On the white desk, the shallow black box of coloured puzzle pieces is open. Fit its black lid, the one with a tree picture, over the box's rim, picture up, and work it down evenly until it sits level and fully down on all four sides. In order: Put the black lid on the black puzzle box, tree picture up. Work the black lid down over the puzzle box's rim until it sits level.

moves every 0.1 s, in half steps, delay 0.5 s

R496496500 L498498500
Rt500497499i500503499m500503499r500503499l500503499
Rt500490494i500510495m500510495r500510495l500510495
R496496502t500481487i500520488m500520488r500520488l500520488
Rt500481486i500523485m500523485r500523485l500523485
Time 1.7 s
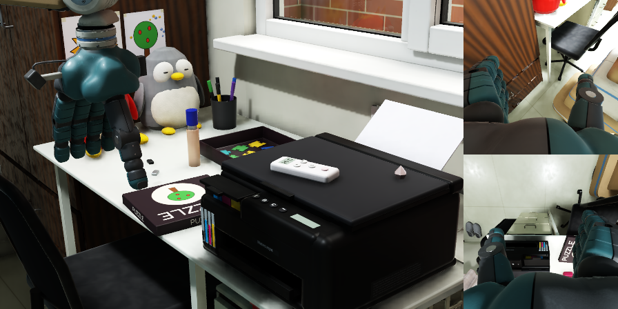C520 R448592498500600500441500580156t500404681i543593684m514593684r486593684l457593684e371518526 L270640736586550489482509402156t500597680i543407683m514407683r486407683l457407683e165558699

Rt500479484i500519487m500519487r500519487l500519487
Ri500512491m500512491r500512491l500512491
Rt500490491
hold
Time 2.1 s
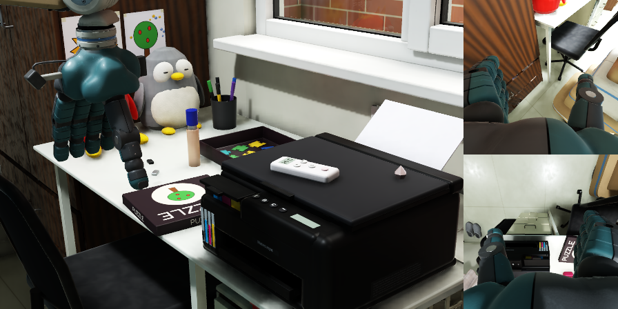C520 R448592498500600500441500580156t500398677i543601680m514601680r486601680l457601680e371518526 L270640736586550489482509402156t500597680i543407683m514407683r486407683l457407683e165558699

Rt500497497
R498494504
R510490521498506498500
R524488542496510496500
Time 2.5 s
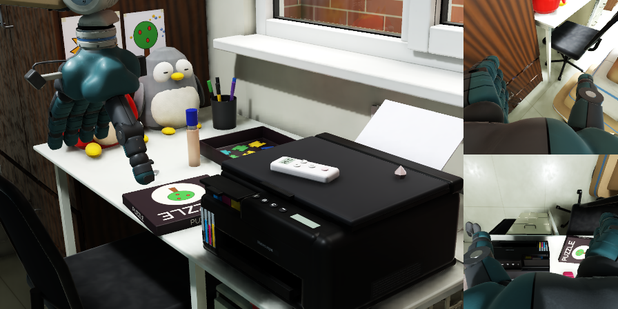C520 R448592498500600500441500580156t500379663i543620666m514620666r486620666l457620666e371518526 L270640736586550489482509402156t500597680i543407683m514407683r486407683l457407683e165558699

R535488569493512495500
R537490591493514495500
R534492601495512494500
R529494604498508496500
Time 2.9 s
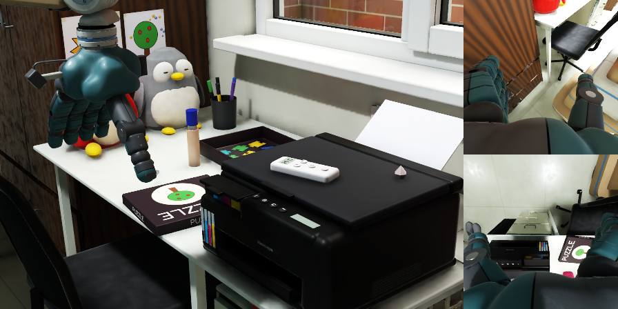C520 R449592499500600499441500581156t500378661i543620666m514620666r486620666l457620666e371518526 L270640735586550489482509402156t500597680i543407683m514407683r486407683l457407683e165558699

R521496602498506496500
R517498605498504496500
R511498605498502496500
R509496606499500494500
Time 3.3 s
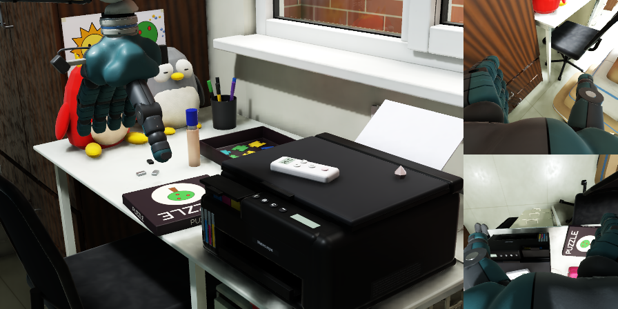C520 R457590514503600495449506586156t500377661i543620666m514620666r486620666l457620666e373519528 L270640736586550489482509402156t500597680i543407683m514407683r486407683l457407683e165558699

R507496606499498494500
R507496606501498494500
R507498606501500494500
R507500604503500494500
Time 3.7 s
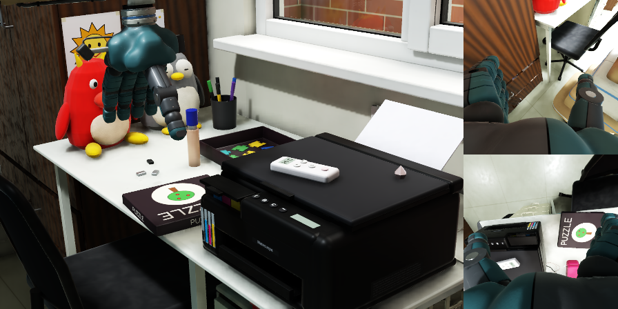C520 R462591539505599491454511588156t500377661i543620666m514620666r486620666l457620666e377527533 L270640736586550489482509402156t500597680i543407683m514407683r486407683l457407683e165558699

R507506606503498494500
R508514602506498495500
R513534591508498501500
R516556575509498507500
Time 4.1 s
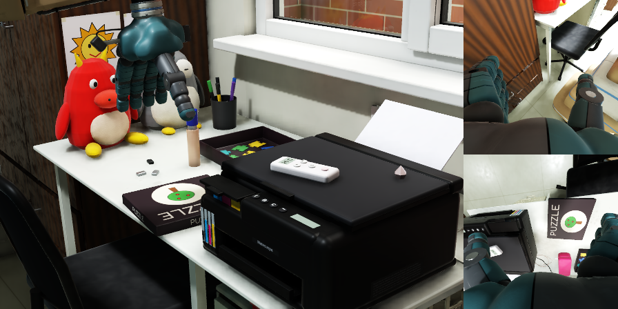C520 R465591562510599490454513588156t500377661i543620666m514620666r486620666l457620666e382536540 L270640736586550489482509402156t500597680i543407683m514407683r486407683l457407683e165558699

R511580549507498513500
R504590522508496515500
R498580502505496512500
R493558491503498508500
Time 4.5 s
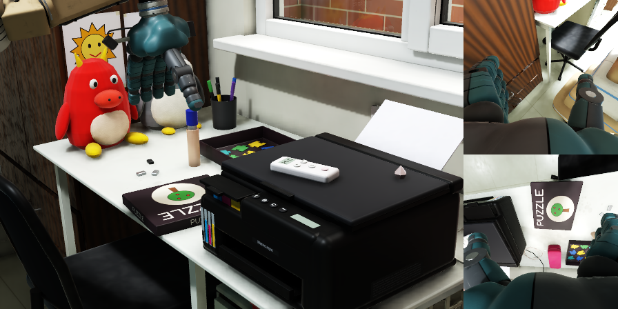C520 R468596584513599494454511588156t500377661i543620666m514620666r486620666l457620666e387547554 L270640736586550489482509402156t500597680i543407683m514407683r486407683l457407683e165558699

R493530491502500504500
hold
hold
hold
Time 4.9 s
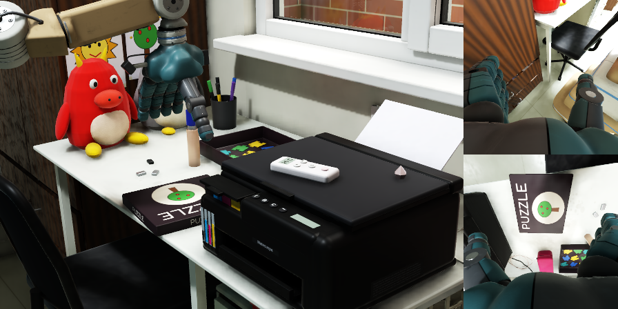C520 R469614591502600499451502587156t500377661i543620666m514620666r486620666l457620666e389554567 L270640736586550489482509402156t500597680i543407683m514407683r486407683l457407683e165557698

hold
hold
hold
R496492498
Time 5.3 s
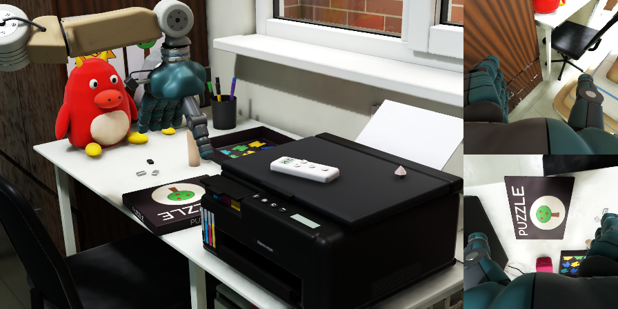C520 R469618590500600500451500587156t500377661i543620666m514620666r486620666l457620666e389555568 L270640736586550489482509402156t500597680i543407683m514407683r486407683l457407683e165557698

hold
R496494498
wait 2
R496498500 L498500500
R496510500e503514506 L496512500e502514502
R496526500e503530506 L496528500e500530502
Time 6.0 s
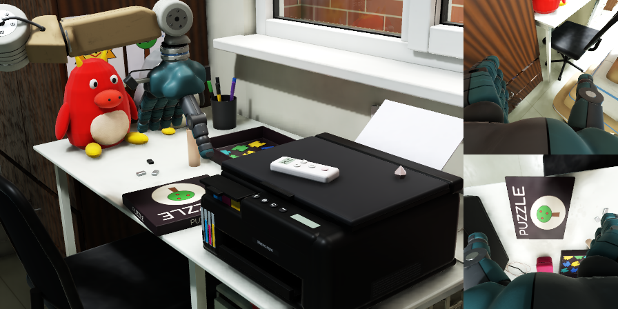C520 R469618589500600500451500587156t500377661i543620666m514620666r486620666l457620666e389555567 L270640736586550489482509402156t500597680i543407683m514407683r486407683l457407683e165558698

R496536500e502540504 L498536502e500540504
R498530500e502536504 L498532502e500536504
R498516500e502524504 L498520500e500524504
hold
hold
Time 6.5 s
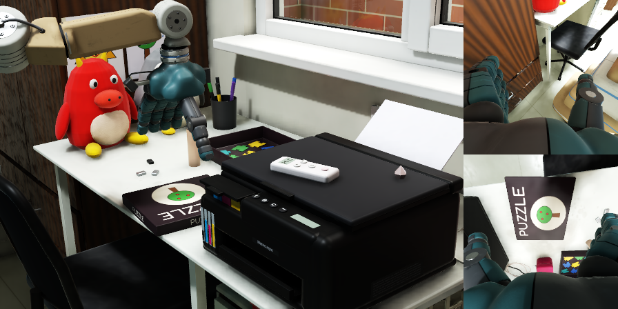C520 R469620589500600500451500587156t500377661i543620666m514620666r486620666l457620666e389555567 L270642735586550489482509402156t500597680i543407683m514407683r486407683l457407683e165559698

hold
hold
hold
R496514502
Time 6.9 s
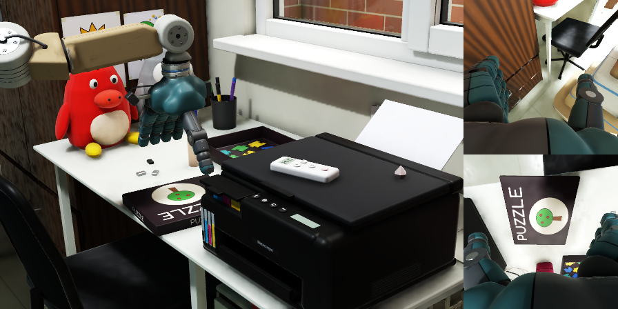C520 R469626589500600500451500587156t500377661i543620666m514620666r486620666l457620666e389563567 L270649736586550489482509402156t500597680i543407683m514407683r486407683l457407683e165566699

R494534505
R492554505
R494562505
R493570507
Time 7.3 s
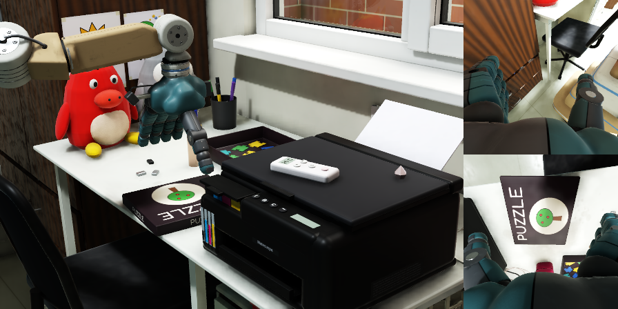C520 R469626589500600500451500587156t500377661i543620666m514620666r486620666l457620666e389563567 L270648736586550489482509402156t500597680i543407683m514407683r486407683l457407683e165566699

R495566507
R495554507
R494540505
R496520502
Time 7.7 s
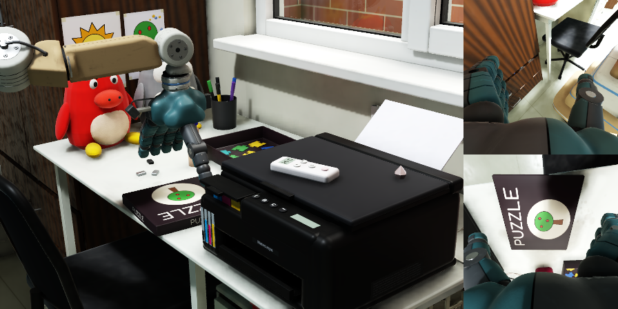C520 R468637590500600500451500587156t500377661i543620666m514620666r486620666l457620666e388567571 L270648736586550489482509402156t500597680i543407683m514407683r486407683l457407683e165566699

hold
R498494500500500500500
hold
hold
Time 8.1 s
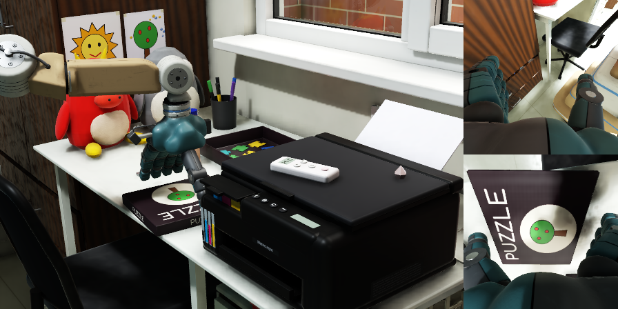C520 R467649591500600500451500587156t500377661i543620666m514620666r486620666l457620666e388570575 L270648736586550489482509402156t500597680i543407683m514407683r486407683l457407683e165566699

hold
hold
hold
R498496502
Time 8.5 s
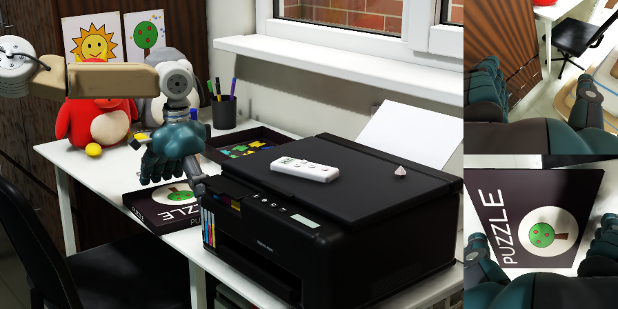C520 R467651591500600500451500587156t500377661i543620666m514620666r486620666l457620666e387571576 L270648736586550489482509402156t500597680i543407683m514407683r486407683l457407683e165566699

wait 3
R496498500
R496502500
R496506500
R498508500
R498506500
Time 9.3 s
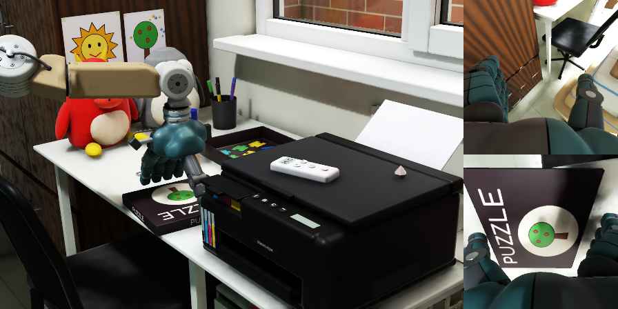C520 R467651591500600500451500587156t500377661i543620666m514620666r486620666l457620666e388570577 L270648736586550489482509402156t500597680i543407683m514407683r486407683l457407683e165566699

R498506500
R498506500
R498506500t500499499
R496506500
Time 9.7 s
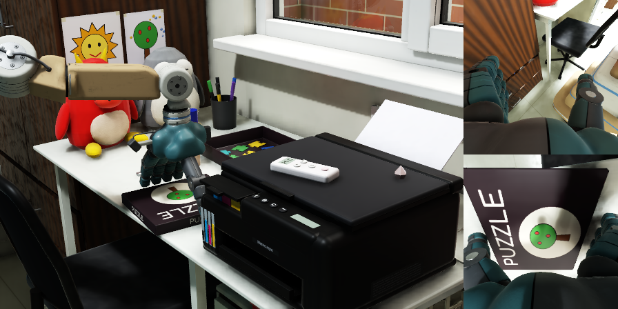C520 R467653591500600500451500587156t500377661i543620666m514620666r486620666l457620666e388571577 L270648736586550489482509402156t500597680i543407683m514407683r486407683l457407683e165566699

R496508500500498500500
R496508500t500498499
R496494500500500500500
R496494500i500502499m500502499r500502499l500502499
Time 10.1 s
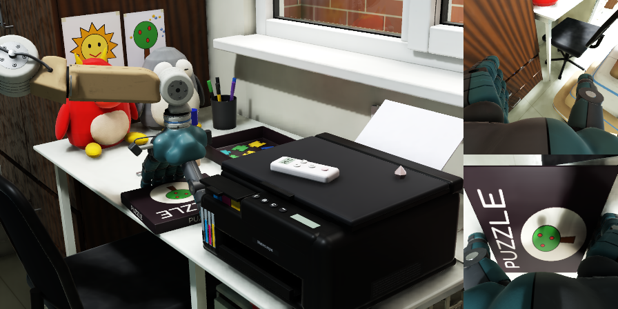C520 R467655591500600500451500587156t500377661i543620666m514620666r486620666l457620666e388571578 L270648736586550489482509402156t500597680i543407683m514407683r486407683l457407683e165566699

hold
Rt500501500i500501499m500501499r500501499l500501499
Rt500502501
hold
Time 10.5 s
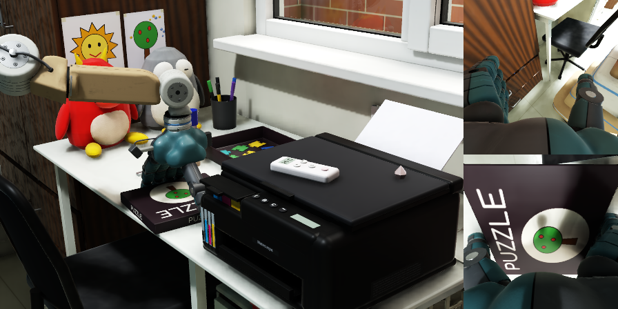C520 R467655591500600500451500587156t500375660i543620666m514620666r486620666l457620666e388571579 L270649736586550489482509402156t500597680i543407683m514407683r486407683l457407683e165566699

hold
R496498502
R494500505
R494502505t500499499
R496506502
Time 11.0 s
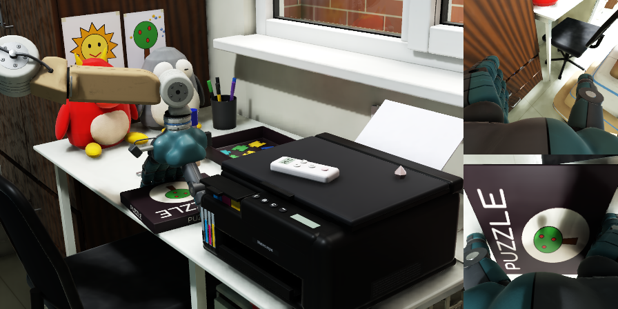C520 R467655591500600500451500587156t500376660i543621666m514621666r486621666l457621666e388571579 L270648736586550489482509402156t500597680i543407683m514407683r486407683l457407683e165566699

R498496500i500502499m500502499r500502499l500502499
hold
hold
hold
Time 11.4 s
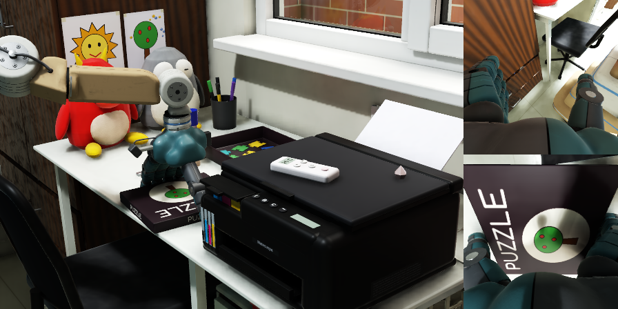C520 R467656592500600500451500587156t500377661i543620666m514620666r486620666l457620666e388571579 L270648736586550489482509402156t500597680i543407683m514407683r486407683l457407683e165566699

Ri500499500m500499500r500499500l500499500
hold
R496494500t500500501i500495503m500495503r500495503l500495503
R496492498i500490506m500490506r500490506l500490506
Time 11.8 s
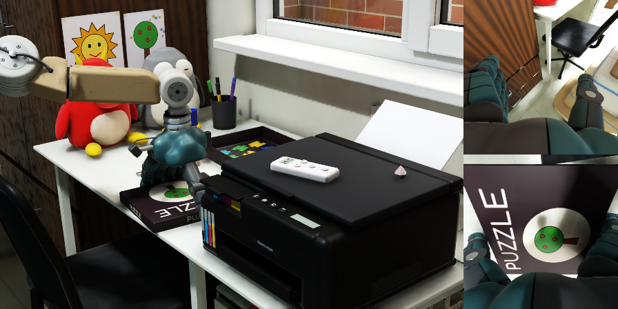C520 R467656592500600500451500587156t500377661i543622665m514622665r486622665l457622665e388571579 L270649736586550489482509402156t500597680i543407683m514407683r486407683l457407683e165566699

R496492498502498500500i500494503m500494503r500494503l500494503
Rt500500499i500495503m500495503r500495503l500495503
R496496498500498500500i500496502m500496502r500496502l500496502
R496496496500492500500t500501500i500495503m500495503r500495503l500495503
R493496493500484500500t500504503i500498501m500498501r500498501l500498501
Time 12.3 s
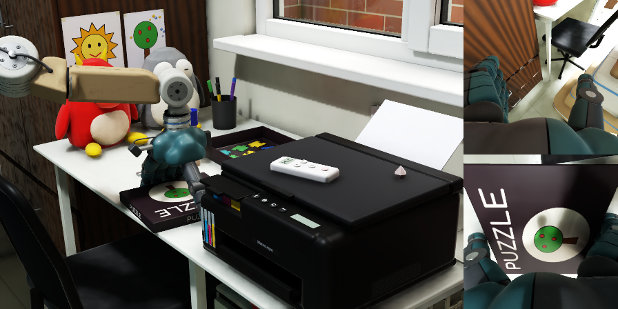C520 R467655592500600500451500587156t500377661i543618668m514618668r486618668l457618668e388571579 L270649736586550489482509402156t500597680i543407683m514407683r486407683l457407683e165566699

R493498487500476498500
R490498483500472498500t500505503
R488498481500470500500i500499501m500499501r500499501l500499501
R488498483500468500500t500504503i500498501m500498501r500498501l500498501
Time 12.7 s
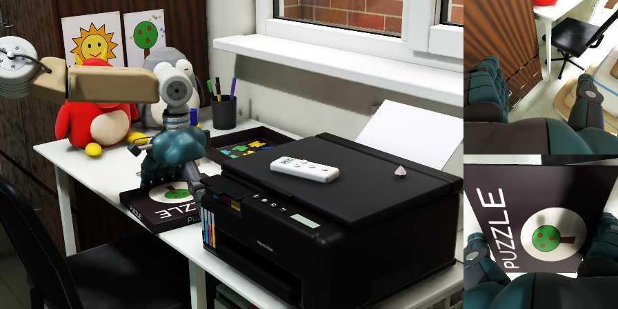C520 R467655592500600501448499586156t500377661i543612671m514612671r486612671l457612671e387571578 L270649736586550489482509402156t500597680i543407683m514407683r486407683l457407683e165566699

R490498485500468500500
R490500485500470500500
R490500483500470500500
R488498481500468500500
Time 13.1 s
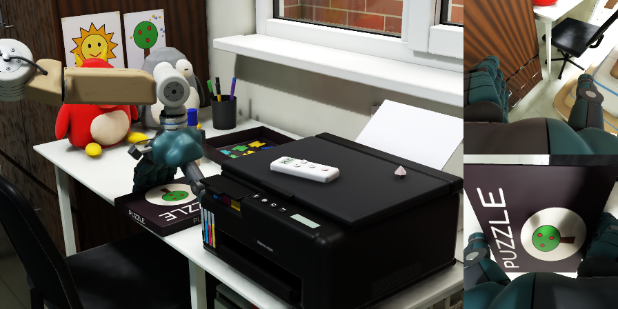C520 R465654589500600501435500576156t500378662i543613671m514613671r486613671l457613671e386572575 L270649736586550489482509402156t500597680i543407683m514407683r486407683l457407683e165566699

R488500481500468500500
R490500483500468498500
R490500483500470500500
R490500485500472500500
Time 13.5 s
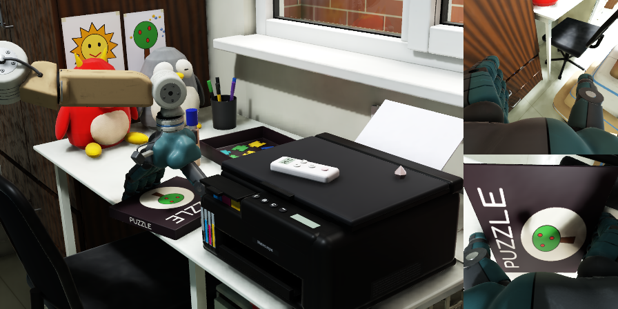C520 R463654586500600500418500557156t500378662i543612671m514612671r486612671l457612671e384573571 L270649736586550489482509402156t500597680i543407683m514407683r486407683l457407683e165566699

R491500487500476500500
R493500491500482500500
R495500494500490500500
hold
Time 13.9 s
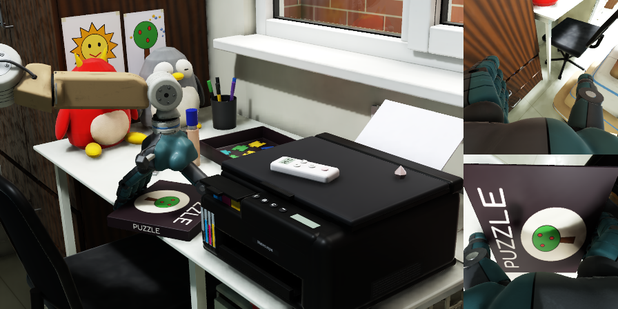C520 R462654582499600500407499536156t500378662i543612671m514612671r486612671l457612671e382573567 L270649736586550489482509402156t500597680i543407683m514407683r486407683l457407683e165566699

hold
R498498498t500502502i500499501m500499501r500499501l500499501
R498492498t500501500i500499500m500499500r500499500l500499500
R498480498t500499499i500501499m500501499r500501499l500501499
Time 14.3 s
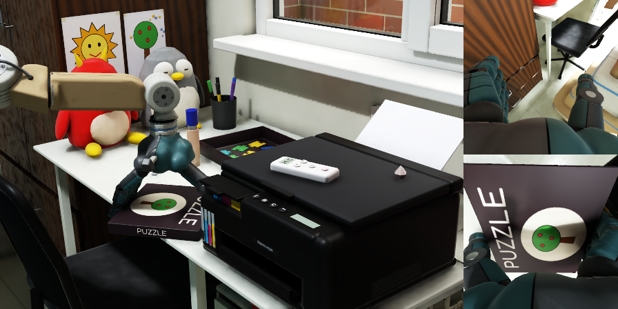C520 R461654580499600500403499524156t500378662i543612671m514612671r486612671l457612671e382573565 L270649736586550489482509402156t500597680i543407683m514407683r486407683l457407683e165566699

R498466498t500498499i500502499m500502499r500502499l500502499
R500452496t500497498i500504498m500504498r500504498l500504498
R502450496500502500500i500509495m500509495r500509495l500509495
R500466496
hold
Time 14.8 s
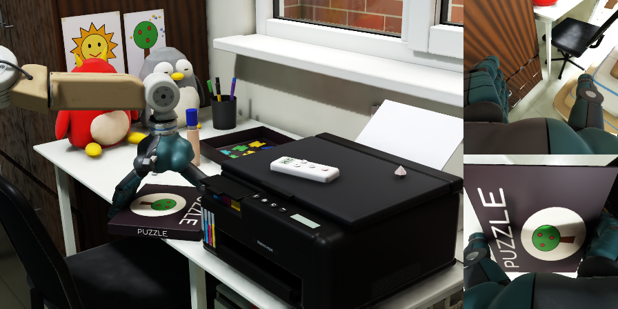C520 R461653580499600500403499524156t500379662i543612671m514612671r486612671l457612671e381573564 L270648736586550489482509402156t500597680i543407683m514407683r486407683l457407683e165566699

R498496500
Ri500502499m500502499r500502499l500502499
R498494500500502500500t500503502i500497502m500497502r500497502l500497502
R494494497502508500500t500509507i500490506m500490506r500490506l500490506
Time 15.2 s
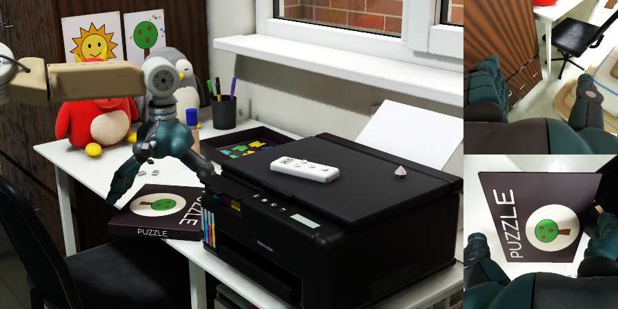C520 R461645579500600500403500524156t500377661i543617668m514617668r486617668l457617668e382570561 L270648736586550489482509402156t500597680i543407683m514407683r486407683l457407683e165566699

R491490491506516501500t500512510i500487508m500487508r500487508l500487508
R486488485509524505500t500512510i500488507m500488507r500488507l500488507
R482488486511530507500t500511509i500490507m500490507r500490507l500490507
R482488486511532507500t500512509i500488508m500488508r500488508l500488508
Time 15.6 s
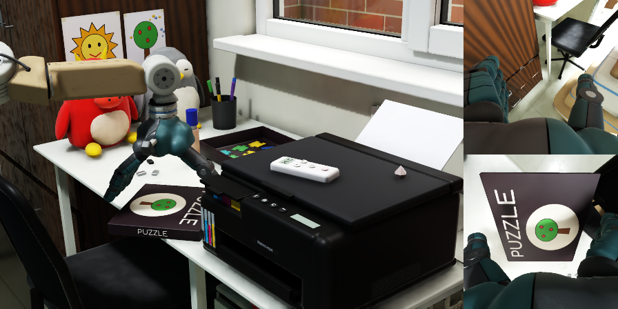C520 R461645579499600500403499525156t500377661i543620666m514620666r486620666l457620666e382570561 L270648736586550489482509402156t500597680i543407683m514407683r486407683l457407683e165566699

R482486484511532507500t500512508i500489507m500489507r500489507l500489507
R482486484511534509500t500513508i500488506m500488506r500488506l500488506
R482486484511534509500t500513506i500489504m500489504r500489504l500489504
R480488484511532507500t500512504i500490502m500490502r500490502l500490502
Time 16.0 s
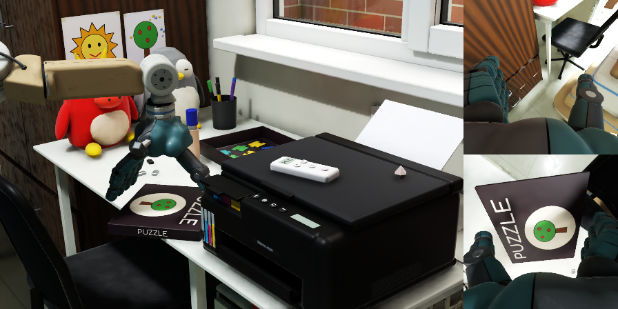C520 R459644577497600505408495538156t500386669i543608674m514608674r486608674l457608674e381568558 L270648736586550489482509402156t500597680i543407683m514407683r486407683l457407683e165566699

R480486484511532507500t500510502i500490501m500490501r500490501l500490501
R480486482511532507500t500511501i500488500m500488500r500488500l500488500
R482486482511532507500t500513500i500488500m500488500r500488500l500488500
R482488484511534509500t500512500i500488500m500488500r500488500l500488500
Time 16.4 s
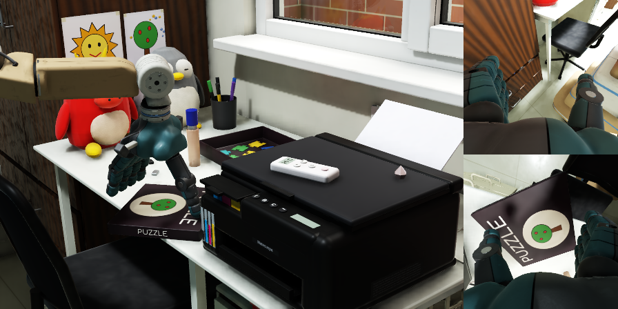C520 R456641573494599515423485562156t500400678i543594682m514594682r486594682l457594682e379565551 L270648736586550489482509402156t500597680i543407683m514407683r486407683l457407683e165566699

R480488486513534509500t500511500i500488500m500488500r500488500l500488500
R480488484511532507500t500511500i500488500m500488500r500488500l500488500
R480486484511532507500t500511500i500488500m500488500r500488500l500488500
R480486484511532507500t500511500i500488500m500488500r500488500l500488500
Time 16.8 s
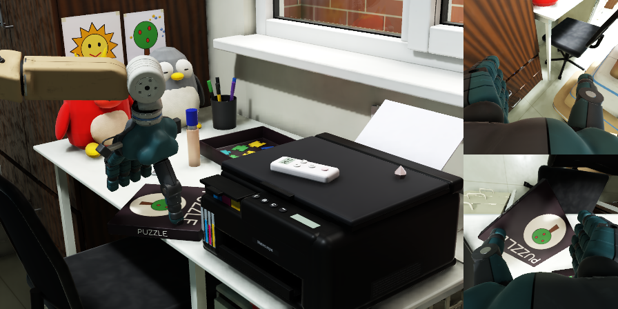C520 R452639570494597523438478576145t500411680i543582683m514582683r486582683l457582683e376563545 L270648736586550489482509402156t500597680i543407683m514407683r486407683l457407683e165566699

R480486484511532507500t500511500i500488500m500488500r500488500l500488500
R480488482511534507500t500511500i500488500m500488500r500488500l500488500
R480488484513534507500t500511500i500488500m500488500r500488500l500488500
R480488484513532507500t500511500i500495500m500495500r500495500l500495500
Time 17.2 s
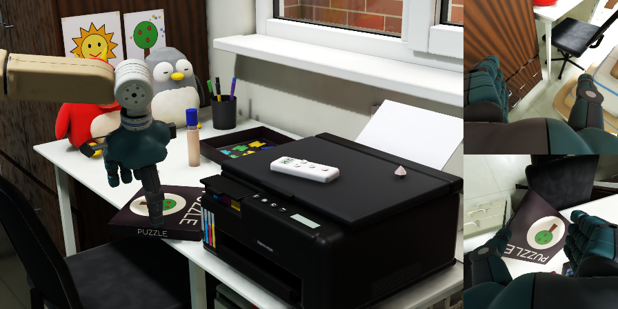C520 R449637567495594532461468586119t500423681i543568683m514568683r486568683l457568683e372559538 L270648736586550489482509402156t500597680i543407683m514407683r486407683l457407683e165566699

R480488486513532507500t500511500i500495500m500495500r500495500l500495500
R482498486515530507500t500511500
R484510486518526502500t500505500i500496500m500496500r500496500l500496500
R486526485522522498500t500501500i500499500m500499500r500499500l500499500
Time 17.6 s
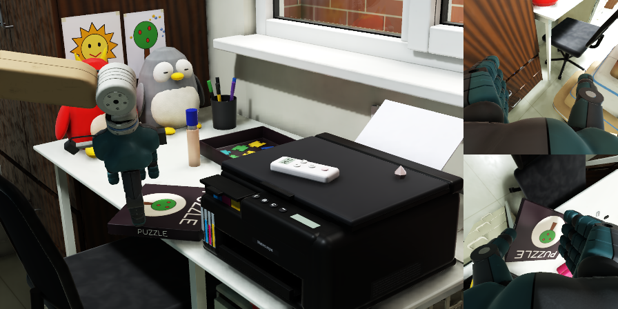C520 R445635564500591540486460590094t500434681i543554683m514554683r486554683l457554683e367554531 L270648736586550489482509402156t500597680i543407683m514407683r486407683l457407683e165566699

R489536487526518495500t500504500
R493542487525516493500t500510499i500496500m500496500r500496500l500496500
R493542489525516493500t500502500i500500499m500500499r500500499l500500499
R491542491525516493500t500504500i500498500m500498500r500498500l500498500
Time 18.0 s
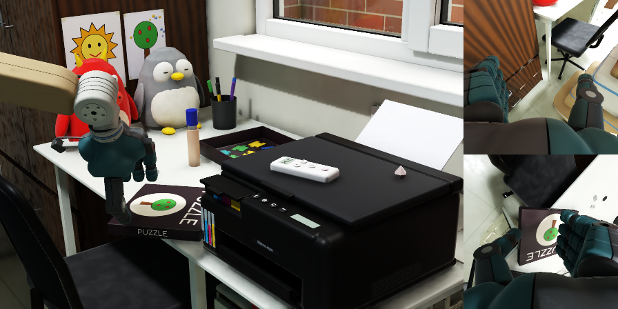C520 R442635560507586551511449585076t500446681i543548684m514548684r486548684l457548684e360550524 L270649736586550489482509402156t500597680i543407683m514407683r486407683l457407683e165566699

R491540493525516493500t500499500i500502500m500502500r500502500l500502500
R498536502523514494500
R504530516521510494500
R509518527516504494500
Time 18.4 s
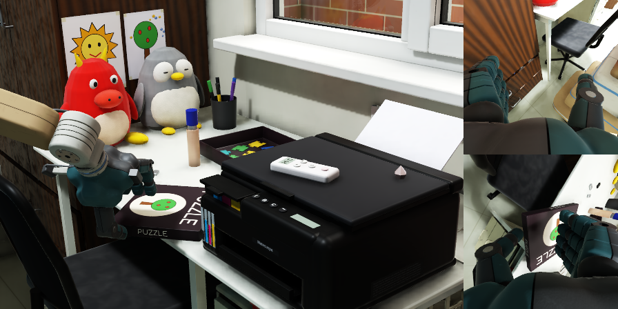C520 R441643558517576563518435574070t500450681i543546684m514546684r486546684l457546684e356556524 L270648736586550489482509402156t500597680i543407683m514407683r486407683l457407683e165566699

R509508531510502495500
R509502531506500497500
R507500529504500498500
R511496527
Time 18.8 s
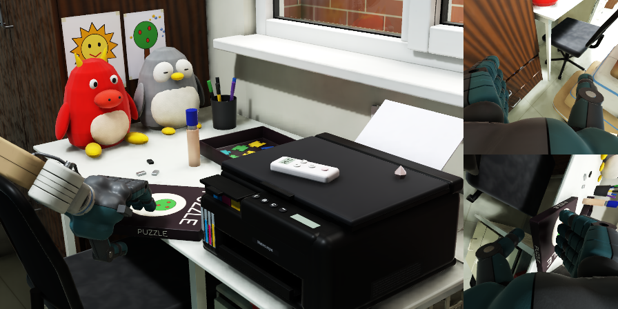C520 R441652558529560575521420556071t500450680i543547683m514547683r486547683l457547683e356569532 L270648735586550489482509402156t500597680i543407683m514407683r486407683l457407683e165566699

R508498523
R506496519500500500500
R504496516
hold
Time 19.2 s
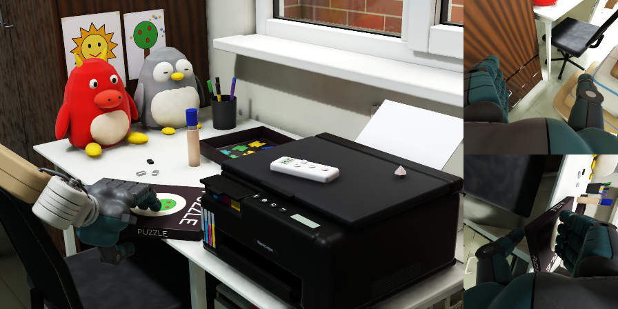C520 R443654564531555578519416551071t500450680i543547683m514547683r486547683l457547683e358573537 L270648736586550489482509402156t500597680i543407683m514407683r486407683l457407683e165566699

R498496504
hold
hold
R504494496t500505500i500495500m500495500r500495500l500495500
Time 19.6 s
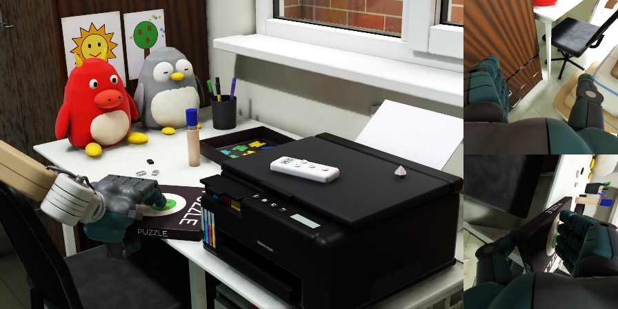C520 R445654568531555578520416551071t500450680i543547683m514547683r486547683l457547683e358574538 L270648736586550489482509402156t500597680i543407683m514407683r486407683l457407683e165566699

R507494491
R505494493500498500500i500495500m500495500r500495500l500495500
R500494496t500505500i500495500m500495500r500495500l500495500
R498492496t500505500i500495500m500495500r500495500l500495500
R495488492t500505500i500495500m500495500r500495500l500495500
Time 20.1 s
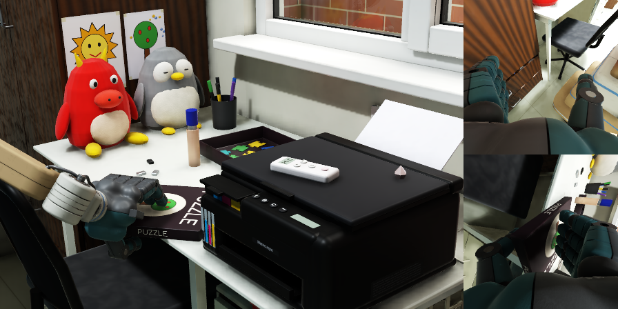C520 R445654569531555578520416551071t500450680i543547683m514547683r486547683l457547683e358574538 L270648736586550489482509402156t500597680i543407683m514407683r486407683l457407683e165566699

R495472494t500505500i500495500m500495500r500495500l500495500
R496456496500500498500t500505500i500495500m500495500r500495500l500495500
R496452498500500496500t500501500i500495500m500495500r500495500l500495500
R494460501i500495500m500495500r500495500l500495500
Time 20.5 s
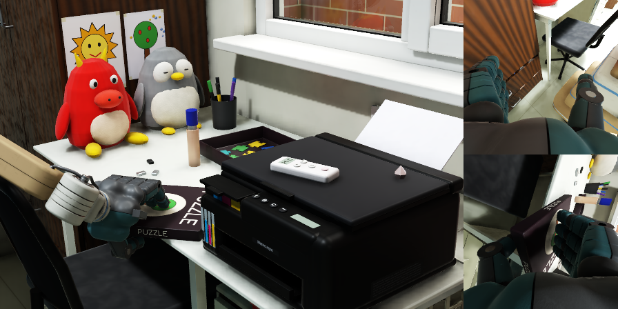C520 R446653567530554578519416551059t500455681i543541684m514541684r486541684l457541684e361574540 L270648736586550489482509402156t500597680i543407683m514407683r486407683l457407683e165566699

R496462502i500495500m500495500r500495500l500495500
R496462502500500498500i500495500m500495500r500495500l500495500
R498462504500500496500i500495500m500495500r500495500l500495500
R499464506i500495500m500495500r500495500l500495500
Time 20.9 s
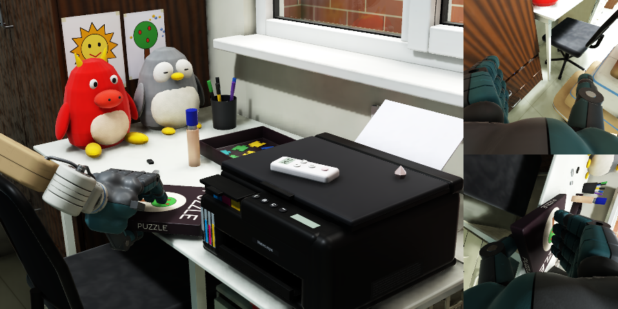C520 R446648566530555578519416551051t500459681i543536684m514536684r486536684l457536684e358571535 L270648736586550489482509402156t500597680i543407683m514407683r486407683l457407683e165566699

R499464508500498498500i500495500m500495500r500495500l500495500
R499464508500498496500i500495500m500495500r500495500l500495500
R499466510i500495500m500495500r500495500l500495500
R499466510i500495500m500495500r500495500l500495500
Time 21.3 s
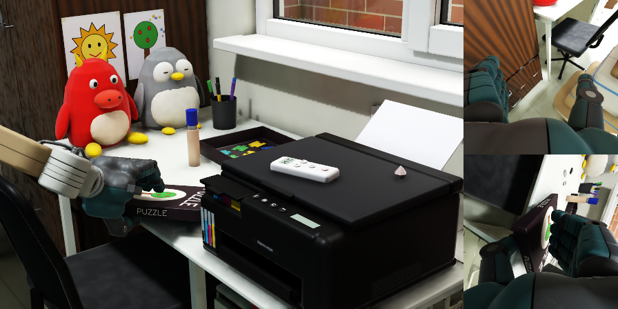C520 R446640567531555578517416552045t500459681i543530683m514530683r486530683l457530683e354565528 L270648736586550489482509402156t500597680i543407683m514407683r486407683l457407683e165566699

R499466514500498498500i500495500m500495500r500495500l500495500
R499468514i500495500m500495500r500495500l500495500
R501470514500500496500i500495500m500495500r500495500l500495500
R501474514i500495500m500495500r500495500l500495500
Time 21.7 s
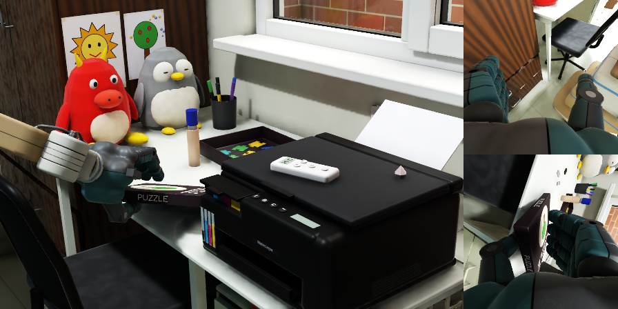C520 R446633569532554578515416552039t500459681i543524683m514524683r486524683l457524683e352558523 L270648736586550489482509402156t500597680i543407683m514407683r486407683l457407683e165566699

R499476514500498498500i500495500m500495500r500495500l500495500
R500476516i500495500m500495500r500495500l500495500
R502476516500498498500i500495500m500495500r500495500l500495500
R502478516i500495500m500495500r500495500l500495500
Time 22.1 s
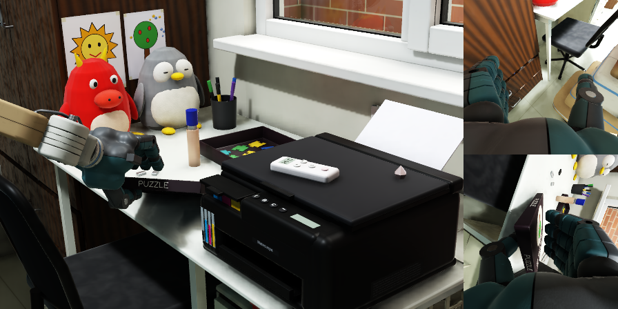C520 R447627571532554577514416553033t500459681i543518683m514518683r486518683l457518683e352553520 L270648736586550489482509402156t500597680i543407683m514407683r486407683l457407683e165566699

R501486510i500495500m500495500r500495500l500495500
R498492504t500508498i500498499m500498499r500498499l500498499
Rt500518496i500495498m500495498r500495498l500495498
Rt500528492i500491496m500491496r500491496l500491496
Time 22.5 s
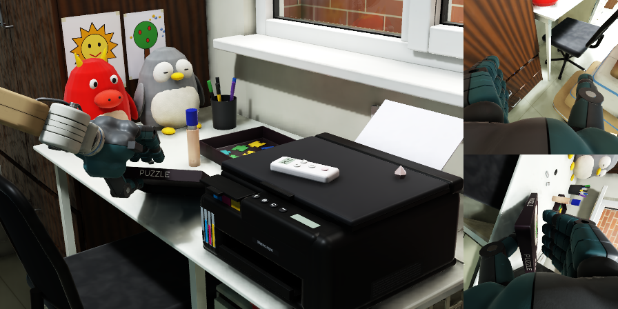C520 R447622575532554578512416553028t500459681i543512683m514512683r486512683l457512683e352549519 L270648736586550489482509402156t500597680i543407683m514407683r486407683l457407683e165566699

Rt500528491i500490496m500490496r500490496l500490496
Rt500522492i500490496m500490496r500490496l500490496
Rt500516494i500491497m500491497r500491497l500491497
hold
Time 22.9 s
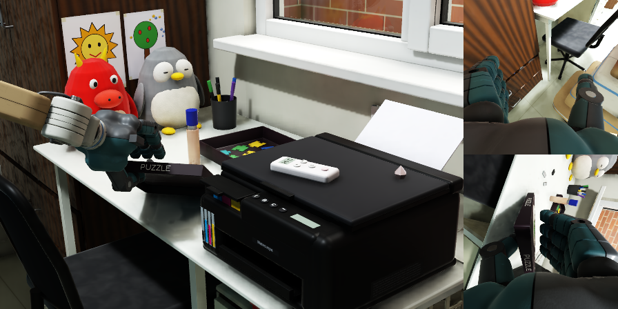C520 R447621576532554578512416553019t500463680i543508683m514508683r486508683l457508683e353548519 L270648736586550489482509402156t500597680i543407683m514407683r486407683l457407683e165566699

Ri500491497m500491497r500491497l500491497
Rt500517494
Ri500491497m500491497r500491497l500491497
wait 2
R506482517504500498500t500519493i500491496m500491496r500491496l500491496
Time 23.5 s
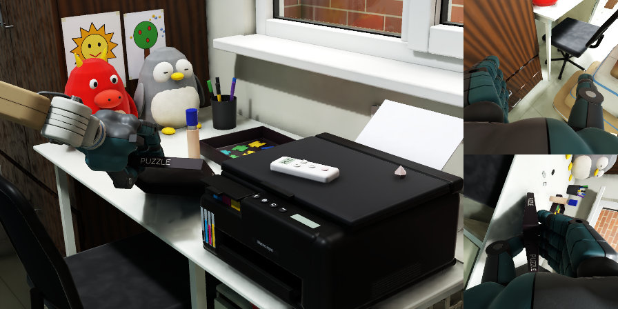C520 R447621576532554578512416553000t500477676i543501681m514501681r486501681l457501681e353548519 L270648736586550489482509402156t500597680i543407683m514407683r486407683l457407683e165566699

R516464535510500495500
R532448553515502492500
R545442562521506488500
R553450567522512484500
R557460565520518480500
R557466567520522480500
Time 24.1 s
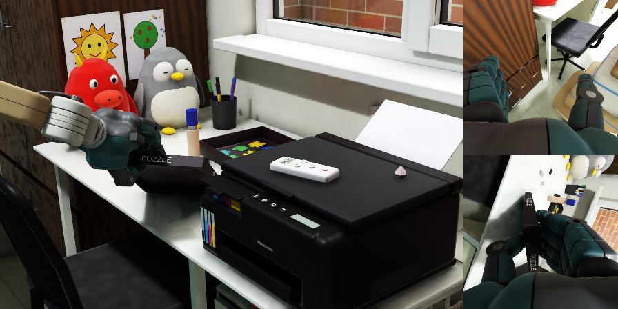C520 R448619578533551579511415551000t500477677i543500682m514500682r486500682l457500682e353549519 L270648735586550489482509402156t500597680i543407683m514407683r486407683l457407683e165566699

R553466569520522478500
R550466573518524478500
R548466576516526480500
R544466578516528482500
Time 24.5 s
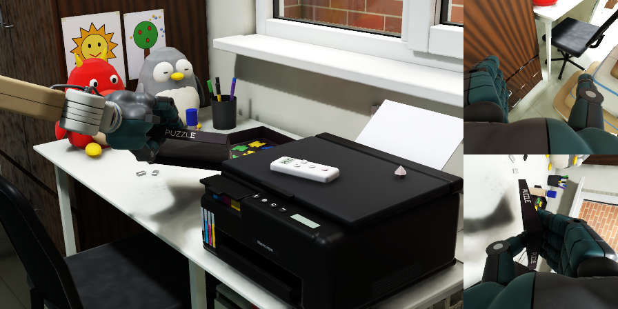C520 R461608593544534583504407536000t500477677i543501682m514501682r486501682l457501682e356555524 L270648736586550489482509402156t500597680i543407683m514407683r486407683l457407683e165566699

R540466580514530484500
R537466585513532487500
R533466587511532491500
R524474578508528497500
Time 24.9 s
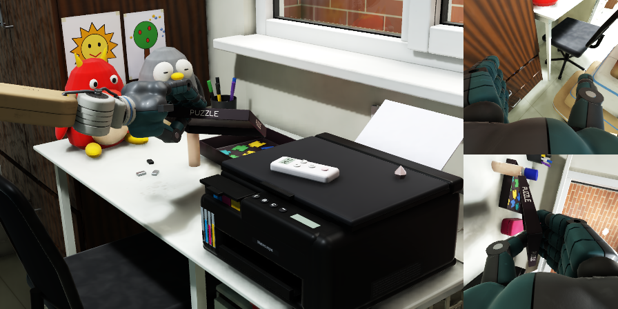C520 R473601608561516577495403524000t500477677i543501682m514501682r486501682l457501682e358567532 L270648736586550489482509402156t500597680i543407683m514407683r486407683l457407683e165566699

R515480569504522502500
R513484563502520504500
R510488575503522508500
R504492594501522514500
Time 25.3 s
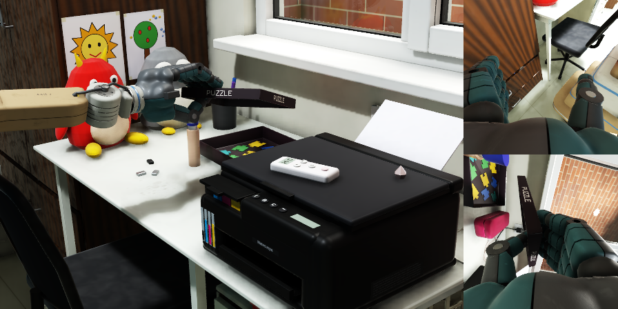C520 R481595623576504565490402517000t500477677i543501682m514501682r486501682l457501682e358578542 L270648736586550489482509402156t500597680i543407683m514407683r486407683l457407683e165566699

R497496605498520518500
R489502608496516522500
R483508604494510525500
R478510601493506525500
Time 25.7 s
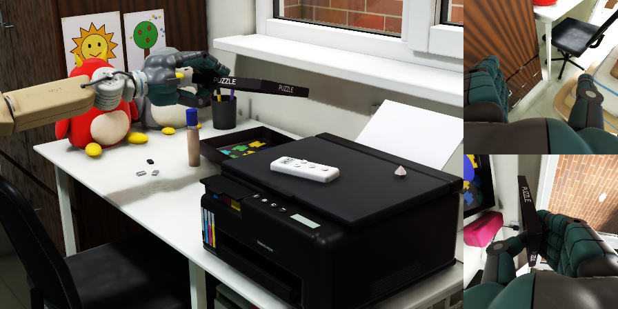C520 R486592640587504549496401515000t500477677i543501682m514501682r486501682l457501682e360590562 L270648736586550489482509402156t500597680i543407683m514407683r486407683l457407683e165566699

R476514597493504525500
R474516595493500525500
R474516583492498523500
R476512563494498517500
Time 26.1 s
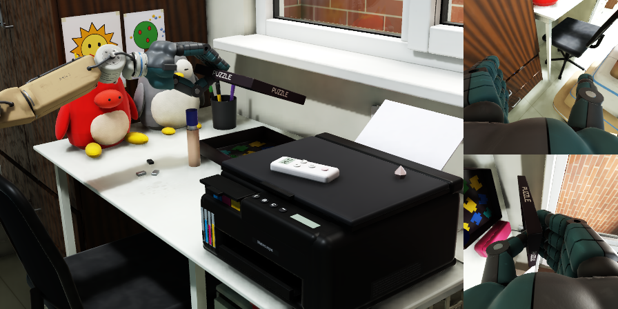C520 R485594661591517538511402517000t500477677i543501682m514501682r486501682l457501682e362596582 L270649736586550489482509402156t500597680i543407683m514407683r486407683l457407683e165566699

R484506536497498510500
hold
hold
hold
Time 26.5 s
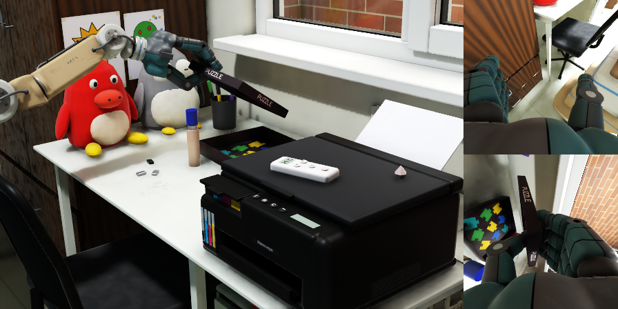C520 R479598684586537534531408523000t500477677i543501682m514501682r486501682l457501682e363595609 L270649736586550489482509402156t500597680i543407683m514407683r486407683l457407683e165566698

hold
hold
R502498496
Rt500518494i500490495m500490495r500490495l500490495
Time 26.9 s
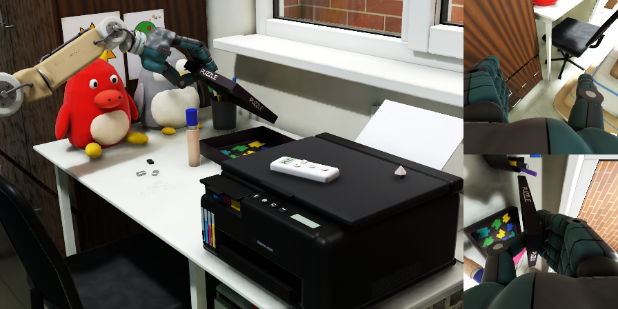C520 R477600689584542534535410525000t500477677i543501682m514501682r486501682l457501682e363594613 L270649736586550489482509402156t500597680i543407683m514407683r486407683l457407683e165565698

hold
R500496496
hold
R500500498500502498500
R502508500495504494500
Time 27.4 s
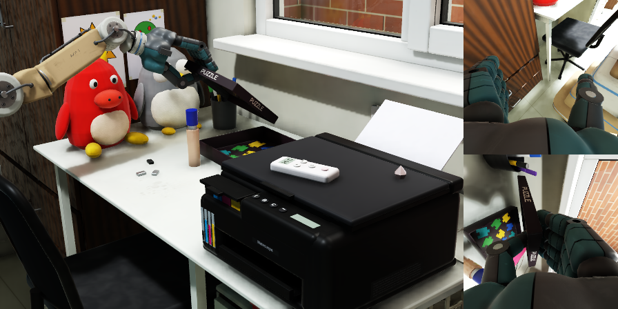C520 R478600689584542534535410525000t500477677i543501682m514501682r486501682l457501682e363594613 L270649736586550489482509402156t500597680i543407683m514407683r486407683l457407683e165566698

R504520502491508491500
R506530503486510485500
R507536505484512484500
R502530504489508487500
R500522502495504490500
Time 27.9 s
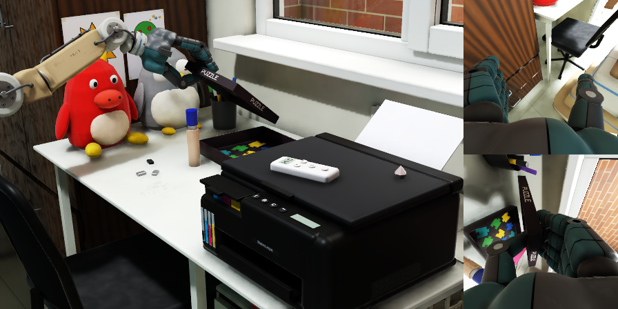C520 R478601689585541533534409526000t500477677i543501682m514501682r486501682l457501682e363594614 L270649736586550489482509402156t500597680i543407683m514407683r486407683l457407683e165566698

R500518496
R497514494
R498510496
R498506498502500500500
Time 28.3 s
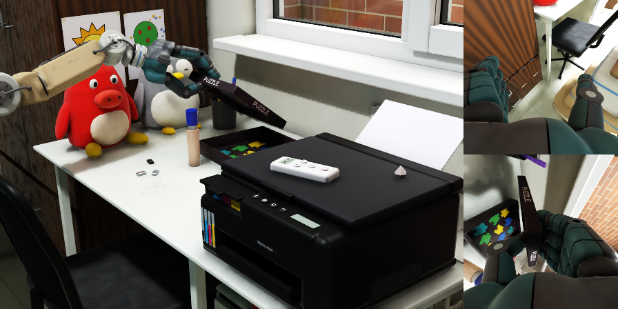C520 R480607690591535523527409532000t500477677i543501682m514501682r486501682l457501682e360595619 L270649736586550489482509402156t500597680i543407683m514407683r486407683l457407683e165566698

R500500498
hold
hold
R493500493500502502500t500516495
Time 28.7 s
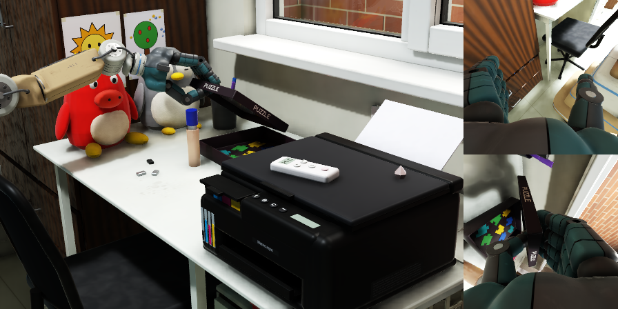C520 R480612690592533522525409533000t500477677i543501682m514501682r486501682l457501682e358595620 L270649736586550489482509402156t500597680i543407683m514407683r486407683l457407683e165565698

R487506489502504504500t500507498i500496498m500496498r500496498l500496498
R487512487505504506500t500499500i500501500m500501500r500501500l500501500
R489516487505504506500
R488522485503504508500t500498500i500502500m500502500r500502500l500502500
R486528485503504510500t500498500i500502500m500502500r500502500l500502500
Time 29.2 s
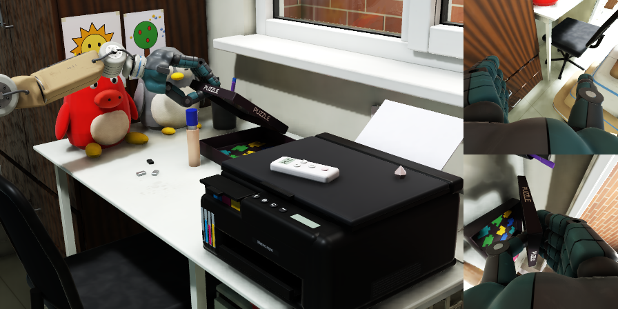C520 R479612690592533522525409532000t500477677i543501682m514501682r486501682l457501682e357596620 L270649736586550489482509402156t500597680i543407683m514407683r486407683l457407683e165566698

R489528487505504510500t500497500i500504500m500504500r500504500l500504500
R489528487505504510500t500487502i500518501m500518501r500518501l500518501
R491528487505504512500t500478502i500525499m500525499r500525499l500524499
R493528489505504512500t500472502i500530499m500528500r500527500l500526500
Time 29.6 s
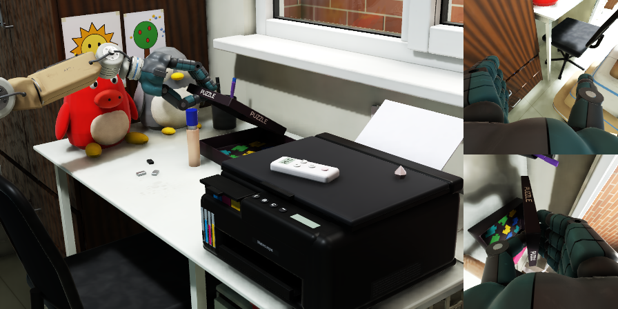C520 R477616687591536520530409529001t500475678i543502683m514502683r486502683l457502683e355597619 L270649736586550489482509402156t500597680i543407683m514407683r486407683l457407683e165566698

R495528488503504510500t500470501i500529499m500525500r500525500l500525500
R495530490503502510500t500475500i500523501m500522501r500522501l500522501
R495530490505502512500t500480499i500521500m500520500r500520500l500520500
R497532492507502511500t500488500i500514500
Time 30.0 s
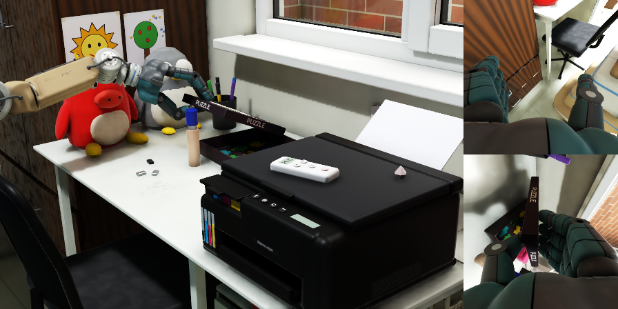C520 R474622685589541519536410526011t500471678i543508683m514508683r486508683l457508683e354598618 L270649736586550489482509402156t500597680i543407683m514407683r486407683l457407683e165566698

R499534492505500512500
R501532494505500510500t500497500
R501526494505500508500
R501524494505500508500
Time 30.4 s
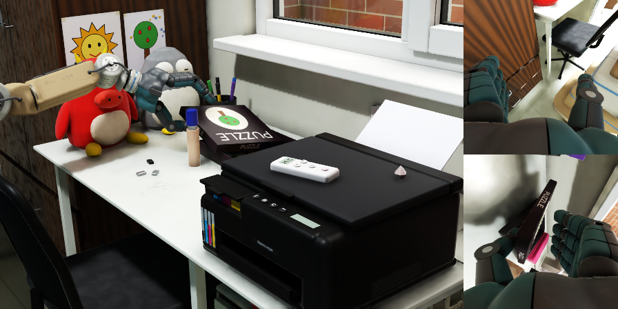C520 R473629683586548518544413521076t500441680i543542684m514542684r486542684l457542684e354598617 L270649736586550489482509402156t500597680i543407683m514407683r486407683l457407683e165566698

R504520496505500506500
R502516498504500504500
R496516496502500504500
R487512495500500504500t500495500
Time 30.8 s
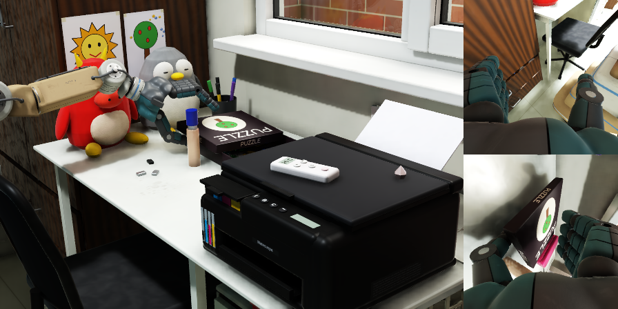C520 R473636682583553519550415518094t500432680i543552683m514552683r486552683l457552683e355598617 L270649736586550489482509402156t500597680i543407683m514407683r486407683l457407683e165566698

R477510492499500506500t500493500
R467510489499500508500t500491500
R465508488499500508500t500489499
R469506487499500508500t500487499
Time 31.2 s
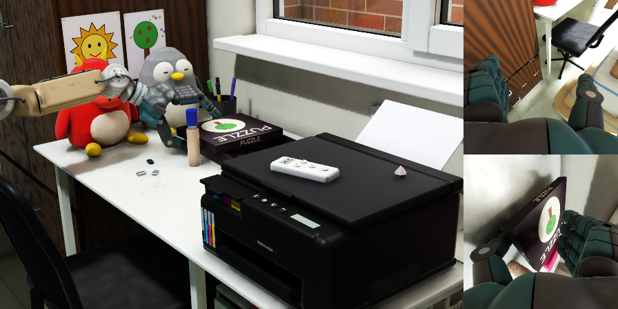C520 R473640682581556520554417515091t500436680i543553683m514553683r486553683l457553683e357597616 L269649736586550489482509402156t500597680i543407683m514407683r486407683l457407683e165566698

R475504489499500510500t500486499
R479498488501502512500t500486498
R485484491503506512500t500486498
R491468493507508511500t500487498
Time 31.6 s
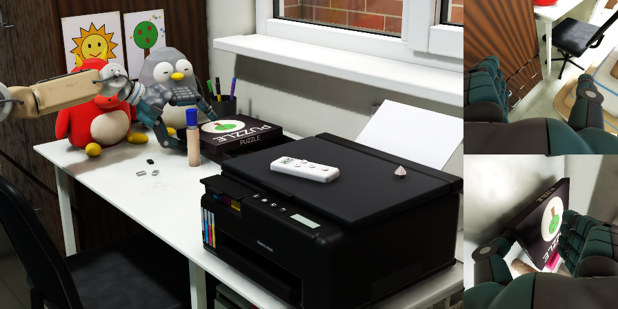C520 R469641681578559521557419516088t500439681i543553683m514553683r486553683l457553683e354599614 L270649736586550489482509402156t500597680i543407683m514407683r486407683l457407683e165566698

R500448496511510511500
R506442497513512511500t500504500
R506462497509508507500t500509501
Rt500512501
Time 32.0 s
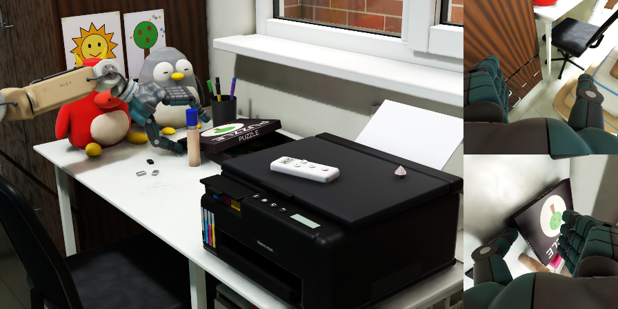C520 R464640680574564520562423515093t500433681i543553683m514553683r486553683l457553683e353600613 L270649736586550489482509402156t500597680i543407683m514407683r486407683l457407683e165566698

Rt500510501
Rt500509500
Rt500507500
R500496498t500507500
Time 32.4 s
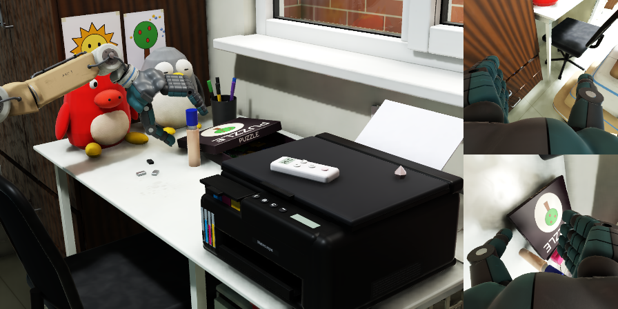C520 R464632679571568520568427506102t500424679i543553683m514553683r486553683l457553683e356598613 L270649736586550489482509402156t500597680i543407683m514407683r486407683l457407683e165566698

Rt500506500
R500498504502502500500t500505500
R506500521506502501500
R510502541510504503500
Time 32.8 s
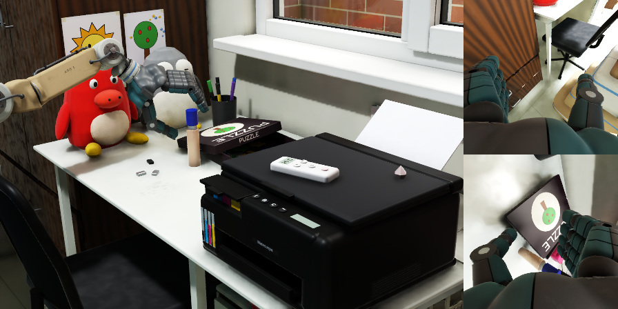C520 R464630679570568520569428504091t500436680i543553683m514553683r486553683l457553683e357598613 L270649736586550489482509402156t500597680i543407683m514407683r486407683l457407683e165566698

R515504549512504503500
R519504548512504503500
R522506542510504501500
R524508538508502501500
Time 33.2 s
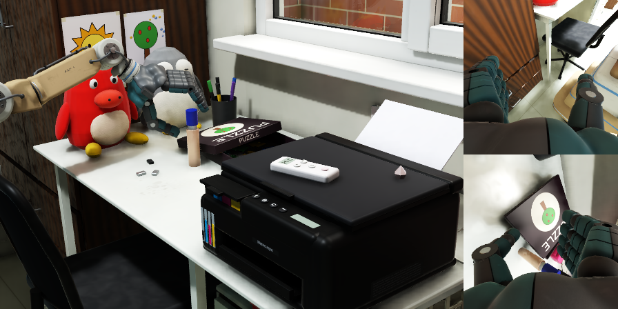C520 R465630680570568520569428503086t500441680i543553683m514553683r486553683l457553683e357598613 L270649736586550489482509402156t500597680i543407683m514407683r486407683l457407683e165566698

R522512534508502501500
R521514530506502499500
R516520518
R513520507502500500500
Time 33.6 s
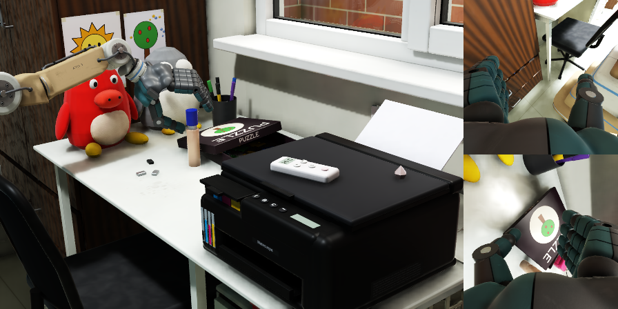C520 R469632691570568523571430494084t500443680i543553683m514553683r486553683l457553683e362592622 L270649736586550489482509402156t500597680i543407683m514407683r486407683l457407683e165566698

R512520499
R516516496
R517510492
R519500488
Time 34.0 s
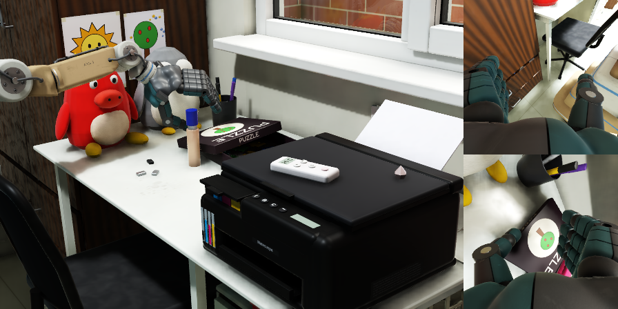C520 R474636699570567525571430490084t500443680i543553683m514553683r486553683l457553683e366587628 L270649736586550489482509402156t500597680i543407683m514407683r486407683l457407683e165565698

R518496484498500498500
R518494484495498494500
R519494488495498494500
R519492488495498494500
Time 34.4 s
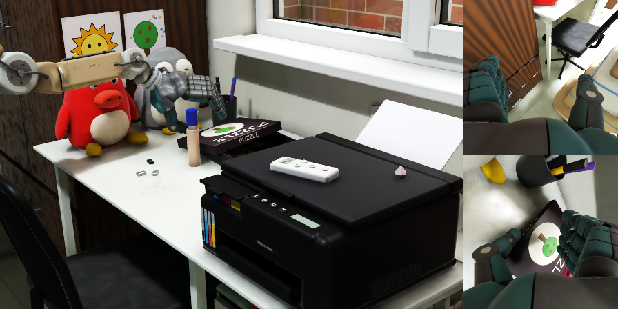C520 R477640699570567525571430489084t500443680i543553683m514553683r486553683l457553683e368585629 L270649736586550489482509402156t500597680i543407683m514407683r486407683l457407683e165565698

R519494488495498494500
R519496486495498494500
R521494486495498494500
R521492486495498492500
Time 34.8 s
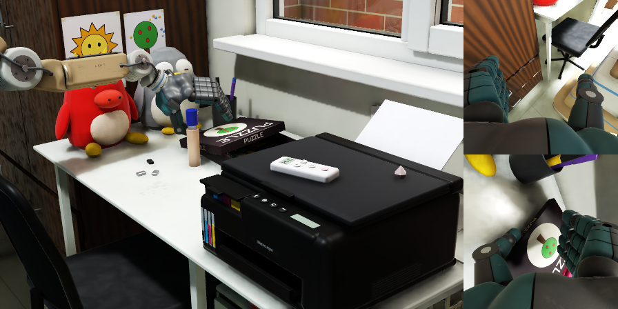C520 R481640697571566524570429491084t500443680i543553683m514553683r486553683l457553683e371583629 L270649736586550489482509402156t500597680i543407683m514407683r486407683l457407683e165565698

R519492488495498492500
R515494488495500494500
R509494491
R502496496
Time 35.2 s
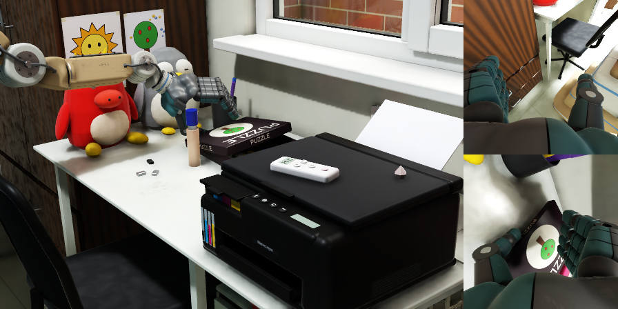C520 R485640695573564523567426495084t500443680i543553683m514553683r486553683l457553683e373581629 L270649736586550489482509402156t500597680i543407683m514407683r486407683l457407683e165565698

hold
hold
hold
hold
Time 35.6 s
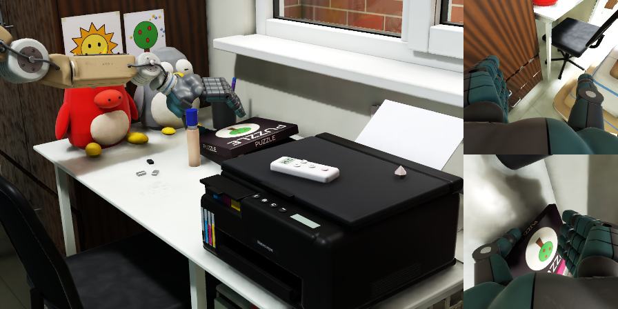C520 R490639692576562521563423498084t500443680i543553683m514553683r486553683l457553683e376578630 L270649736586550489482509402156t500597680i543407683m514407683r486407683l457407683e165565698

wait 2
R503494494498498498500
R509494491496498496500
R513492491494500497500
R513492491494500497500
R511492491491498495500
R507492491491496493500
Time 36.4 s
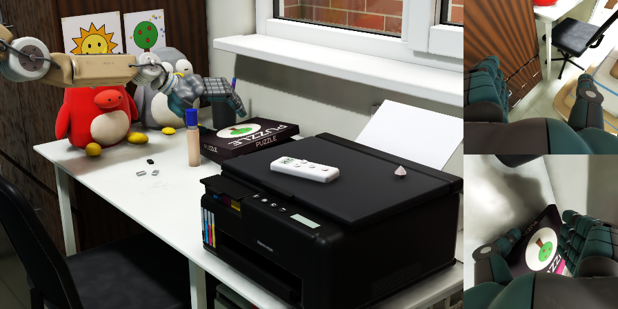C520 R490639692576561521563422499084t500443680i543553683m514553683r486553683l457553683e376578630 L270649736586550489482509402156t500597680i543407683m514407683r486407683l457407683e165565698

R503494494
hold
hold
hold
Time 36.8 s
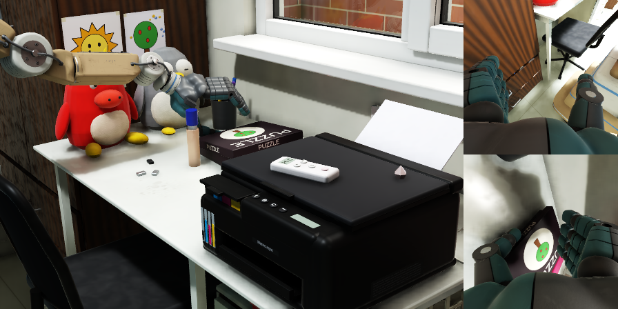C520 R493638691577560519561421502084t500443680i543553683m514553683r486553683l457553683e378575631 L270649736586550489482509402156t500597680i543407683m514407683r486407683l457407683e165565698

hold
hold
R497494494
hold
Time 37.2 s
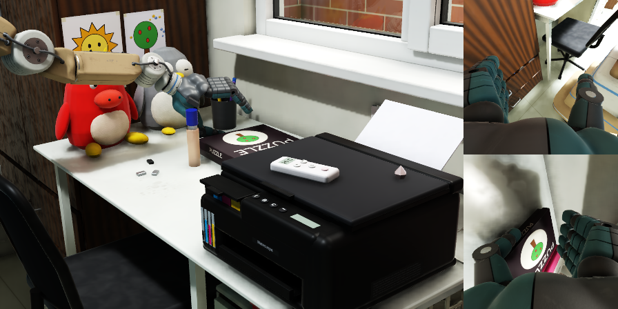C520 R494638691579559518559419507084t500443680i543553683m514553683r486553683l457553683e378574632 L270649736586550489482509402156t500597680i543407683m514407683r486407683l457407683e165565698

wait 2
R494490499
R490482501498500502500
R490470501498500504500
R494458499498498504500
R499446490499496506500
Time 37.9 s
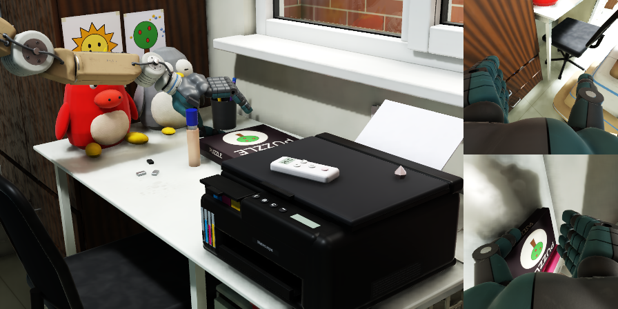C520 R494638690579559518559419506084t500443680i543553683m514553683r486553683l457553683e378575632 L270649736586550489482509402156t500597680i543407683m514407683r486407683l457407683e165565698

R508438479499494510500
R525440465499494510500
R538448456499494510500
R547458447499494510500
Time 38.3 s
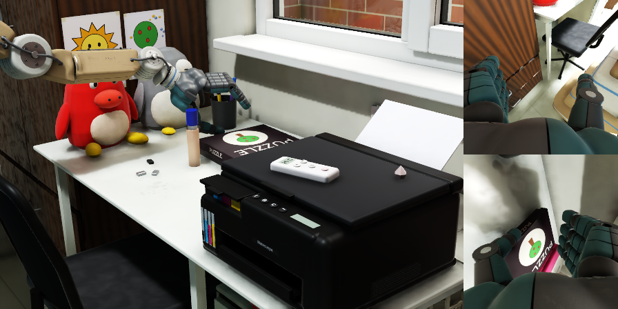C520 R493632691577561518560421508084t500443680i543553683m514553683r486553683l457553683e377577630 L270649736586550489482509402156t500597680i543407683m514407683r486407683l457407683e165565698

R550464443499494510500
R550474439499494508500
R548482441501496506500
R541490448500498504500
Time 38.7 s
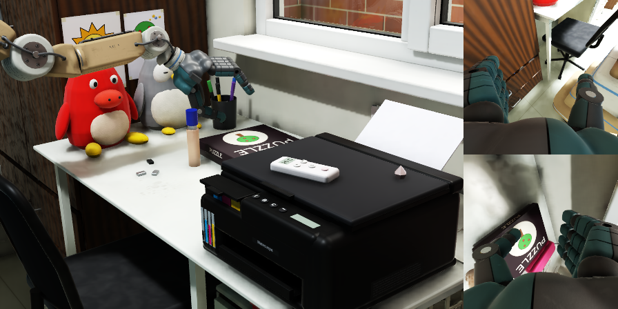C520 R497621685572566520565425511084t500443680i543553683m514553683r486553683l457553683e382574624 L270649736586550489482509402156t500597680i543407683m514407683r486407683l457407683e165565698

R530490463500498502500
R514494478500500502500
R501494492
hold
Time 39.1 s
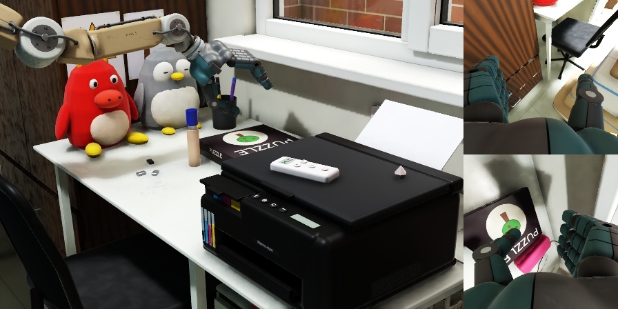C520 R507616675567571523569429515084t500443680i543553683m514553683r486553683l457553683e389567620 L270649736586550489482509402156t500597680i543407683m514407683r486407683l457407683e165565698

hold
hold
hold
hold
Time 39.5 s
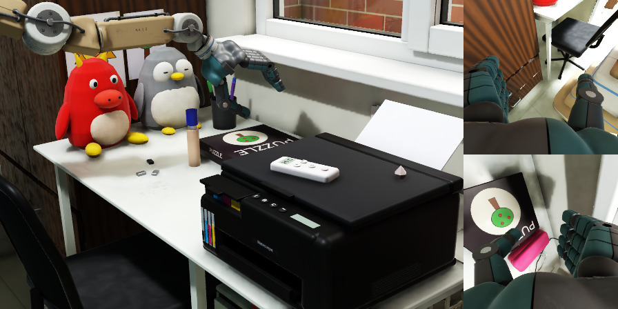C520 R513615668565572523571431515084t500443680i543553683m514553683r486553683l457553683e395559618 L270649736586550489482509402156t500597680i543407683m514407683r486407683l457407683e165565698

R496496500
hold
R496496500
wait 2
R496502496 L498502498
R496516496e503512506 L498516498e502520504
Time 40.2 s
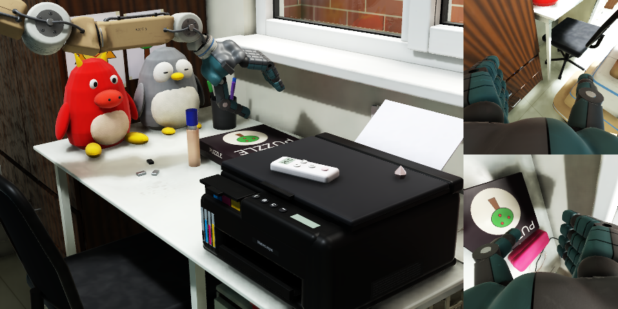C520 R513615668566572523571431515084t500443680i543553683m514553683r486553683l457553683e395559619 L270649736586550489482509402156t500597680i543407683m514407683r486407683l457407683e165565698

R496532496e503532506 L498532498e502536504
R496546496e503540506 L500544500e504548504
R498544498e503536508 L500544500e506548501
R498540498e503534506 L500542498e504544502
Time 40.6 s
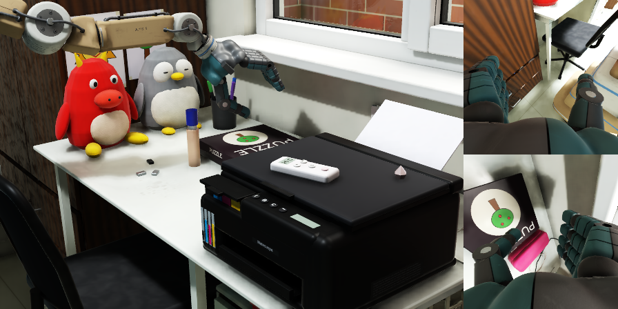C520 R513616669566572523571431515084t500443680i543553683m514553683r486553683l457553683e394559619 L270649736586550489482509402156t500597680i543407683m514407683r486407683l457407683e165566698

R498526498e504538502 L500530498e499534506
Re504526500 Le495518511
hold
hold
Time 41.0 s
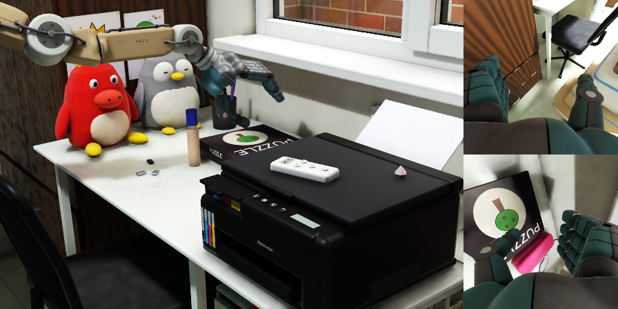C520 R513625669565572523571431515084t500443680i543553683m514553683r486553683l457553683e394567619 L270658736586550489482509402156t500597680i543407683m514407683r486407683l457407683e166574698

L498500498
hold
R496498498
R496502498
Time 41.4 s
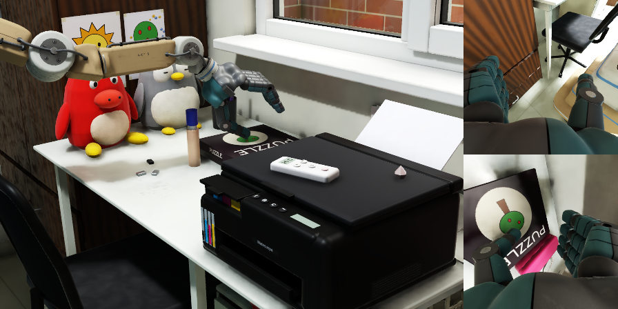C520 R513629669566572523571431515084t500443680i543553683m514553683r486553683l457553683e395574618 L270662736586550489482509402156t500597680i543407683m514407683r486407683l457407683e165578699

R496508498
R498510498
R498510498
R496510498
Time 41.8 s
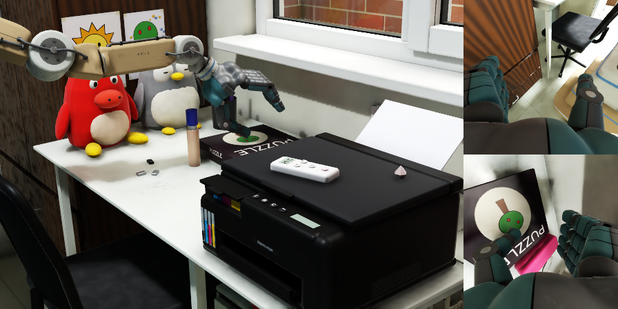C520 R513629669566572523571431515084t500443680i543553683m514553683r486553683l457553683e395574618 L270662736586550489482509402156t500597680i543407683m514407683r486407683l457407683e165579699

R496512496
R496514496
hold
R498514496t500497501
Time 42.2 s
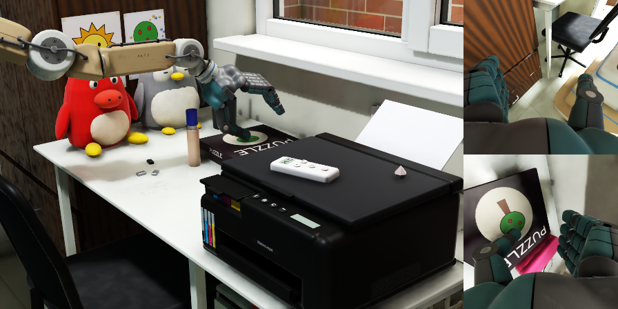C520 R513631669566572523571431515084t500443680i543553683m514553683r486553683l457553683e395574619 L270662736586550489482509402156t500597680i543407683m514407683r486407683l457407683e165579699

Rt500496501
Rt500495501
Rt500494501
Rt500493501
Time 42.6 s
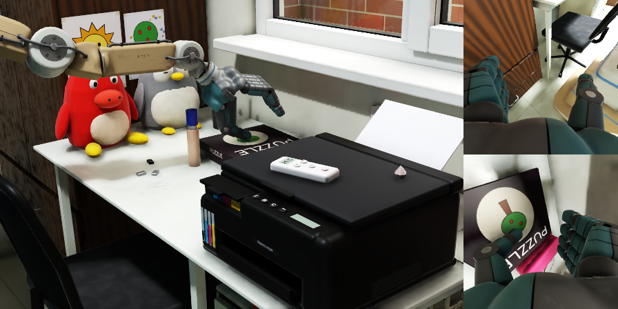C520 R513632669566572523571431515081t500446680i543553683m514553683r486553683l457553683e395573620 L269662736586550489482509402156t500597680i543407683m514407683r486407683l457407683e165579699

Rt500492501
R496510496t500492501
R493496495t500485500i500506500m500506500r500506500l500506500
R491476493t500477499i500512500m500512500r500512500l500512500
R489448491t500470498i500517500m500517500r500517500l500517500
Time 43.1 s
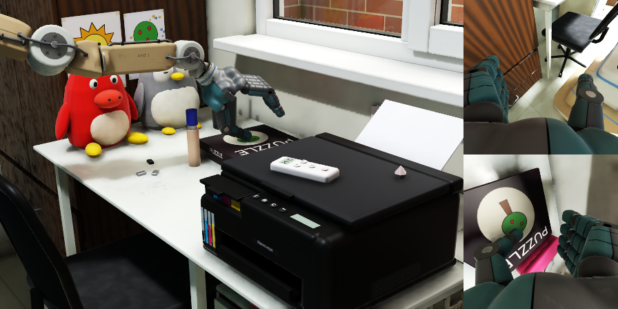C520 R513632669565572523571431515080t500447680i543553683m514553683r486553683l457553683e395571621 L270662736586550489482509402156t500597680i543407683m514407683r486407683l457407683e165579699

R487422491t500471497i500518500m500518500r500518500l500518500
R479412488502500496500t500487499i500514500m500514500r500514500l500514500
R468418485502498496500t500497500
R456432480501498492500t500503501
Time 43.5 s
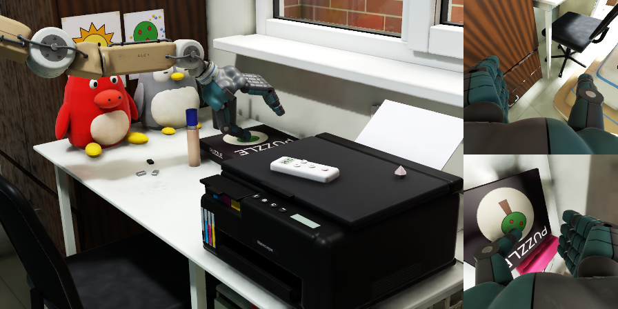C520 R512631669565572523571431515092t500439681i543557683m514557683r486557683l457557683e395574618 L270662736586550489482509402156t500597680i543407683m514407683r486407683l457407683e165579699

R448436479501498488500
R439444476501498488500
R437444474503498488500
R435446474503498488500
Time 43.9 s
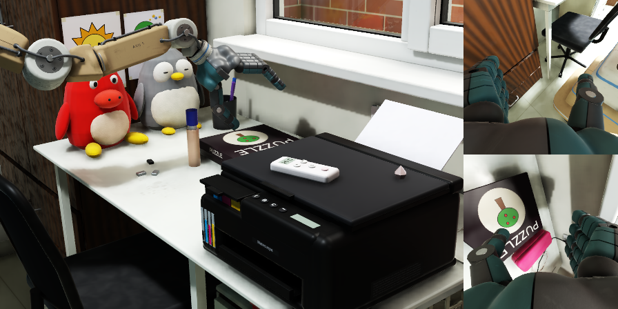C520 R509616667567571523570430515131t500417679i543574684m514574684r486574684l457574684e394578613 L270662736586550489482509402156t500597680i543407683m514407683r486407683l457407683e165579699

R437448476503496488500
R448456479501496490500
R460466484501498492500
R477480490
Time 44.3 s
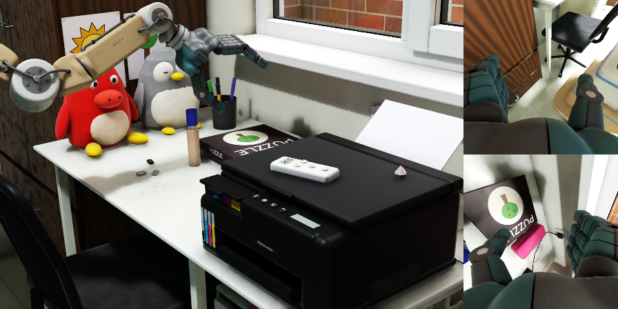C520 R498603663572565525563424515131t500419680i543576683m514576683r486576683l457576683e389587601 L270662736586550489482509402156t500597680i543407683m514407683r486407683l457407683e165579699

R491490495
hold
hold
hold
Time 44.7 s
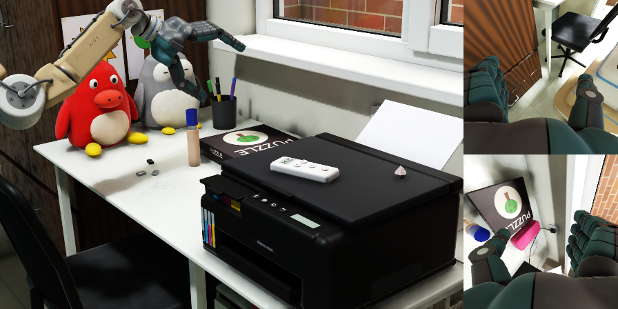C520 R486594659577558528556418515130t500420680i543576683m514576683r486576683l457576683e384593590 L270662736586550489482509402156t500597680i543407683m514407683r486407683l457407683e165579699

hold
R500496498
hold
hold
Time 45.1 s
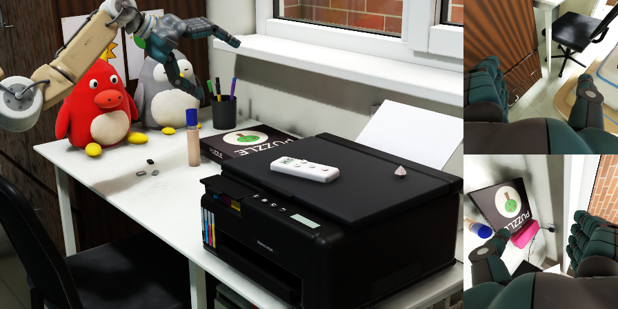C520 R484592659577557528555418515130t500420680i543576683m514576683r486576683l457576683e383593587 L270662736586550489482509402156t500597680i543407683m514407683r486407683l457407683e165579699

hold
hold
hold
hold
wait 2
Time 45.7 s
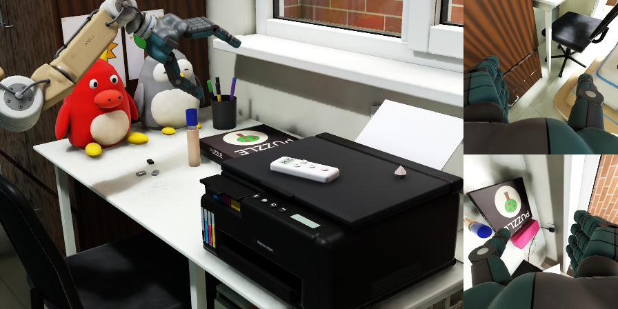C520 R484592659577557528555418515130t500420680i543576683m514576683r486576683l457576683e384593587 L270662736586550489482509402156t500597680i543407683m514407683r486407683l457407683e165579699

hold
hold
hold
hold
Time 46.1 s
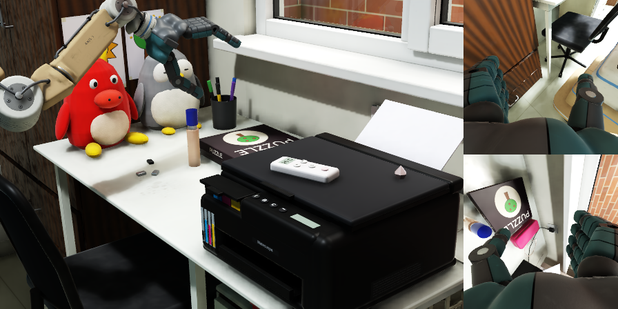C520 R484592659577557528555418515130t500420680i543576683m514576683r486576683l457576683e384593587 L270662736586550489482509402156t500597680i543407683m514407683r486407683l457407683e165579699

hold
hold
hold
hold
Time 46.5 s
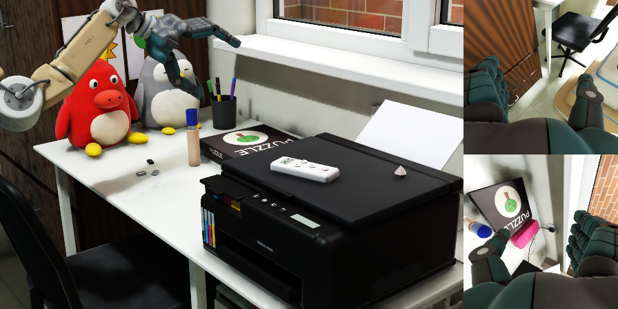C520 R484592659577557528555418515130t500420680i543576683m514576683r486576683l457576683e384593587 L270662736586550489482509402156t500597680i543407683m514407683r486407683l457407683e165579699

done
